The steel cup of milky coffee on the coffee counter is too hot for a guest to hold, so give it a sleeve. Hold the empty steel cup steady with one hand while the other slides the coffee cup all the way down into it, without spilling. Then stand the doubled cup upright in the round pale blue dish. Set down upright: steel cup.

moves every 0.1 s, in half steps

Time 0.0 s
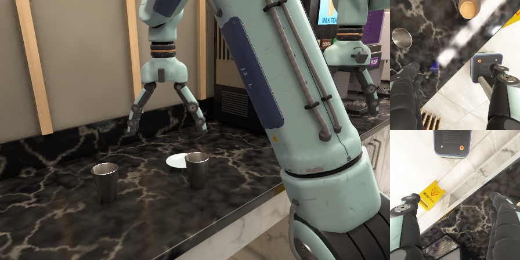C520 R595554444500600500400500506152t500408677i515590678m485590678e660487382 L479561430500600500600500494152t500592677i515409678m485409678e508477348

hold
L494502503500498500500t500496500i500504500m500504500
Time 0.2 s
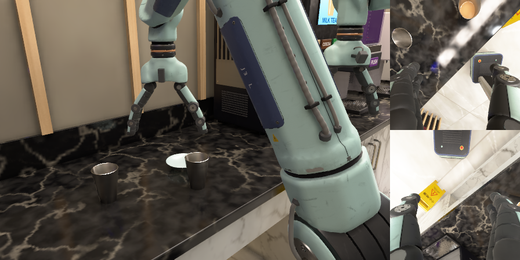C520 R595554444500600500400500506152t500408677i515590678m485590678e660487382 L479561430500600500600500494152t500592677i515409678m485409678e508477348

L485508508500496500500t500493500i500508500m500508500
L464518516500490500500t500490500i500510500m500510500
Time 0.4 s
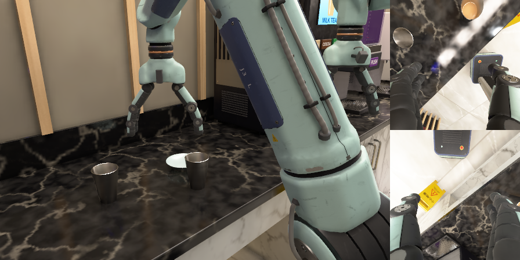C520 R595554444500600500400500506152t500408677i515590678m485590678e659487382 L477562431500600500600500496148t500586677i515416678m485416678e508477349

L443528527500484500500t500490500i500510500m500510500
L424538535500480500500t500491500i500510500m500510500
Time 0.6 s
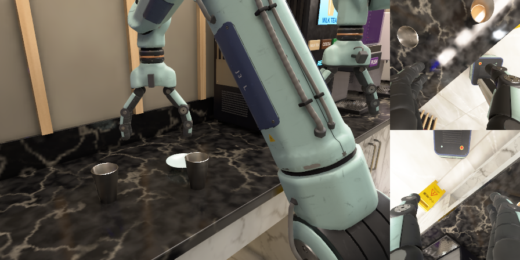C520 R595554444500600500400500506152t500408677i515590678m485590678e660487382 L470566434500600500600500503135t500580677i515423678m485423678e506479353

L408544543500478500500t500493500i500510500m500510500
L401548546502474500500t500494500i500510500m500510500
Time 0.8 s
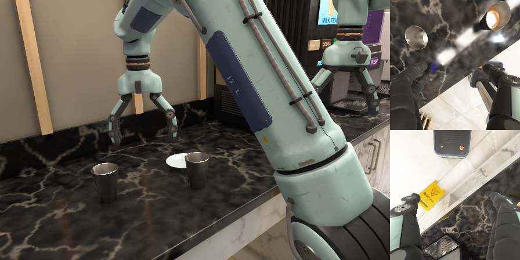C520 R595554444500600500400500506152t500408677i515590678m485590678e660487382 L460571439501600499599499511124t500575677i515429678m485429678e502484361

L399550546502474502500t500494500i500511500m500511500
L399550548502474502500t500493500i500511500m500511500
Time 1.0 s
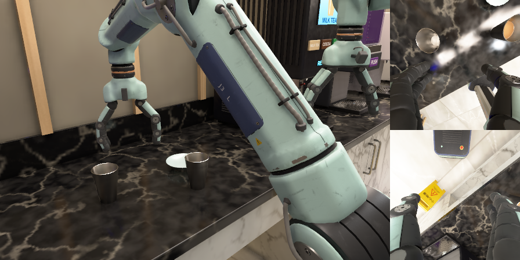C520 R595554444500600500400500506152t500408677i515590678m485590678e660487382 L449576444501600499598499521113t500571677i515436678m485436678e498490369

L399548548500474502500t500493500i500504500m500504500
L406546543500474502500t500492500i500504500m500504500
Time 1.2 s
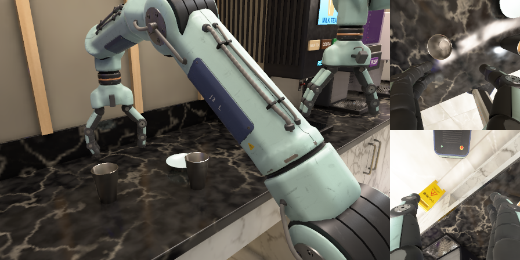C520 R595554444500600500400500506152t500408677i515590678m485590678e660487382 L438581449501600499595499530105t500567677i515439678m485439678e493498377

L416540538502478502500t500492500i500503500m500503500
L437528530502484502500t500501500i500504500m500504500
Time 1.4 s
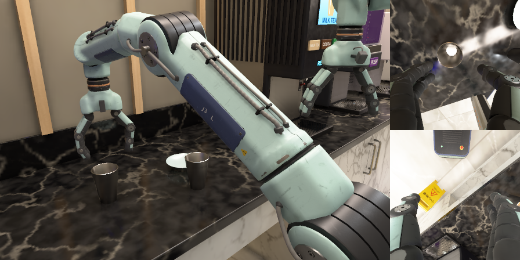C520 R595554444500600500400500506152t500408677i515590678m485590678e660487382 L430585452501600499593499538099t500562677i515441678m485441678e488508384

L460518519502490502500t500492500i500511500m500511500
L479510511502494502500t500500499i500501500m500501500
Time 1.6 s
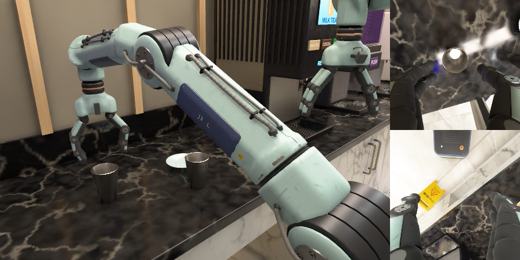C520 R595554444500600500400500506152t500408677i515590678m485590678e660487382 L426587454501600500591499540091t500560677i515446678m485446678e486514388

hold
Lt500500499m500495500
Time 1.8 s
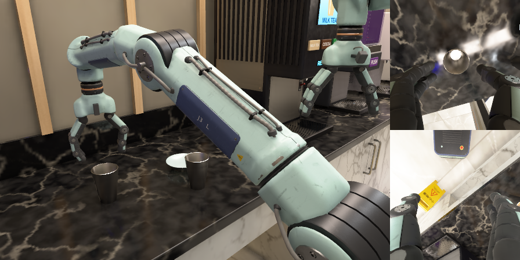C520 R595554444500600500400500506152t500408677i515590678m485590678e660487382 L426587454501600500591499541095t500561676i515444678m485444678e485515388

hold
hold
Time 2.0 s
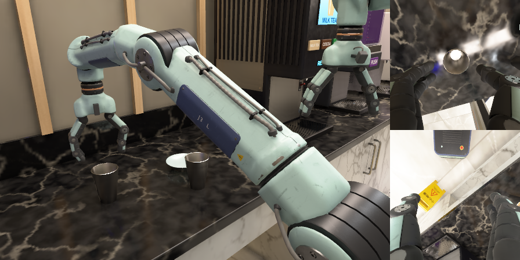C520 R595554444500600500400500506152t500408677i515590678m485590678e659487382 L426587454500600500591499541095t500560676i515443678m485442678e485515388

L500508500i500499500
L500522502t500500501
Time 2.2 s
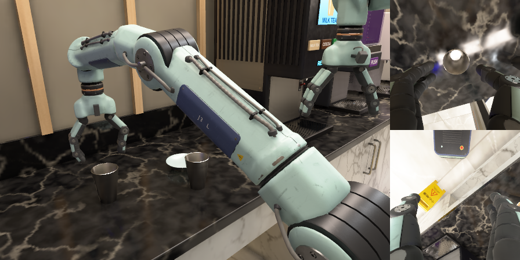C520 R595554444500600500400500506152t500408677i515590678m485590678e659487382 L426588454500600500591500541095t500559676i515443678m485442678e485515388

L500542502
L500558500t500498501i500501500m500501500
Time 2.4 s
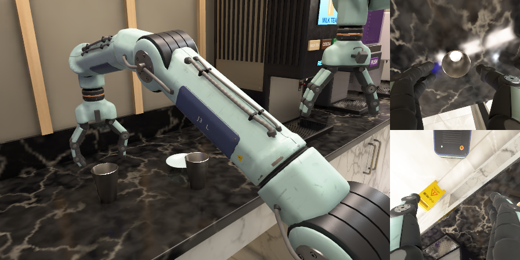C520 R595554444500600500400500506152t500408677i515590678m485590678e659487382 L426594454500600500591500541095t500560677i515442678m485442678e485515388

L500558500t500495500i500504500m500504500
L500548500
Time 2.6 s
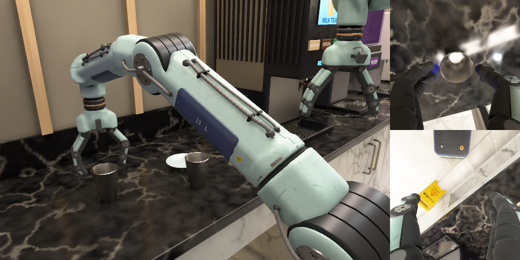C520 R595554444500600500400500506152t500408677i515590678m485590678e659487382 L426600454501600500591500541090t500557677i515444678m485444678e484517389

L502532500500500502500i500504500m500504500
L502522500t500498500i500505500m500505500
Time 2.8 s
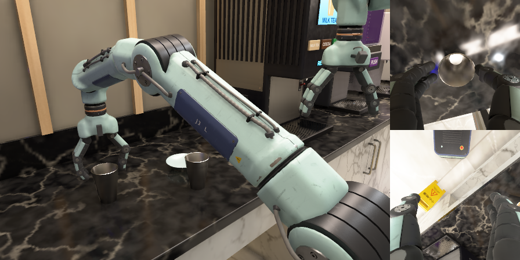C520 R595554444500600500400500506152t500408677i515590678m485590678e659487382 L426603454500600500591500541086t500555677i515446678m485446678e484517389

Lt500496500i500505500
Lt500496500i500505500m500505500
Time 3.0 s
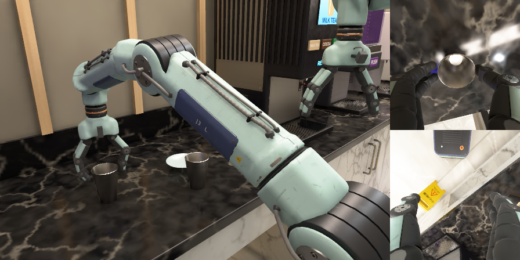C520 R595554444500600500400500506152t500408677i515590678m485590678e659487382 L426604454500600500591500541081t500553677i515450678m485449678e484517389

L500500500t500496500i500505500m500505500
Lt500495500i500505500m500505500
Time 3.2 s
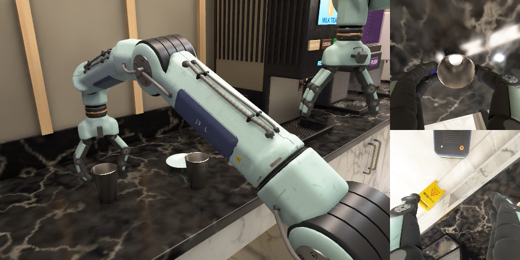C520 R595554444500600500400500506152t500408677i515590678m485590678e659487382 L426604454500600500591500541078t500551677i515452678m485451678e484517389

Lt500495500i500505500m500505500
Lt500495500i500505500m500505500
Lt500501500i500500499m500505500
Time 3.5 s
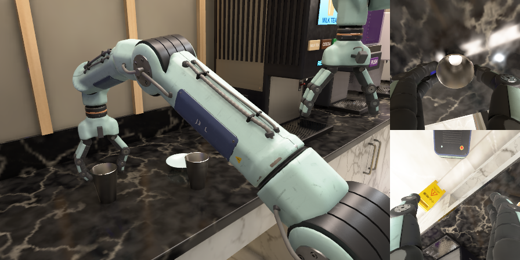C520 R595554444500600500400500506152t500408677i515590678m485590678e659487382 L426604454500600500591500541072t500549677i515455678m485455678e484517389

Lt500497499i500502499m500502499
Lt500490499i500506499m500505499
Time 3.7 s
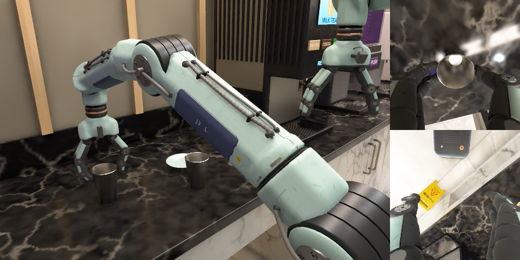C520 R595554444500600500400500506152t500408677i515590678m485590678e659487382 L426604454500600500591500541072t500550677i515455678m485456678e484517389

Lt500484498i500511499m500509499
Lt500484498i500512499m500511499
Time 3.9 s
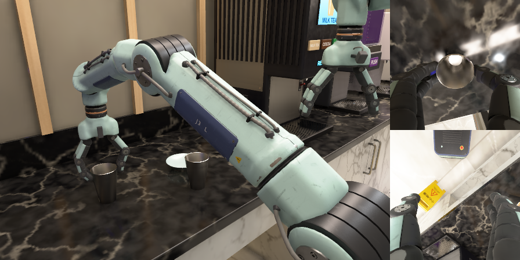C520 R595554444500600500400500506152t500408677i515590678m485590678e659487382 L426604454500600500591500541069t500547677i515455678m485455678e484517389

R490504499502492500500t500503500i500497500m500497500 L504492500t500484497i500513498m500513498
R468512500506480497500t500507500i500493500m500493500 L512484501500502500500
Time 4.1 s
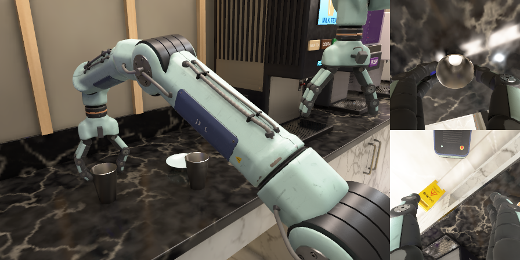C520 R595554444500600500400500506152t500408677i515590678m485590678e659487382 L426604454500600500591500541069t500547677i515456678m485456678e484517389

R441522499509466493500t500509500i500491500m500491500 L528470501500506500500
R421530497513454488500t500510500i500490500m500490500 L547454503500512500500e520458482
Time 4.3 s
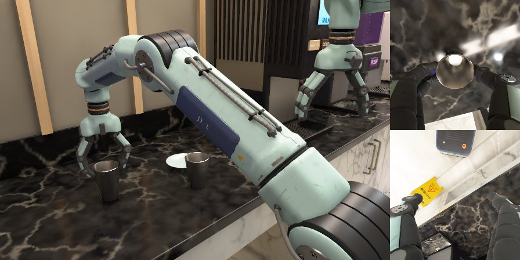C520 R589557444502600504400502492145t500415677i515583679m485583679e655488384 L429601455500600500592500539069t500547676i515456678m485456678e486514388

R407538497518444486500t500509500i500490500m500490500 L567454504500522500500e525450477
R401540498520438484500t500508499i500490499m500490499 L583470504500536500500e527448477
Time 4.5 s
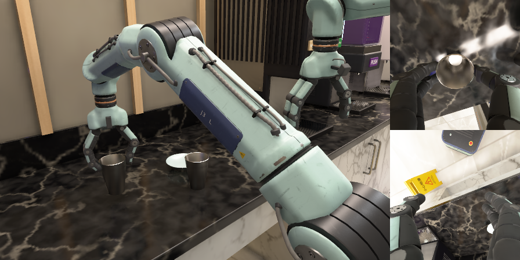C520 R579561444506599510404508473132t500421677i515576679m485576679e648490385 L435596455499600500595500532069t500547676i515456678m485456678e489509385

R403538497520436482500t500506499i500490499m500490499 L585492504498540498500
R407536497520440482500t500506500i500490500m500490500 L581510504498534498500
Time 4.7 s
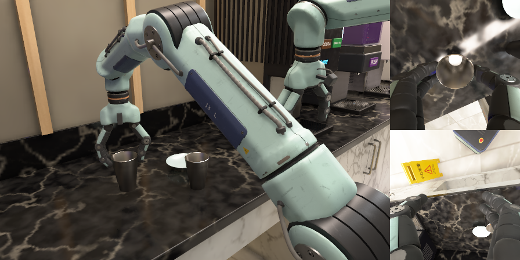C520 R569565443509598519414517452121t500426676i515569678m485569678e639492385 L445594456499600500598501518069t500547676i515456678m485456678e492504383

R423530499518450484500t500507500i500490500m500490500 L565520504500520498500
R445522498515462488500t500508500i500489500m500489500 L545518503500510500500
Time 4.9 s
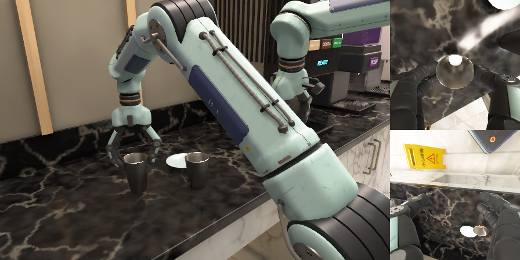C520 R560568443511596527426526438112t500430677i515564678m485564678e632494385 L452597456500600500600500509069t500547676i515456678m485456678e494501382

R468512500509476493500t500508500i500495500m500495500 L526512501
Rt500508500i500495500m500495500
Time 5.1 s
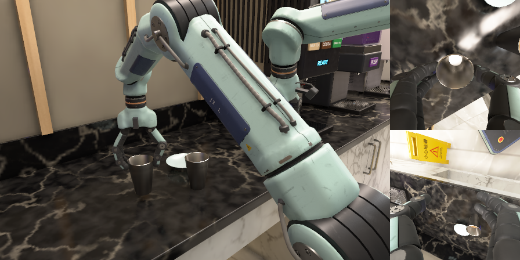C520 R556570443511594532434531432101t500435677i515558678m485558678e629495384 L455598457499600500600501507069t500547676i515456678m485456678e495500382

R498500500502498500500t500508500i500496500m500496500
Rt500499500i500497500m500497500
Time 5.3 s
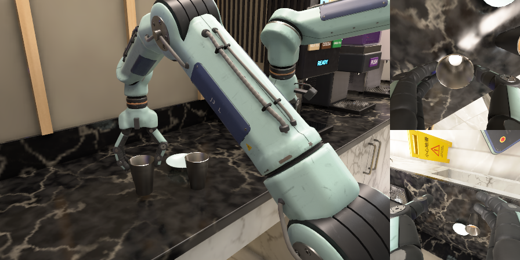C520 R556570443511594532434531432096t500438677i515557678m485557678e628495384 L455598457499600500600501507069t500547676i515456678m485456678e495500382

Rt500507500i500490500m500490500
Rt500500499i500499500m500499500
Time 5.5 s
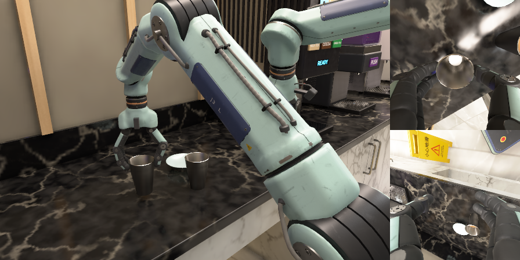C520 R556570443511594533434532432093t500439677i515555678m485555678e628495384 L455598457500600500600500507069t500547676i515456678m485456678e495500382

R500500500t500504500
R494502501502496498500i500504500m500504500 L502504500
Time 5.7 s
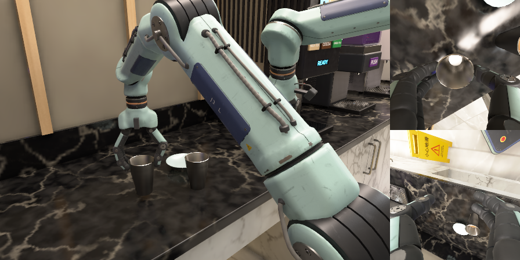C520 R556570443511594533434532432087t500442676i515551678m485551678e628495384 L455598457500600500600500508069t500547676i515456678m485456678e495500382

R484506500504490496500 L502512500
R470512500507480493500 L500520500
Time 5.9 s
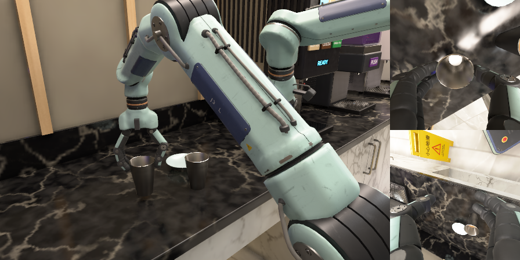C520 R554571443511593534437533430088t500444677i515554678m485554678e627495384 L456600457500600500600500508069t500547676i515456678m485456678e494501382

R460518499511472489500 L498522500t500488498i500510499m500510499
R447522496514462484500 L500520500t500496500i500503500m500503500
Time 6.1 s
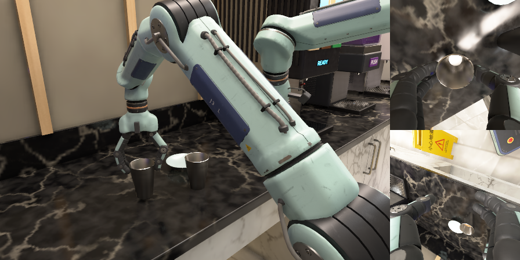C520 R550573443511592539446538425088t500444677i515554678m485554678e624496383 L455602457500600500600500508069t500547676i515456678m485456678e494502383

R435526498518454480500 L500514500t500501500i500499500m500499500
R427530497521448475500 L500506500
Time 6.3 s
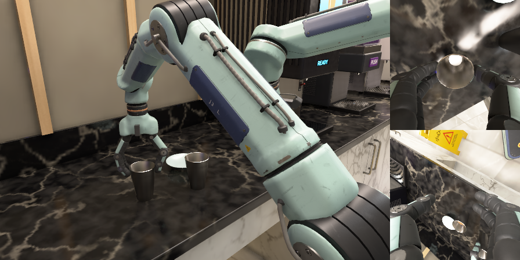C520 R545574443511589544457544421088t500444677i515554678m485554678e618498382 L455604457500600500600500508070t500548677i515455678m485455678e494502383

R421532497525442473500e444524487 Li500499500m500499500
R419534496527438471500 Lt500501500i500499500m500499500
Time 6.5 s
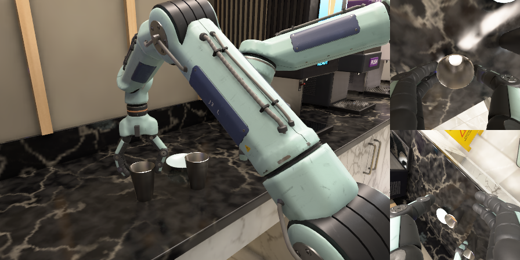C520 R535578443509583556484556419088t500444677i515554678m485554678e612501380 L455604457500600500600500508072t500549677i515454678m485454678e494502383

R419536498528438468500 Lt500502500i500497500m500497500
R421536497528438468500 Lt500507500i500493500m500493500
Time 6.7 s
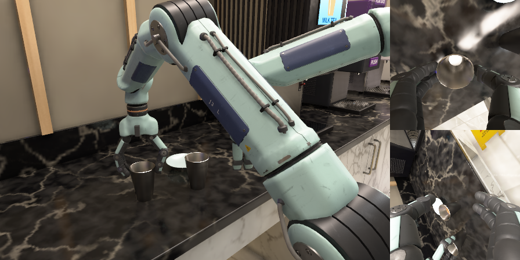C520 R526582443504576565509565424088t500444677i515554678m485554678e606503378 L455604457500600500600500508074t500550677i515453678m485453678e494502383

R425534497528440468500 Lt500509500i500491500m500490500
R429530498528442468500 Lt500508500i500491500m500491500
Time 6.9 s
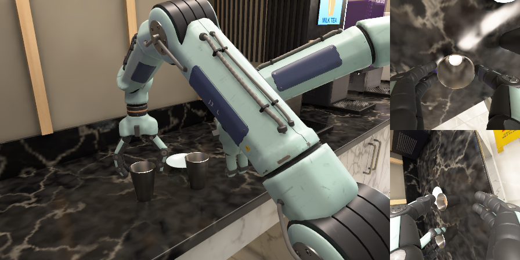C520 R518586443498568573533569436088t500444677i515554678m485554678e601506375 L455604457500600500600500508085t500555677i515448678m485448678e494502383

R431530498528444468500 L502496500
R429532498528442466500e467526490 L502488500
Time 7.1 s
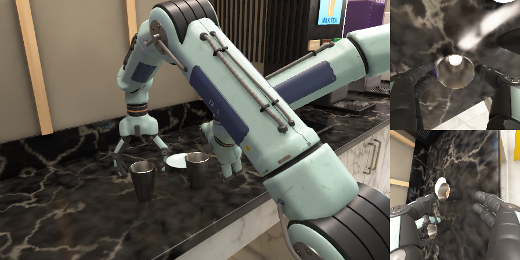C520 R510589442490561578553570452088t500444677i515554678m485554678e596508373 L455604457500600500600500508093t500559677i515443678m485443678e494502383

R430532500530440464500e471528493 L500476500
R434530502532442464500e473526493 L500452500
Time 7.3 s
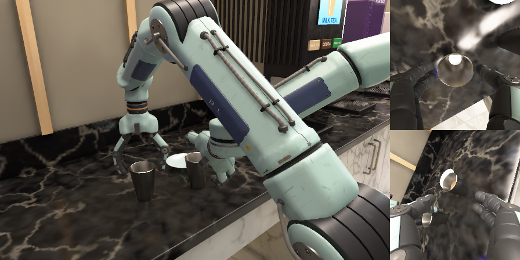C520 R502592442480554582570566473088t500444677i515554678m485554678e593512372 L455601457500600500600500508094t500559677i515443678m485443678e494501383

R436530500532444466500e473526493 L508432501500502500500
R436528500534444466500e475526495 L536428514500510500500
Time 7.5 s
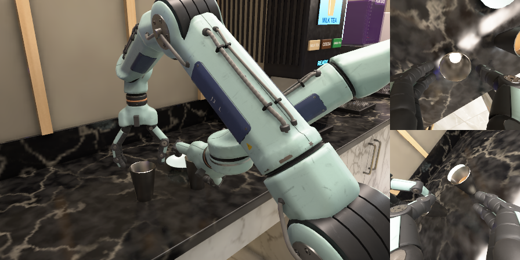C520 R495595442470548583581558496088t500444677i515554678m485554678e590515371 L456594457500600500600500507094t500559677i515443678m485443678e495499381

R436530502534444464500 L570438526500520500500
R438530503534444464500 L593458535500526500500
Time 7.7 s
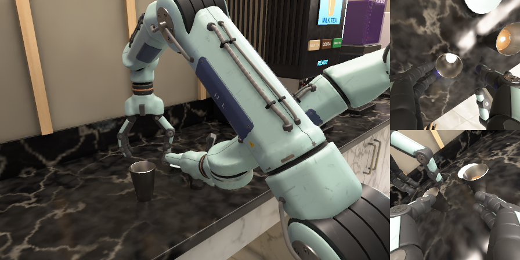C520 R487598442460542581587545520088t500444677i515554678m485554678e587518371 L462588459500600500600500500094t500559677i515443678m485443678e498496381

R442526503534446466500 L603476540500528500500
R448524502532452468500 L607490540498530498500
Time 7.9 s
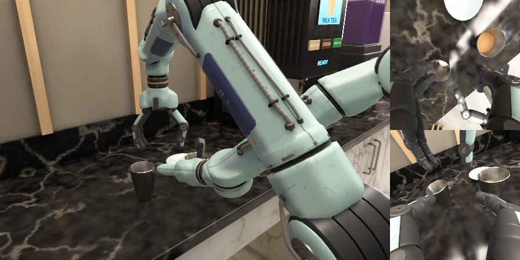C520 R481601442449538577586530542088t500444677i515554678m485554678e585521370 L473585464500600501599501490094t500559677i515443678m485443678e502495382

R454522503529458472500 L605498540498532498500
R462518504523466477500 L593500535500528500500
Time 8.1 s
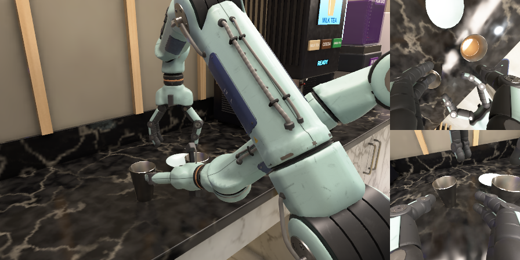C520 R475603442441535573581515557088t500444677i515554678m485554678e583524370 L484584468500600500598500478094t500559677i515443678m485443678e505495384

R470512504518472482500e500520514 L578500529500524500500
R478506503513480488500e502514514 L555500520500518500500
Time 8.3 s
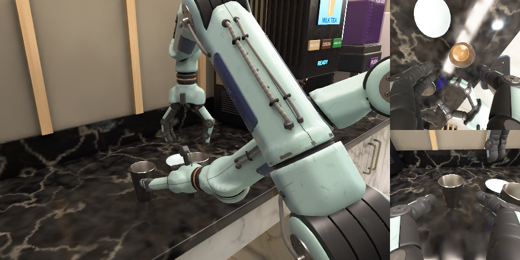C520 R471605442437535569575505566088t500444677i515554678m485554678e582526371 L493584472500600500595500469094t500559677i515443678m485443678e508495386

R486504504509488493500e501510510 L534502514500510498500
R494502501
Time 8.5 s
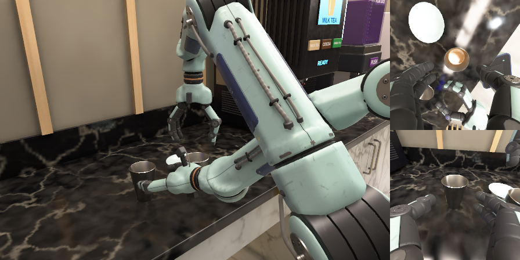C520 R470605443434534567572501570088t500444677i515554678m485554678e582527372 L497585473500600500594500465094t500559677i515443678m485443678e509495388

L504500500
R502500500500498500500
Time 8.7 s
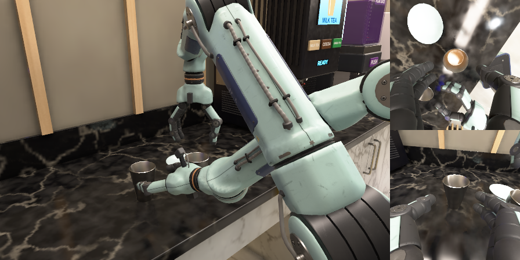C520 R469606442434534567571500570088t500444677i515554678m485554678e582528372 L497585473500600500594500465094t500559677i515443678m485443678e509495388

hold
hold
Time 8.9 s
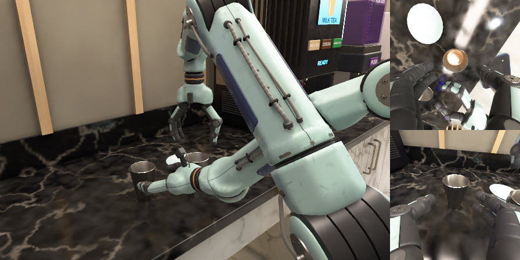C520 R470606442434534567571500571088t500444677i515554678m485554678e582528373 L497585473500600500594499465094t500559677i515443678m485443678e509495388

hold
R493504507 L500510500
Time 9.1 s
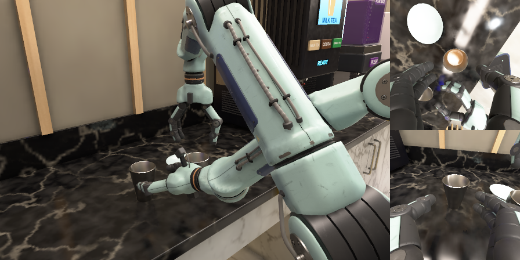C520 R470606442434534567571500571088t500444677i515554678m485554678e582528373 L497585473501600500594499465094t500559677i515443678m485443678e509495388

R484512518 L500522502
R470524536 L500544502500502500500
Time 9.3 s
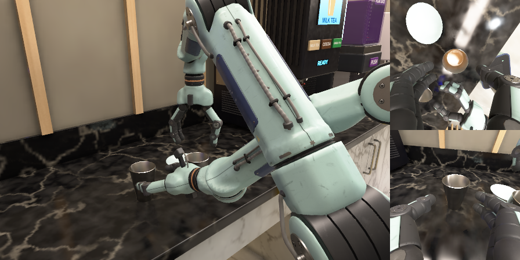C520 R469606443433534567571500571088t500444677i515554678m485554678e581530373 L498586473501600500594499465094t500559677i515443678m485443678e509496388

R460530549t500502500i500498500m500498500 L500560500t500497500i500502500m500501500
R458528549t500505500i500495500m500495500 L500560500t500494500i500505500m500505500
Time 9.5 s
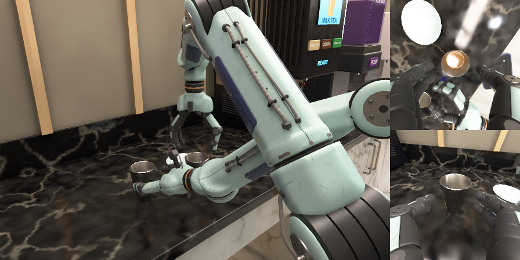C520 R465609448434534567571500571088t500444677i515554678m485554678e579538374 L498591474501600500593499464094t500559677i515443678m485443678e508497390

R465522540 L500548500i500505500
R475514527t500505500i500495500m500495500 L502534500i500505500m500505500
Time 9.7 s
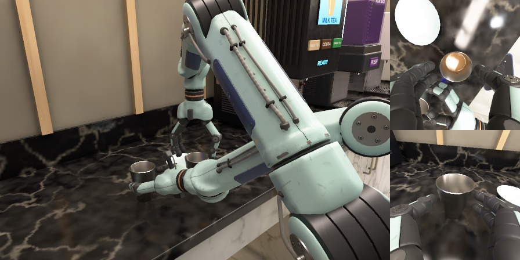C520 R460612453434534567571500571082t500447677i515552678m485552678e576546375 L497598474501600500593499464088t500555677i515445678m485445678e508499391

R482508518t500505500i500495500m500495500 L502522500t500496500i500505500m500505500e492508503
Rt500505500i500495500m500495500 L500512500t500496500i500505500m500505500e492506499
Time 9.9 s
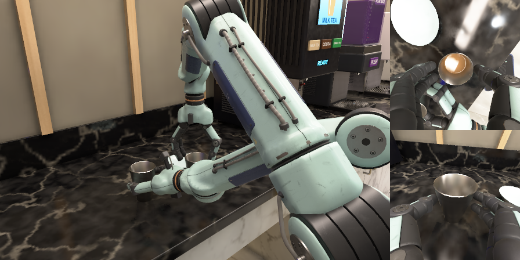C520 R457614456434534567571500571076t500450677i515548678m485548678e575550375 L498601474501600500593499465082t500553677i515449678m485449678e507500392

R496500502t500505500i500495500m500495500 Lt500495500i500505500m500505500
Rt500505500i500495500m500495500 Lt500501500i500505500m500505500
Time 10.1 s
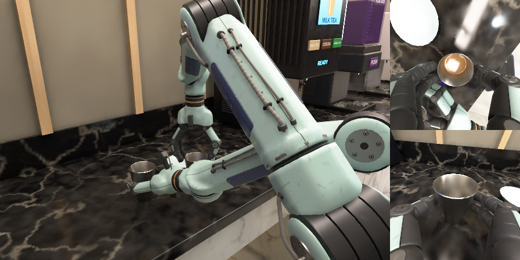C520 R457614456434534567571500571070t500453677i515545678m485545678e575551374 L497602474501600500593499464077t500551677i515452678m485452678e506500392

Rt500505500i500495500m500495500 Lt500501500i500505500m500505500
Rt500501500i500499500m500495500 Lt500502500i500505500m500505500
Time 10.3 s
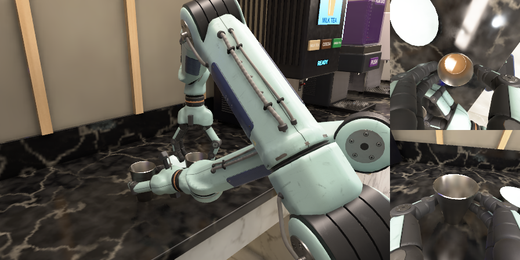C520 R457614456433534567571500571065t500456677i515544678m485542678e575551374 L497602474501600500593499464075t500552677i515455678m485454678e506500391

Rm500495500 Li500505500m500505500
Rt500499500m500495500 Li500505500m500505500
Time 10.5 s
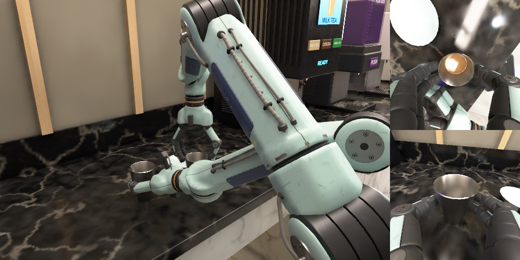C520 R457614456433534567571500571064t500455677i515544678m485540678e575551374 L497602474501600500593499464074t500553677i515457678m485457678e506500391

Rt500501500m500499500 Li500499500m500505500
Rt500510498i500494499m500495499 Li500499500m500505500
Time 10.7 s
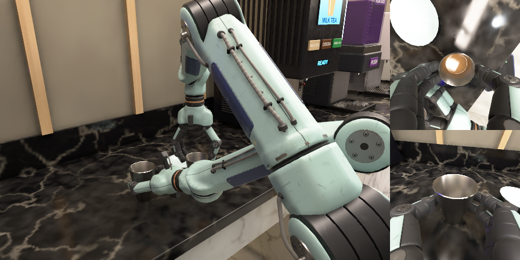C520 R457614456433534567571500571065t500454677i515544678m485539678e575551375 L497602474501600500593499464073t500554677i515458678m485459678e506500391

Rt500518497i500488498m500490498 Lt500495499i500504499m500503499
Rt500522495i500484497m500485497 L500498500500500502500t500486499i500510499m500508498
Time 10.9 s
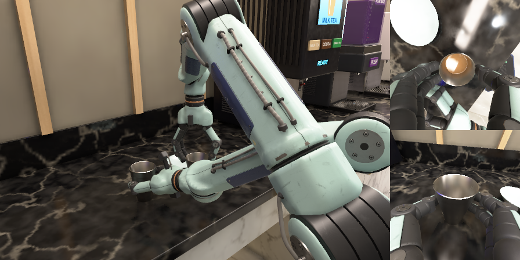C520 R457614456433534567571500571062t500457676i515543678m485539678e575551374 L497602474501600500593499464072t500554677i515458678m485460679e506500391

Rt500520496 Lt500479498i500515498m500514497
Rt500521495i500482497m500483496 Lt500479497i500515497m500515496
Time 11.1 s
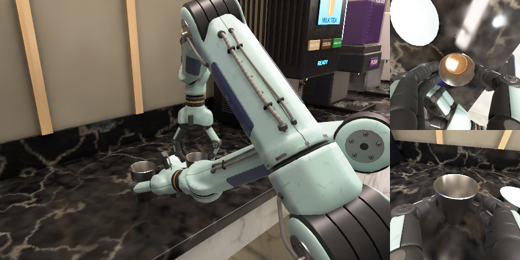C520 R457614456434534567571500571061t500458676i515543678m485539678e575551374 L497602474500600500593500464070t500551676i515459678m485460678e507500391

L500494498i500516497m500516497
L498488498500498500500t500482497i500515497m500515497
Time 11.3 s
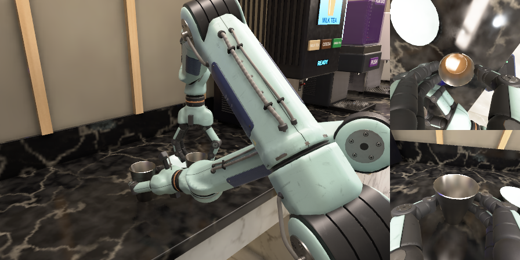C520 R457614456434534567571500571060t500458676i515543678m485539678e575551374 L497602474500600500593500464069t500551676i515459678m485460678e507500391

L496474496500496500500t500483498i500514498m500514498
L494460497500492500500m500513498
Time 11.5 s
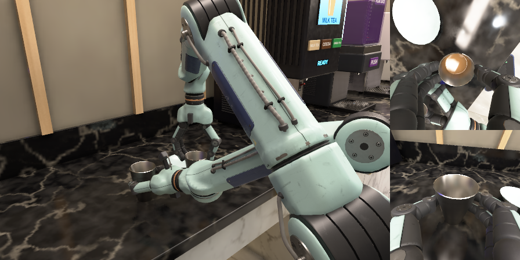C520 R457614456434534567571500571060t500458676i515543678m485539678e575551374 L497600473500600500594500466069t500551676i515459678m485460678e507499391

L489440495500490500500t500484498i500513498
L485424494500486500500
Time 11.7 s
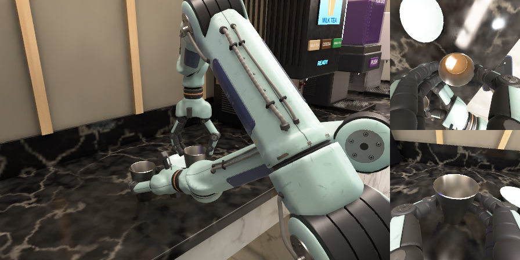C520 R457614456434534567571500571060t500458676i515543678m485539678e575551374 L496594473500600500595500469069t500551676i515459678m485460678e507497389

L477410493500484500500
L470404487500482500500
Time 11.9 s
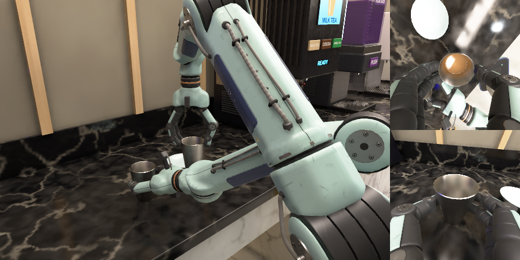C520 R457614456434534567571500571060t500458676i515543678m485539678e575552374 L494587472500600500596500474069t500551676i515459678m485460678e508495386

L456410483500478500500
L435428476500472500500
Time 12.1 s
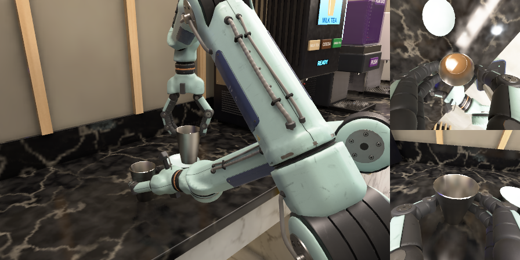C520 R457614456434534567571500571060t500458676i515543678m485539678e575552374 L491577471500600501598500480069t500551676i515459678m485460678e508493384

L416454470498470500500
L405482465498472500500
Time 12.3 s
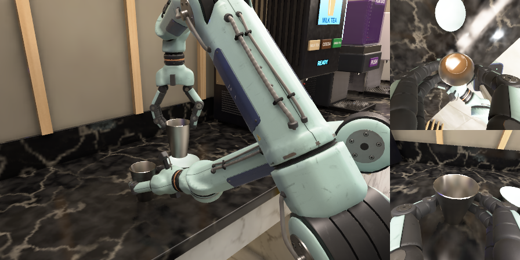C520 R457614456433534567571500571060t500458676i515543678m485539678e575552375 L483570468500600501600500491069t500551676i515459678m485460678e506492382

L405500465500474500500
L409506466500474500500t500485499m500512498
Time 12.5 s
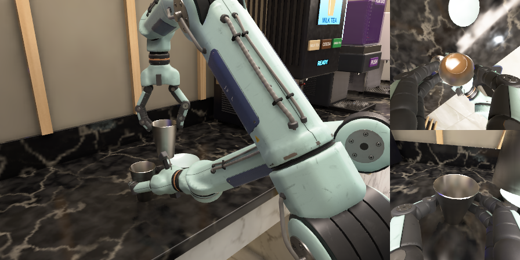C520 R457614456433534566571500571060t500458676i515543678m485539678e575551375 L470569463500600500600500504069t500551676i515459678m485460678e504493381

L424506471500478500500
L439506477500484500500
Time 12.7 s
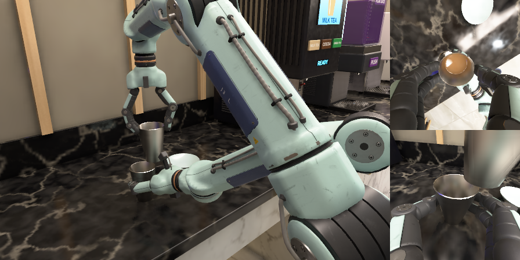C520 R457614456433534566571500571060t500458676i515543678m485539678e575551375 L461570460500600500599500513070t500551677i515459678m485460678e501494380

L458502483500490502500t500485498i500512498
L473500489500492502500
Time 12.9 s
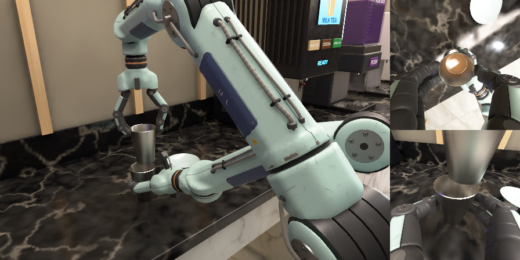C520 R457614456433534567571500571060t500458676i515543678m485539678e575551375 L456571458500600500599500517070t500551677i515459678m485460678e499495380

L487500493
hold
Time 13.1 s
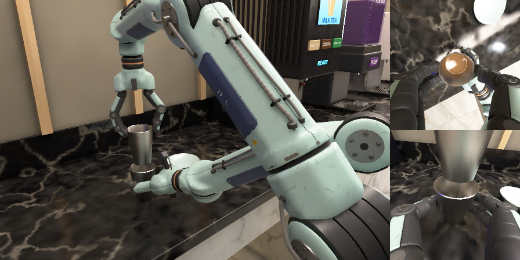C520 R457614456434534567571500571060t500458676i515543678m485539678e575551374 L455571457500600500598500519070t500551677i515459678m485460678e499495380

L500498500
hold
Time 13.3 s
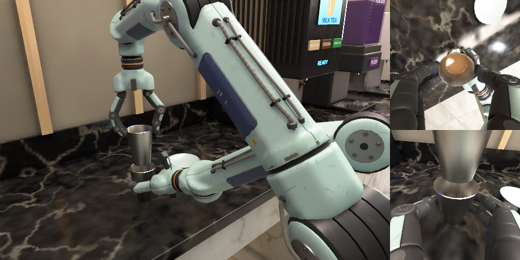C520 R457614456434534567571500571060t500458676i515543678m485539678e575551374 L454571457500600500598500519070t500551677i515459678m485460678e499495380

hold
L500512498t500487498i500511498m500511498
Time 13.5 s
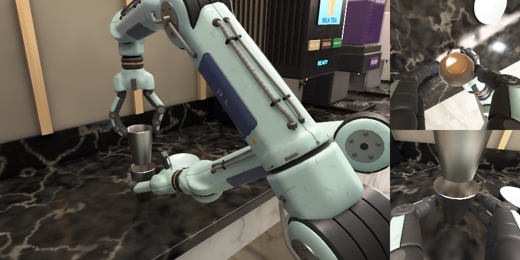C520 R457614456434534567571500571060t500458676i515543678m485539678e575551374 L455571457500600500598500519070t500551677i515459678m485460678e499495380

L502528498t500489499i500509499m500509499
L504548498t500491499i500508499m500507499
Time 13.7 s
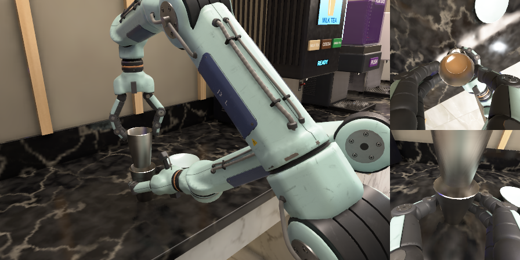C520 R457614456434534567571500571060t500458676i515543678m485539678e575552374 L454574457500600500598500518070t500552676i515459678m485460678e499496380

L504562500t500492500i500507499m500506499e486510502
L502566498t500493500i500506499
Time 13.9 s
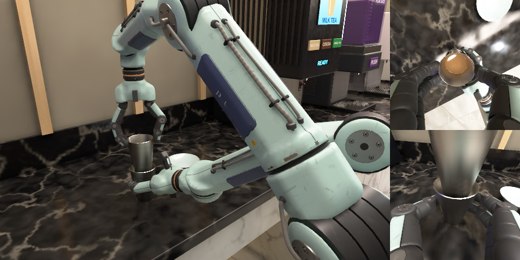C520 R457614456434534567571500571060t500458676i515543678m485539678e575552374 L455579457500600500598500519070t500552676i515459678m485460678e498497380

L502562498t500494500m500505499
L502548500i500505499
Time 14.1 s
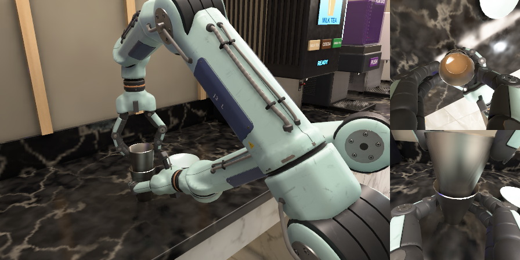C520 R457614456434534567571500571060t500458676i515543678m485539678e575551374 L455588457500600500598500519071t500552677i515459678m485460678e496498380

L502536500500498500500
L500522500500488500500
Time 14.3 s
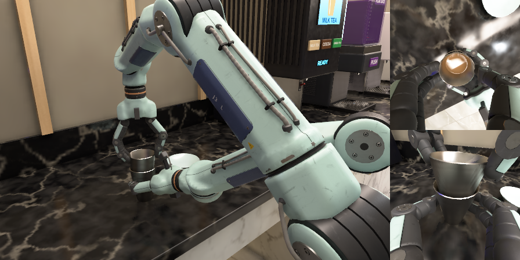C520 R457614456434534567571500571060t500458676i515543678m485539678e575552374 L455592457500600500598500519071t500552677i515459678m485460678e496499381

L502512498500476500500t500494499m500504499
L502504500502466500500
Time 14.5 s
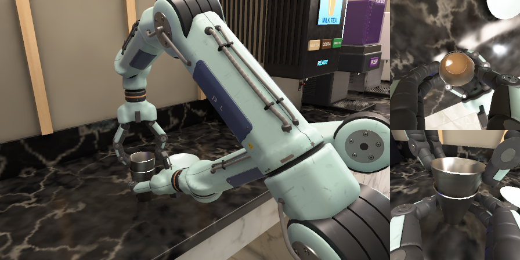C520 R457614456434534567571500571060t500458676i515543678m485539678e575552374 L455594457500600500596500527071t500552677i515458678m485460678e496499382

L502500500502462500500t500495500
L502498500500460500500
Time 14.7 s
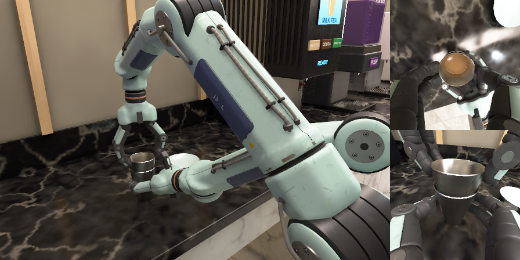C520 R457614456434534567571500571060t500458676i515543678m485539678e575552375 L455594456500600501591500541071t500552676i515458678m485459678e496499382

L502498500500460500500
L502500500500460500500
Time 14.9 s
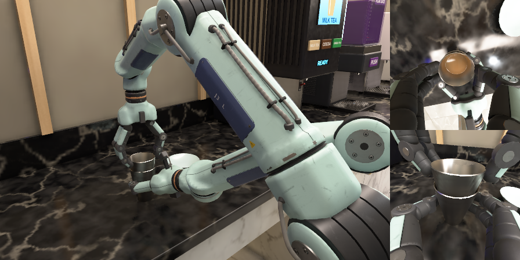C520 R457614456433534566571500571060t500458676i515543678m485539678e575552375 L455594456500600500586500550071t500552677i515458678m485459678e497499382

R502500498498502500500 L500500498500462500500i500504500
L500500500500464500500
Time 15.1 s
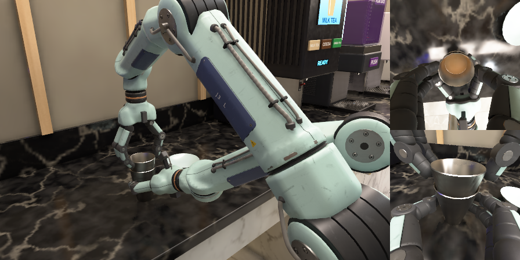C520 R457614456433534566570500571060t500458676i515543678m485539678e575551375 L455594456500600500576500565072t500553677i515459678m485459678e498498382

R502500500500502500500 L502500500500468500500
L502500500500482500500
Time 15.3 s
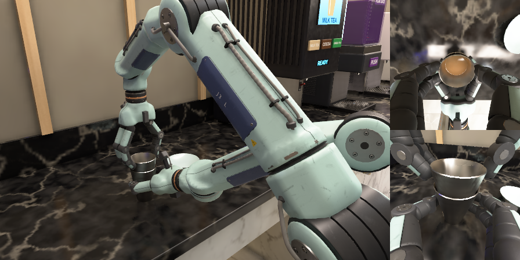C520 R457614456434534566571500571060t500458676i515543678m485539678e575551375 L455594456500600500570500571071t500552677i515460678m485458678e498498383

L502500500500494500500
hold
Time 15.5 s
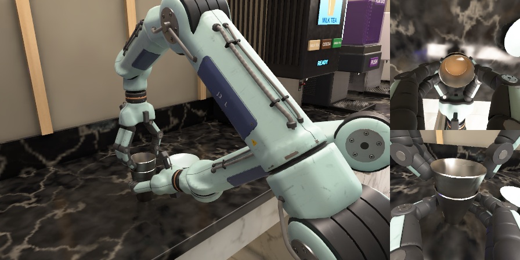C520 R457614456433534566571500571060t500458676i515543678m485539678e575551375 L455594456499600500566500575071t500552677i515460678m485458678e499498383

hold
L502498500500508500500t500492499i500505499m500509499
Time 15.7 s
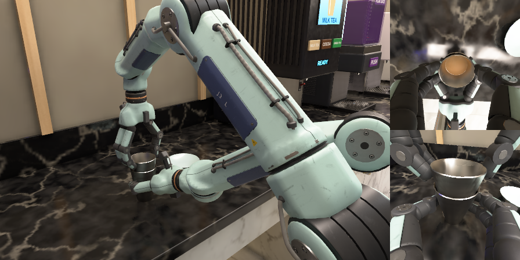C520 R457614456433534566571500571060t500458676i515543678m485539678e575551375 L455594456499600500566500575071t500552677i515460678m485458678e499498383

L500498500500516498500t500489499i500507499m500511499
R500500500 L500500502500518498500t500489499
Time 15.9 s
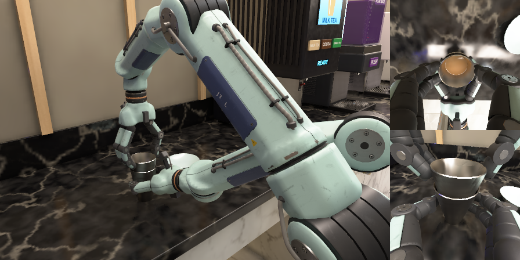C520 R457614456434534566571500571060t500458676i515543678m485539678e575551375 L455594456500600500571500571070t500552677i515460678m485459678e498499383

L500504502500518500500
L500506500500514500500
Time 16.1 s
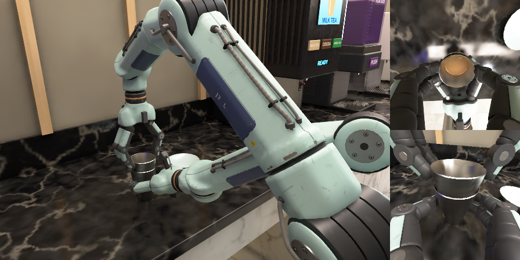C520 R457614456434534567571500570060t500458676i515543678m485539678e575551374 L455595457500600500575500566070t500551677i515460678m485459678e498499383

L500508500
L500510500502502500500
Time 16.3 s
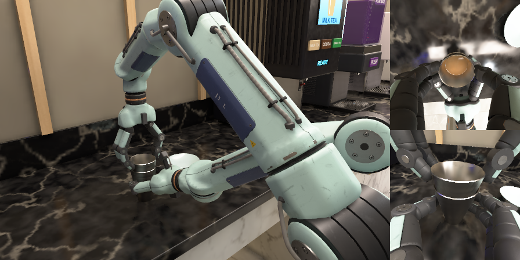C520 R457614456434534567571500570060t500458676i515543678m485539678e575551374 L455596457500600500577500564070t500551677i515460678m485459678e498499383

L500508500
L502504500500500500500
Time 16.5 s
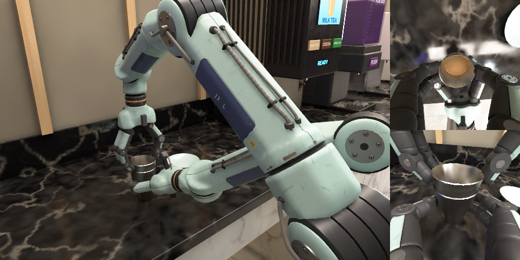C520 R457614456434534567571500570060t500458676i515543678m485539678e575551374 L455597457500600500577500563070t500551677i515460678m485459678e497499383

hold
hold
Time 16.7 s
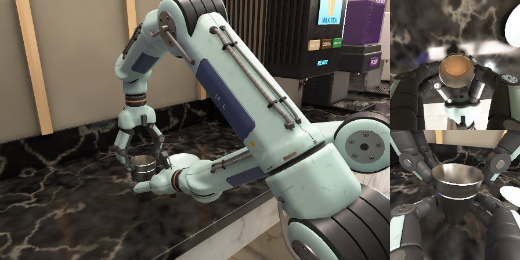C520 R457614456434534567571500571060t500458676i515543678m485539678e575551374 L455597457500600500577500563070t500551677i515460678m485459678e497500384

hold
Rt500510499i500491499m500491499 Lt500495499i500504499m500506499
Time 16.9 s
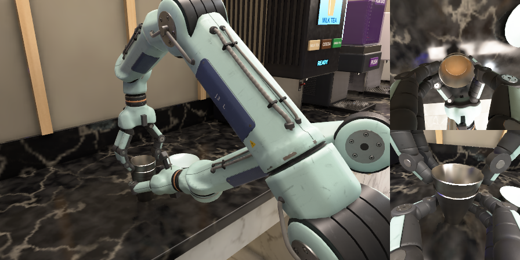C520 R457614456434534567571500571060t500458676i515543678m485539678e575551374 L455597457500600500578500563070t500551677i515460678m485459678e497500384

Rt500499500i500499500m500499500 Lt500499500i500501500m500501500
Ri500501500m500501500 Lt500501500i500499500m500499500
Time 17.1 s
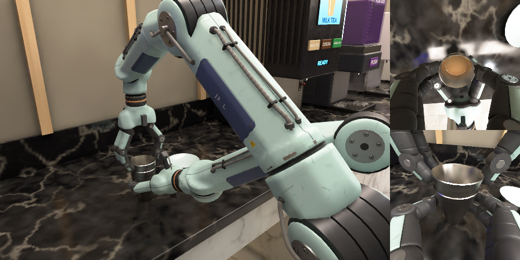C520 R457614456434534567571500571062t500457677i515543678m485539678e575551374 L455597457500600500578500563071t500552676i515460678m485458678e497500384

hold
Rt500500499i500501500m500501500 Lt500501500i500499500m500499500
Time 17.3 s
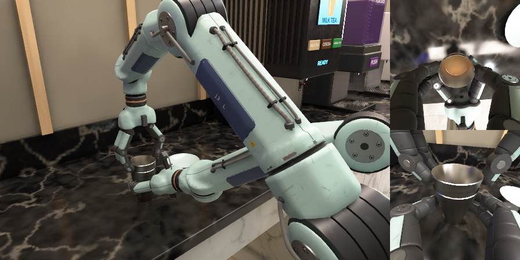C520 R457614456434534567571500570064t500456676i515545678m485541678e575551374 L455597457500600500577500563073t500553677i515459678m485457678e497500384

Rt500499500i500501500m500501500 Lt500501500i500499500m500499500
Rt500495500i500505500m500505500 L500500500t500505500i500495500m500495500
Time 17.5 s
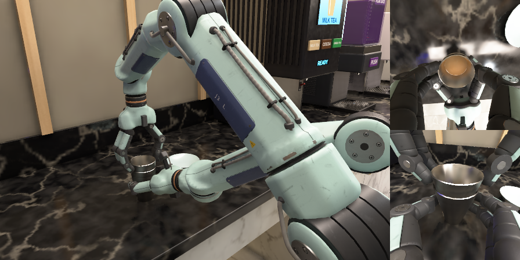C520 R457614456434534567571500570065t500456676i515545678m485541678e575551374 L455597457500600500577500563074t500553677i515458678m485456678e497500384

Rm500506500 Lt500505500i500489500m500491500
Ri500503500 L500500500t500503500i500489500
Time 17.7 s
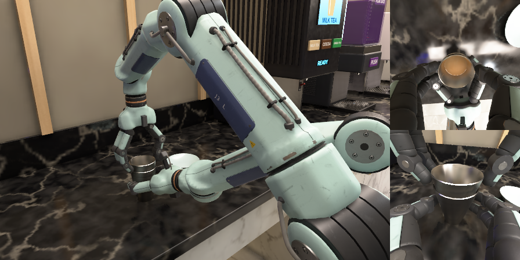C520 R457614456434534567571500570072t500453676i515548678m485545678e575551374 L455597457500600500577500563081t500556677i515454678m485452678e497500384

Ri500499500 Li500494500m500496500
R504498498t500497501i500502500m500504500 L502502500502500502500t500502500i500496500m500496500
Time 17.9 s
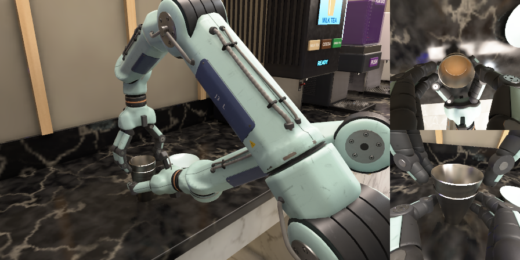C520 R457614456434534567571500570074t500451676i515549678m485547678e575551374 L455597457500600500577500563087t500557677i515448678m485448678e497500384

R511494491t500494501i500505500m500507500 L502504500504500504500t500504500i500495500m500495500
R521488477t500491500i500509500m500509500 L502510498509500507500t500503500
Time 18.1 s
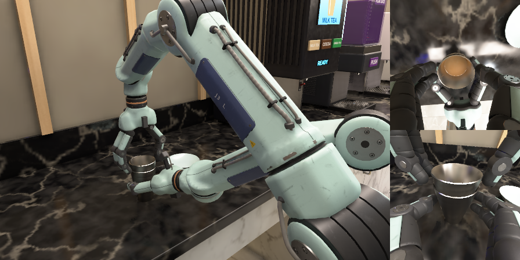C520 R458613455434534567571500570079t500449677i515550678m485550678e576549374 L455598457499600501577500563091t500559677i515446678m485446678e498499383

R536480464t500489500i500511500m500511500 L504518496516500512500t500501500
R548474450i500507500 L505522493520500516500t500498500i500499500
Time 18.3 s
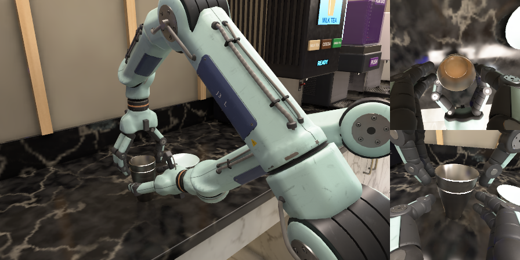C520 R461612451434534567571500570091t500442677i515557678m485556678e577542374 L455600457495600506577500563094t500560677i515443678m485444678e498496380

R555468441i500504500 L505522493520500516500
R557468439 L504520496518500514500t500496500i500503500m500502500
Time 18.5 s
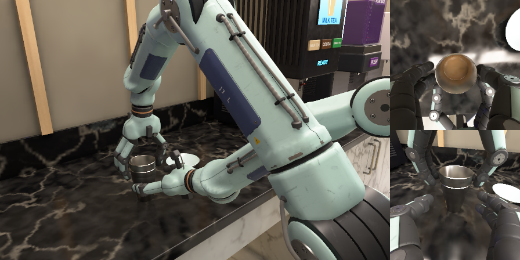C520 R467608445434534567571500571099t500438677i515560678m485560678e580532373 L456602456489598514577500563093t500559677i515443678m485444678e500493377

R552472445 L504516498513500511500t500495500i500505500m500504500
R543478457 L504508498509500505500
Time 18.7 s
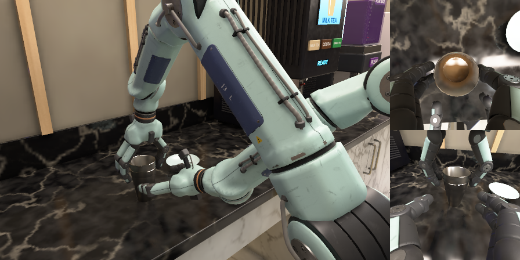C520 R473605439433534566571500571100t500438677i515560678m485560678e583524371 L456604456485597519577500563089t500556677i515445678m485445678e501491375

R531484470 Lt500495500i500505500m500505500
R518490482 Lt500495500i500505500m500505500
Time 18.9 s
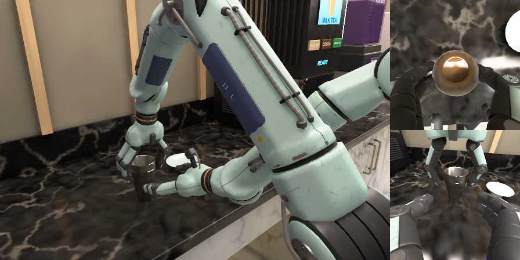C520 R477603436434534566571500571100t500438677i515560678m485560678e585519369 L456605456484597520577499563084t500554677i515448678m485448678e501491374

Lt500495500i500505500m500505500
Lt500495500i500505500m500505500
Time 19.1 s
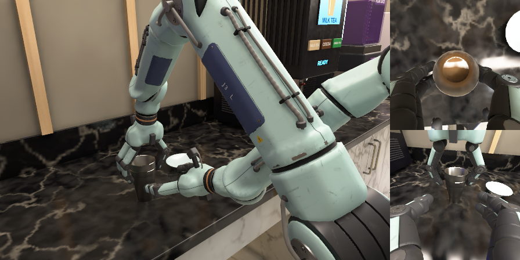C520 R478603435434534567571500571100t500438677i515560678m485560678e585518368 L456605456484597520577499563079t500551677i515450678m485450678e501491374

Lt500501500i500505500m500505500
Lt500501500i500505500m500505500
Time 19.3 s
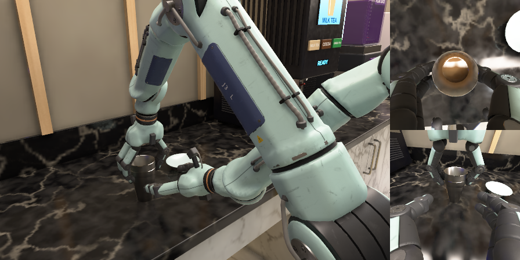C520 R478603435434534567571500570100t500438677i515560678m485560678e585518368 L456605456484597520577499563073t500550677i515454678m485454678e501491374

Li500505500m500505500
Li500505500m500505500
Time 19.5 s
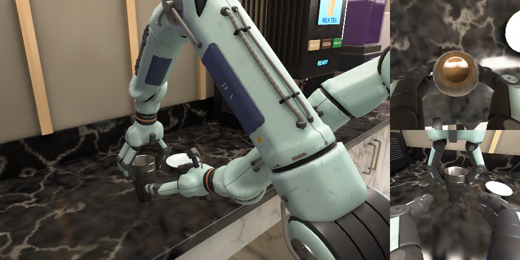C520 R478603435434534567571500570100t500438677i515560678m485560678e585518368 L456605456484597520577499563072t500551677i515456678m485456678e501491374

Li500500499m500505500
Li500499500m500506500
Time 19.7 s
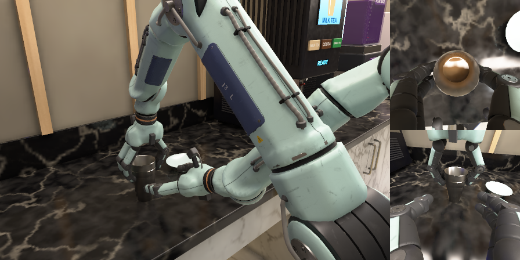C520 R478603435434534567571500570100t500438677i515560678m485560678e585518368 L456605456484597520577499563071t500551677i515457678m485458679e501491374

Lt500493499i500505499m500504499
Lt500485498i500511498m500509498
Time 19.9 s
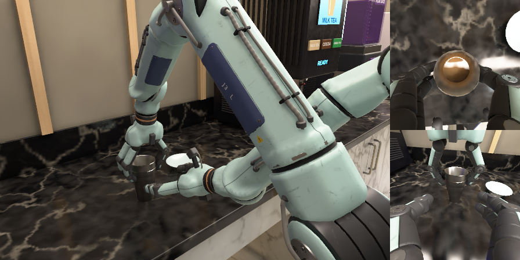C520 R478603435434534567571500570100t500438677i515560678m485560678e585518368 L456605456484597520577499563071t500551677i515457678m485459679e501491374

Lt500478496i500516497m500515496
L500494504t500479497m500515497
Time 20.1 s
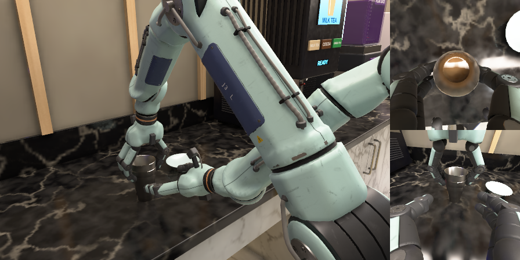C520 R478603435434534567571500570100t500438677i515560678m485560678e585518368 L456605456484597520577499563068t500549676i515458678m485460678e501491374

L503486508t500478497i500516498m500516497
L510472515
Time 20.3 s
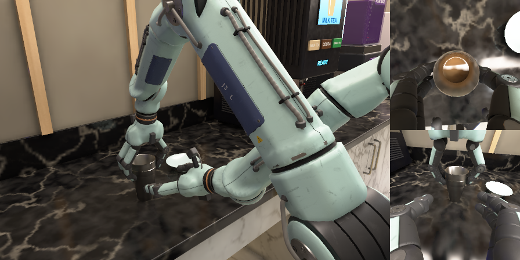C520 R477603435434534567571500570100t500438677i515560678m485560678e585518368 L456604457484597520577499563067t500549676i515458678m485460678e501491374

L515460524
L523448542
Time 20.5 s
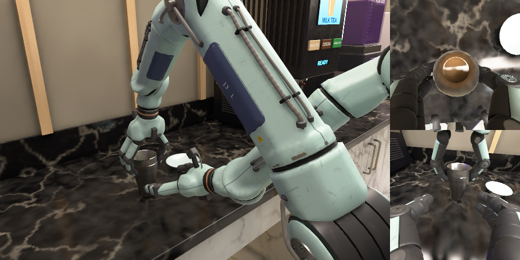C520 R477603435434534567571500570100t500438677i515560678m485560678e585518368 L457600459484597520577499563067t500549676i515458678m485459678e502490374

L531446559
L539456576500502502500
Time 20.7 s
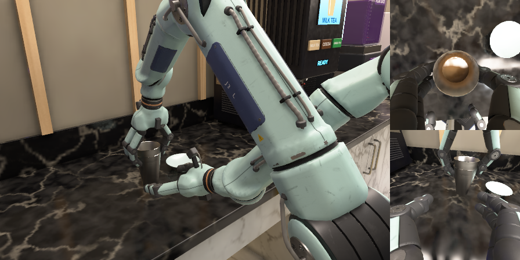C520 R477603435434534567571500570100t500438677i515560678m485560678e585518368 L459596463484597520577499563067t500548676i515458678m485459678e504491377

R502500500 L547472589500504502500e515528555
L550486597
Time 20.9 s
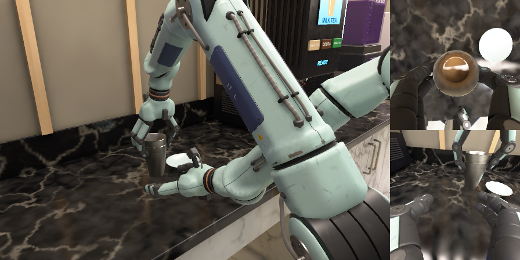C520 R478603435434534567571500570100t500438677i515560678m485560678e585518368 L465591475484597520578500562067t500548676i515458678m485459678e505493382

L550494599500502500500
L550498595
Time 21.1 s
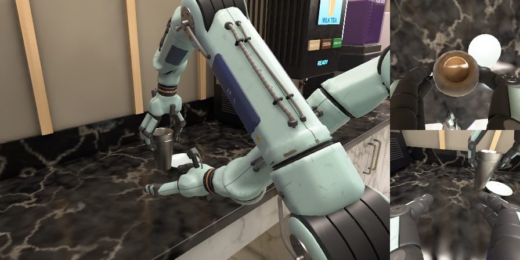C520 R478603435434534567571500570100t500438677i515560678m485560678e585518368 L470591485484597520579500562067t500548676i515458678m485459678e508498390

L546498585502504500500
L537500570
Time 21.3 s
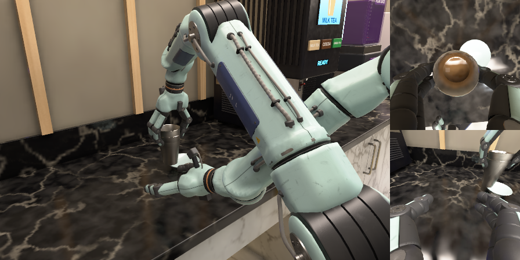C520 R478603435434534567571500570100t500438677i515560678m485560678e585518368 L475591495485597520579500561067t500549676i515458678m485459678e510504398

L529500557
L521500540
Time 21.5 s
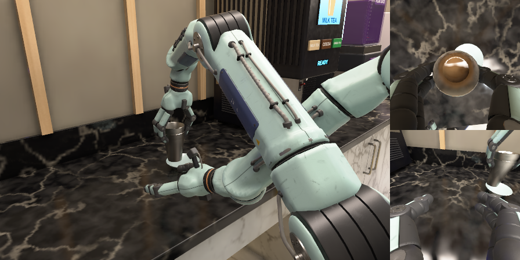C520 R478603435434534567571500570100t500438677i515560678m485560678e585518368 L478591501485597520580500561067t500549676i515458678m485459678e512509403

L513498525
L505496509
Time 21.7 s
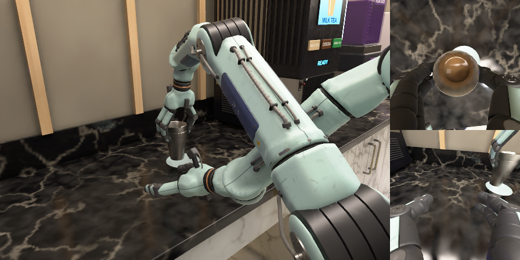C520 R478603435434534567571500570100t500438677i515560678m485560678e585518368 L479591504485597520580500561067t500549676i515458678m485459678e513511405

hold
L502496500
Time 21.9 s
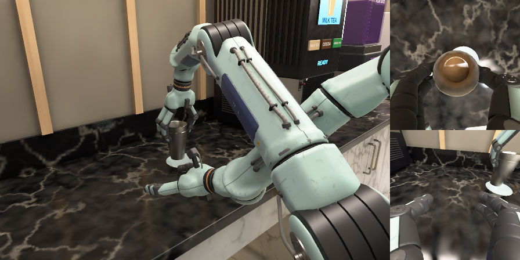C520 R478603435434534567571500570100t500438677i515560678m485560678e585518368 L479591504485597520580500561067t500549676i515458678m485459678e513511405

hold
hold
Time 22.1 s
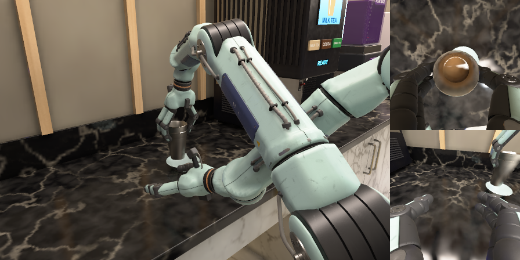C520 R478603435434534567571500570100t500438677i515560678m485560678e585518368 L480591505485597521580500561067t500549676i515458678m485459678e514511405

L500498500
hold
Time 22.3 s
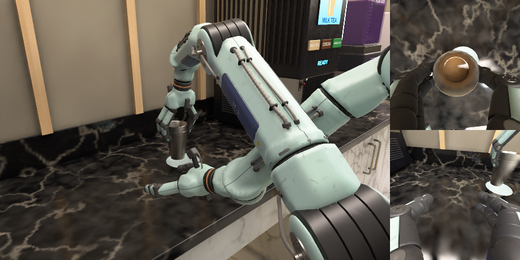C520 R478603435434534567571500570100t500438677i515560678m485560678e585518368 L480591505485597521580500561067t500549676i515458678m485459678e514511405

L502498504
L507500507
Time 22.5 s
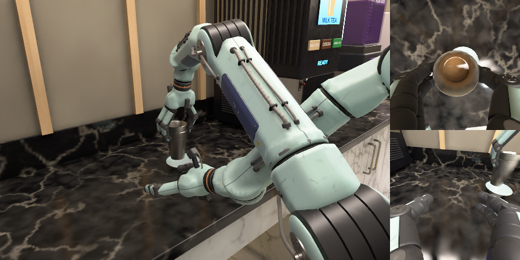C520 R478603435434534567571500570100t500438677i515560678m485560678e585518368 L480591505485597521580500561067t500548676i515458678m485459678e514511406

L516504514
L521510522
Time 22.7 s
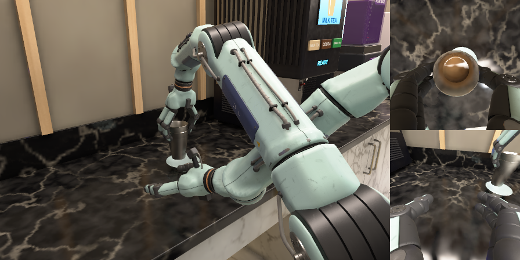C520 R478603435434534567571500570100t500438677i515560678m485560678e585518368 L481592506485597521580500561067t500548676i515458678m485459678e514513407

L521524522
L516538516e498524516
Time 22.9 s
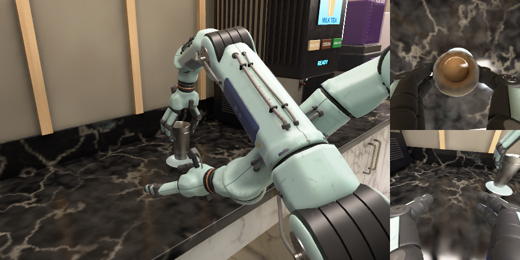C520 R478603435434534567571500570100t500438677i515560678m485560678e585518368 L483594509485597521580500561067t500549676i515458678m485459678e516515409

L509538509e491518509
L502530504e488512503
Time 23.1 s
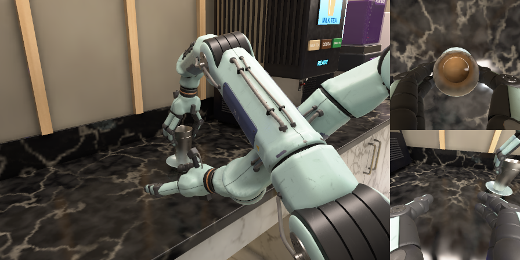C520 R478603435434534567571500570100t500438677i515560678m485560678e585518368 L484598510485597520580500561067t500549676i515458678m485459678e515518410

L500522500e490506501
L500516498500502500500t500482497i500515497m500514497
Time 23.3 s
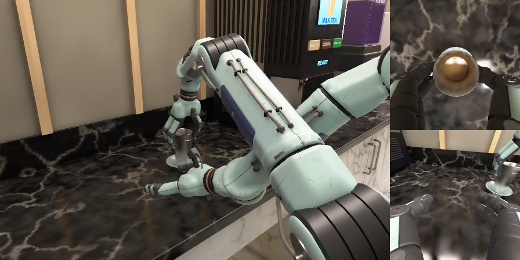C520 R478603435434534567571500570100t500438677i515560678m485560678e585518368 L484601510485597521580500561067t500549676i515458678m485459678e514519410

L500510498t500493499i500506499m500506499
L502508500t500501500i500499500m500499500
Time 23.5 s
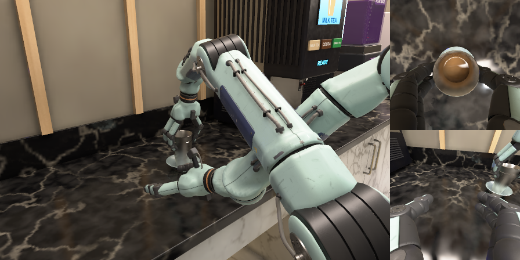C520 R478603435434534567571500570100t500438677i515560678m485560678e585518368 L484603510485597521580500560068t500549676i515458678m485459678e513519411

L502504500
Li500499500m500499500
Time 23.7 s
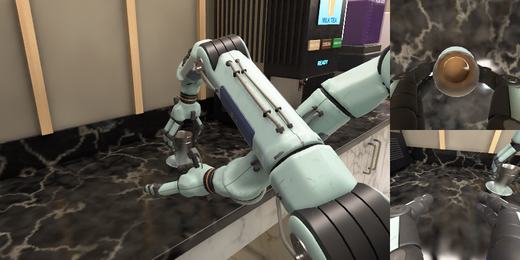C520 R478603435434534567571500570100t500438677i515560678m485560678e585518368 L484604510485597521580500560071t500550676i515457678m485458678e513519411

Lt500501500
Lt500502500i500498500m500498500
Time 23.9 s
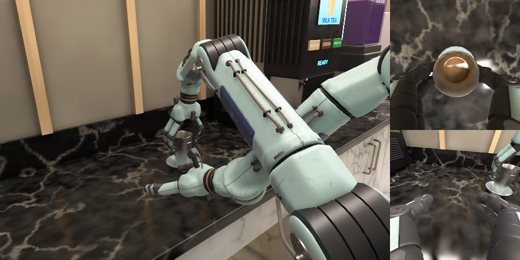C520 R478603435434534567571500570100t500438677i515560678m485560678e585518368 L484604510485597521580500560072t500551676i515456678m485457678e513519411

Lt500506500i500492500m500492500
Lt500509500i500489500m500487500
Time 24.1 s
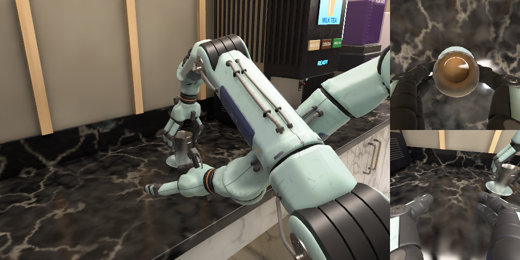C520 R478603435434534567571500570100t500438677i515560678m485560678e585518368 L484604510485597521580500560076t500553676i515454678m485455678e513519411

Lt500510500i500488500m500486500
Lt500510500i500488500m500488500
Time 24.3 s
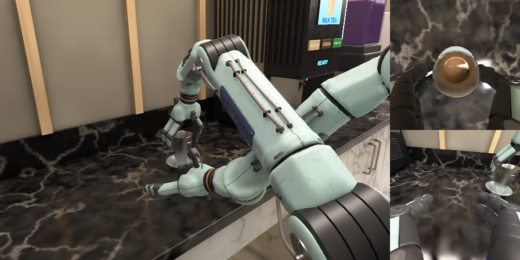C520 R478603435434534567571500570100t500438677i515560678m485560678e585518368 L484604510485597521580500560091t500559676i515446678m485446678e513519411

L502496498t500507500i500491500m500491500
L502488498
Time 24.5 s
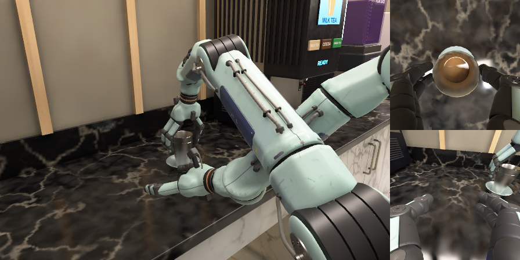C520 R478603435434534567571500570100t500438677i515560678m485560678e585518368 L484604510485597521580500560103t500565676i515440678m485440678e513519410

L504476496t500501500
L507462491t500499500
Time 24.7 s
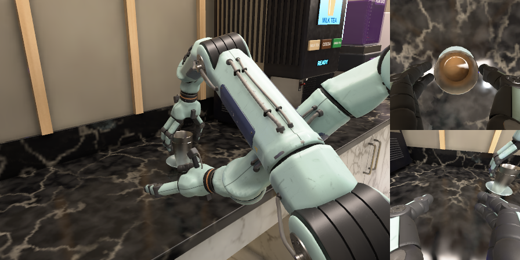C520 R478603435434534567571500570100t500438677i515560678m485560678e585518369 L484601510485597521580500560106t500566676i515438678m485438678e514518410

L510444485
L514424478t500499500
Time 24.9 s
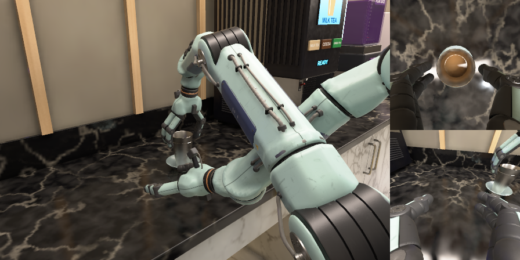C520 R478603435434534567571500570100t500438677i515560678m485560678e585518368 L485598509485597521580500560105t500565676i515438678m485437678e514514408

L516418468
L521420455
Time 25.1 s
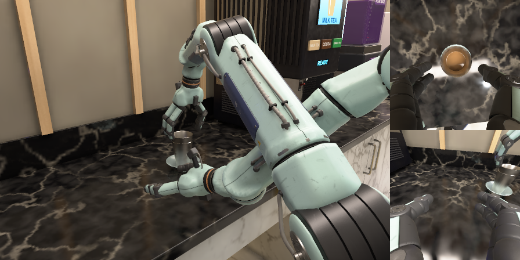C520 R478603435434534567571500570100t500438677i515560678m485560678e585518368 L487587505485597521580500560105t500565676i515438678m485437678e515508404

L524432447
L522446449
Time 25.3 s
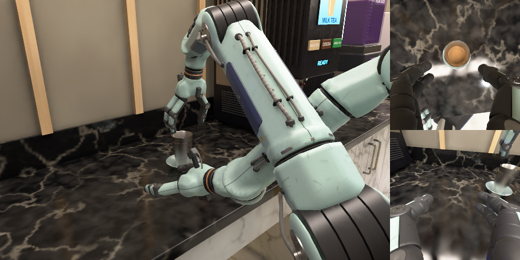C520 R478603435434534567571500570100t500438677i515560678m485560678e585518368 L489581501485596521580500560105t500565676i515438678m485437678e516501398

L517464460
L511478473
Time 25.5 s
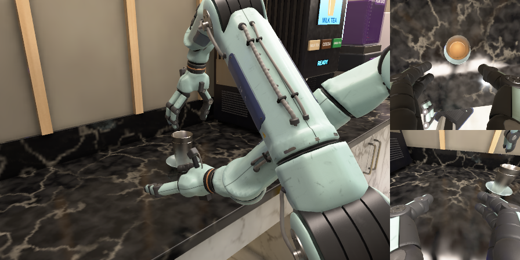C520 R478603435434534567571500570100t500438677i515560678m485560678e585518368 L492575495485596521580500560105t500565676i515438678m485437678e517496393

L506488485
L503494494
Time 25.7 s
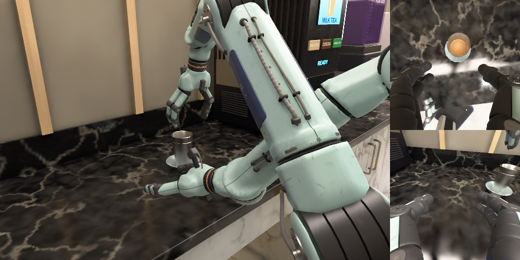C520 R478603435434534567571500570100t500438677i515560678m485560678e585518369 L493574493485597521580500560105t500565676i515438678m485437678e517495391

hold
hold
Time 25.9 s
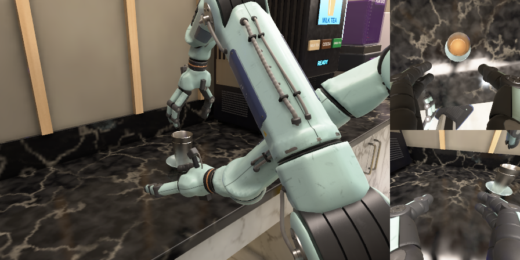C520 R478603435434534567571500570100t500438677i515560678m485560678e585518369 L493574493485597521580500560105t500565676i515438678m485437678e517495391

hold
hold
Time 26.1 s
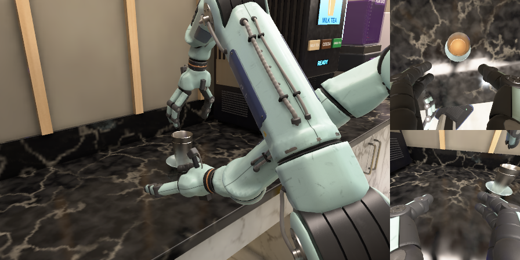C520 R478603435434534567571500570100t500438677i515560678m485560678e585518368 L493574493485597521580500560105t500565676i515438678m485437678e517495392

hold
hold
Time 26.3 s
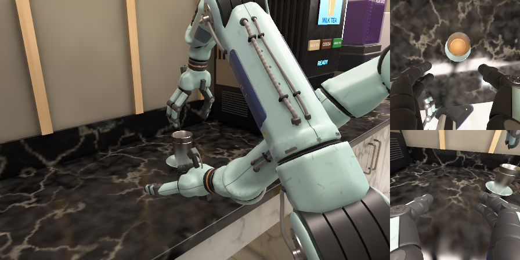C520 R478603435434534567571500570100t500438677i515560678m485560678e585518368 L493574493485597521580500560105t500565676i515438678m485437678e517495392

hold
hold
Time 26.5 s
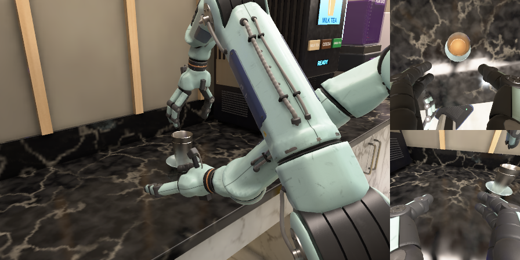C520 R478603435434534567571500570100t500438677i515560678m485560678e585518368 L493574493485597521580500560105t500565676i515438678m485437678e517495392

done
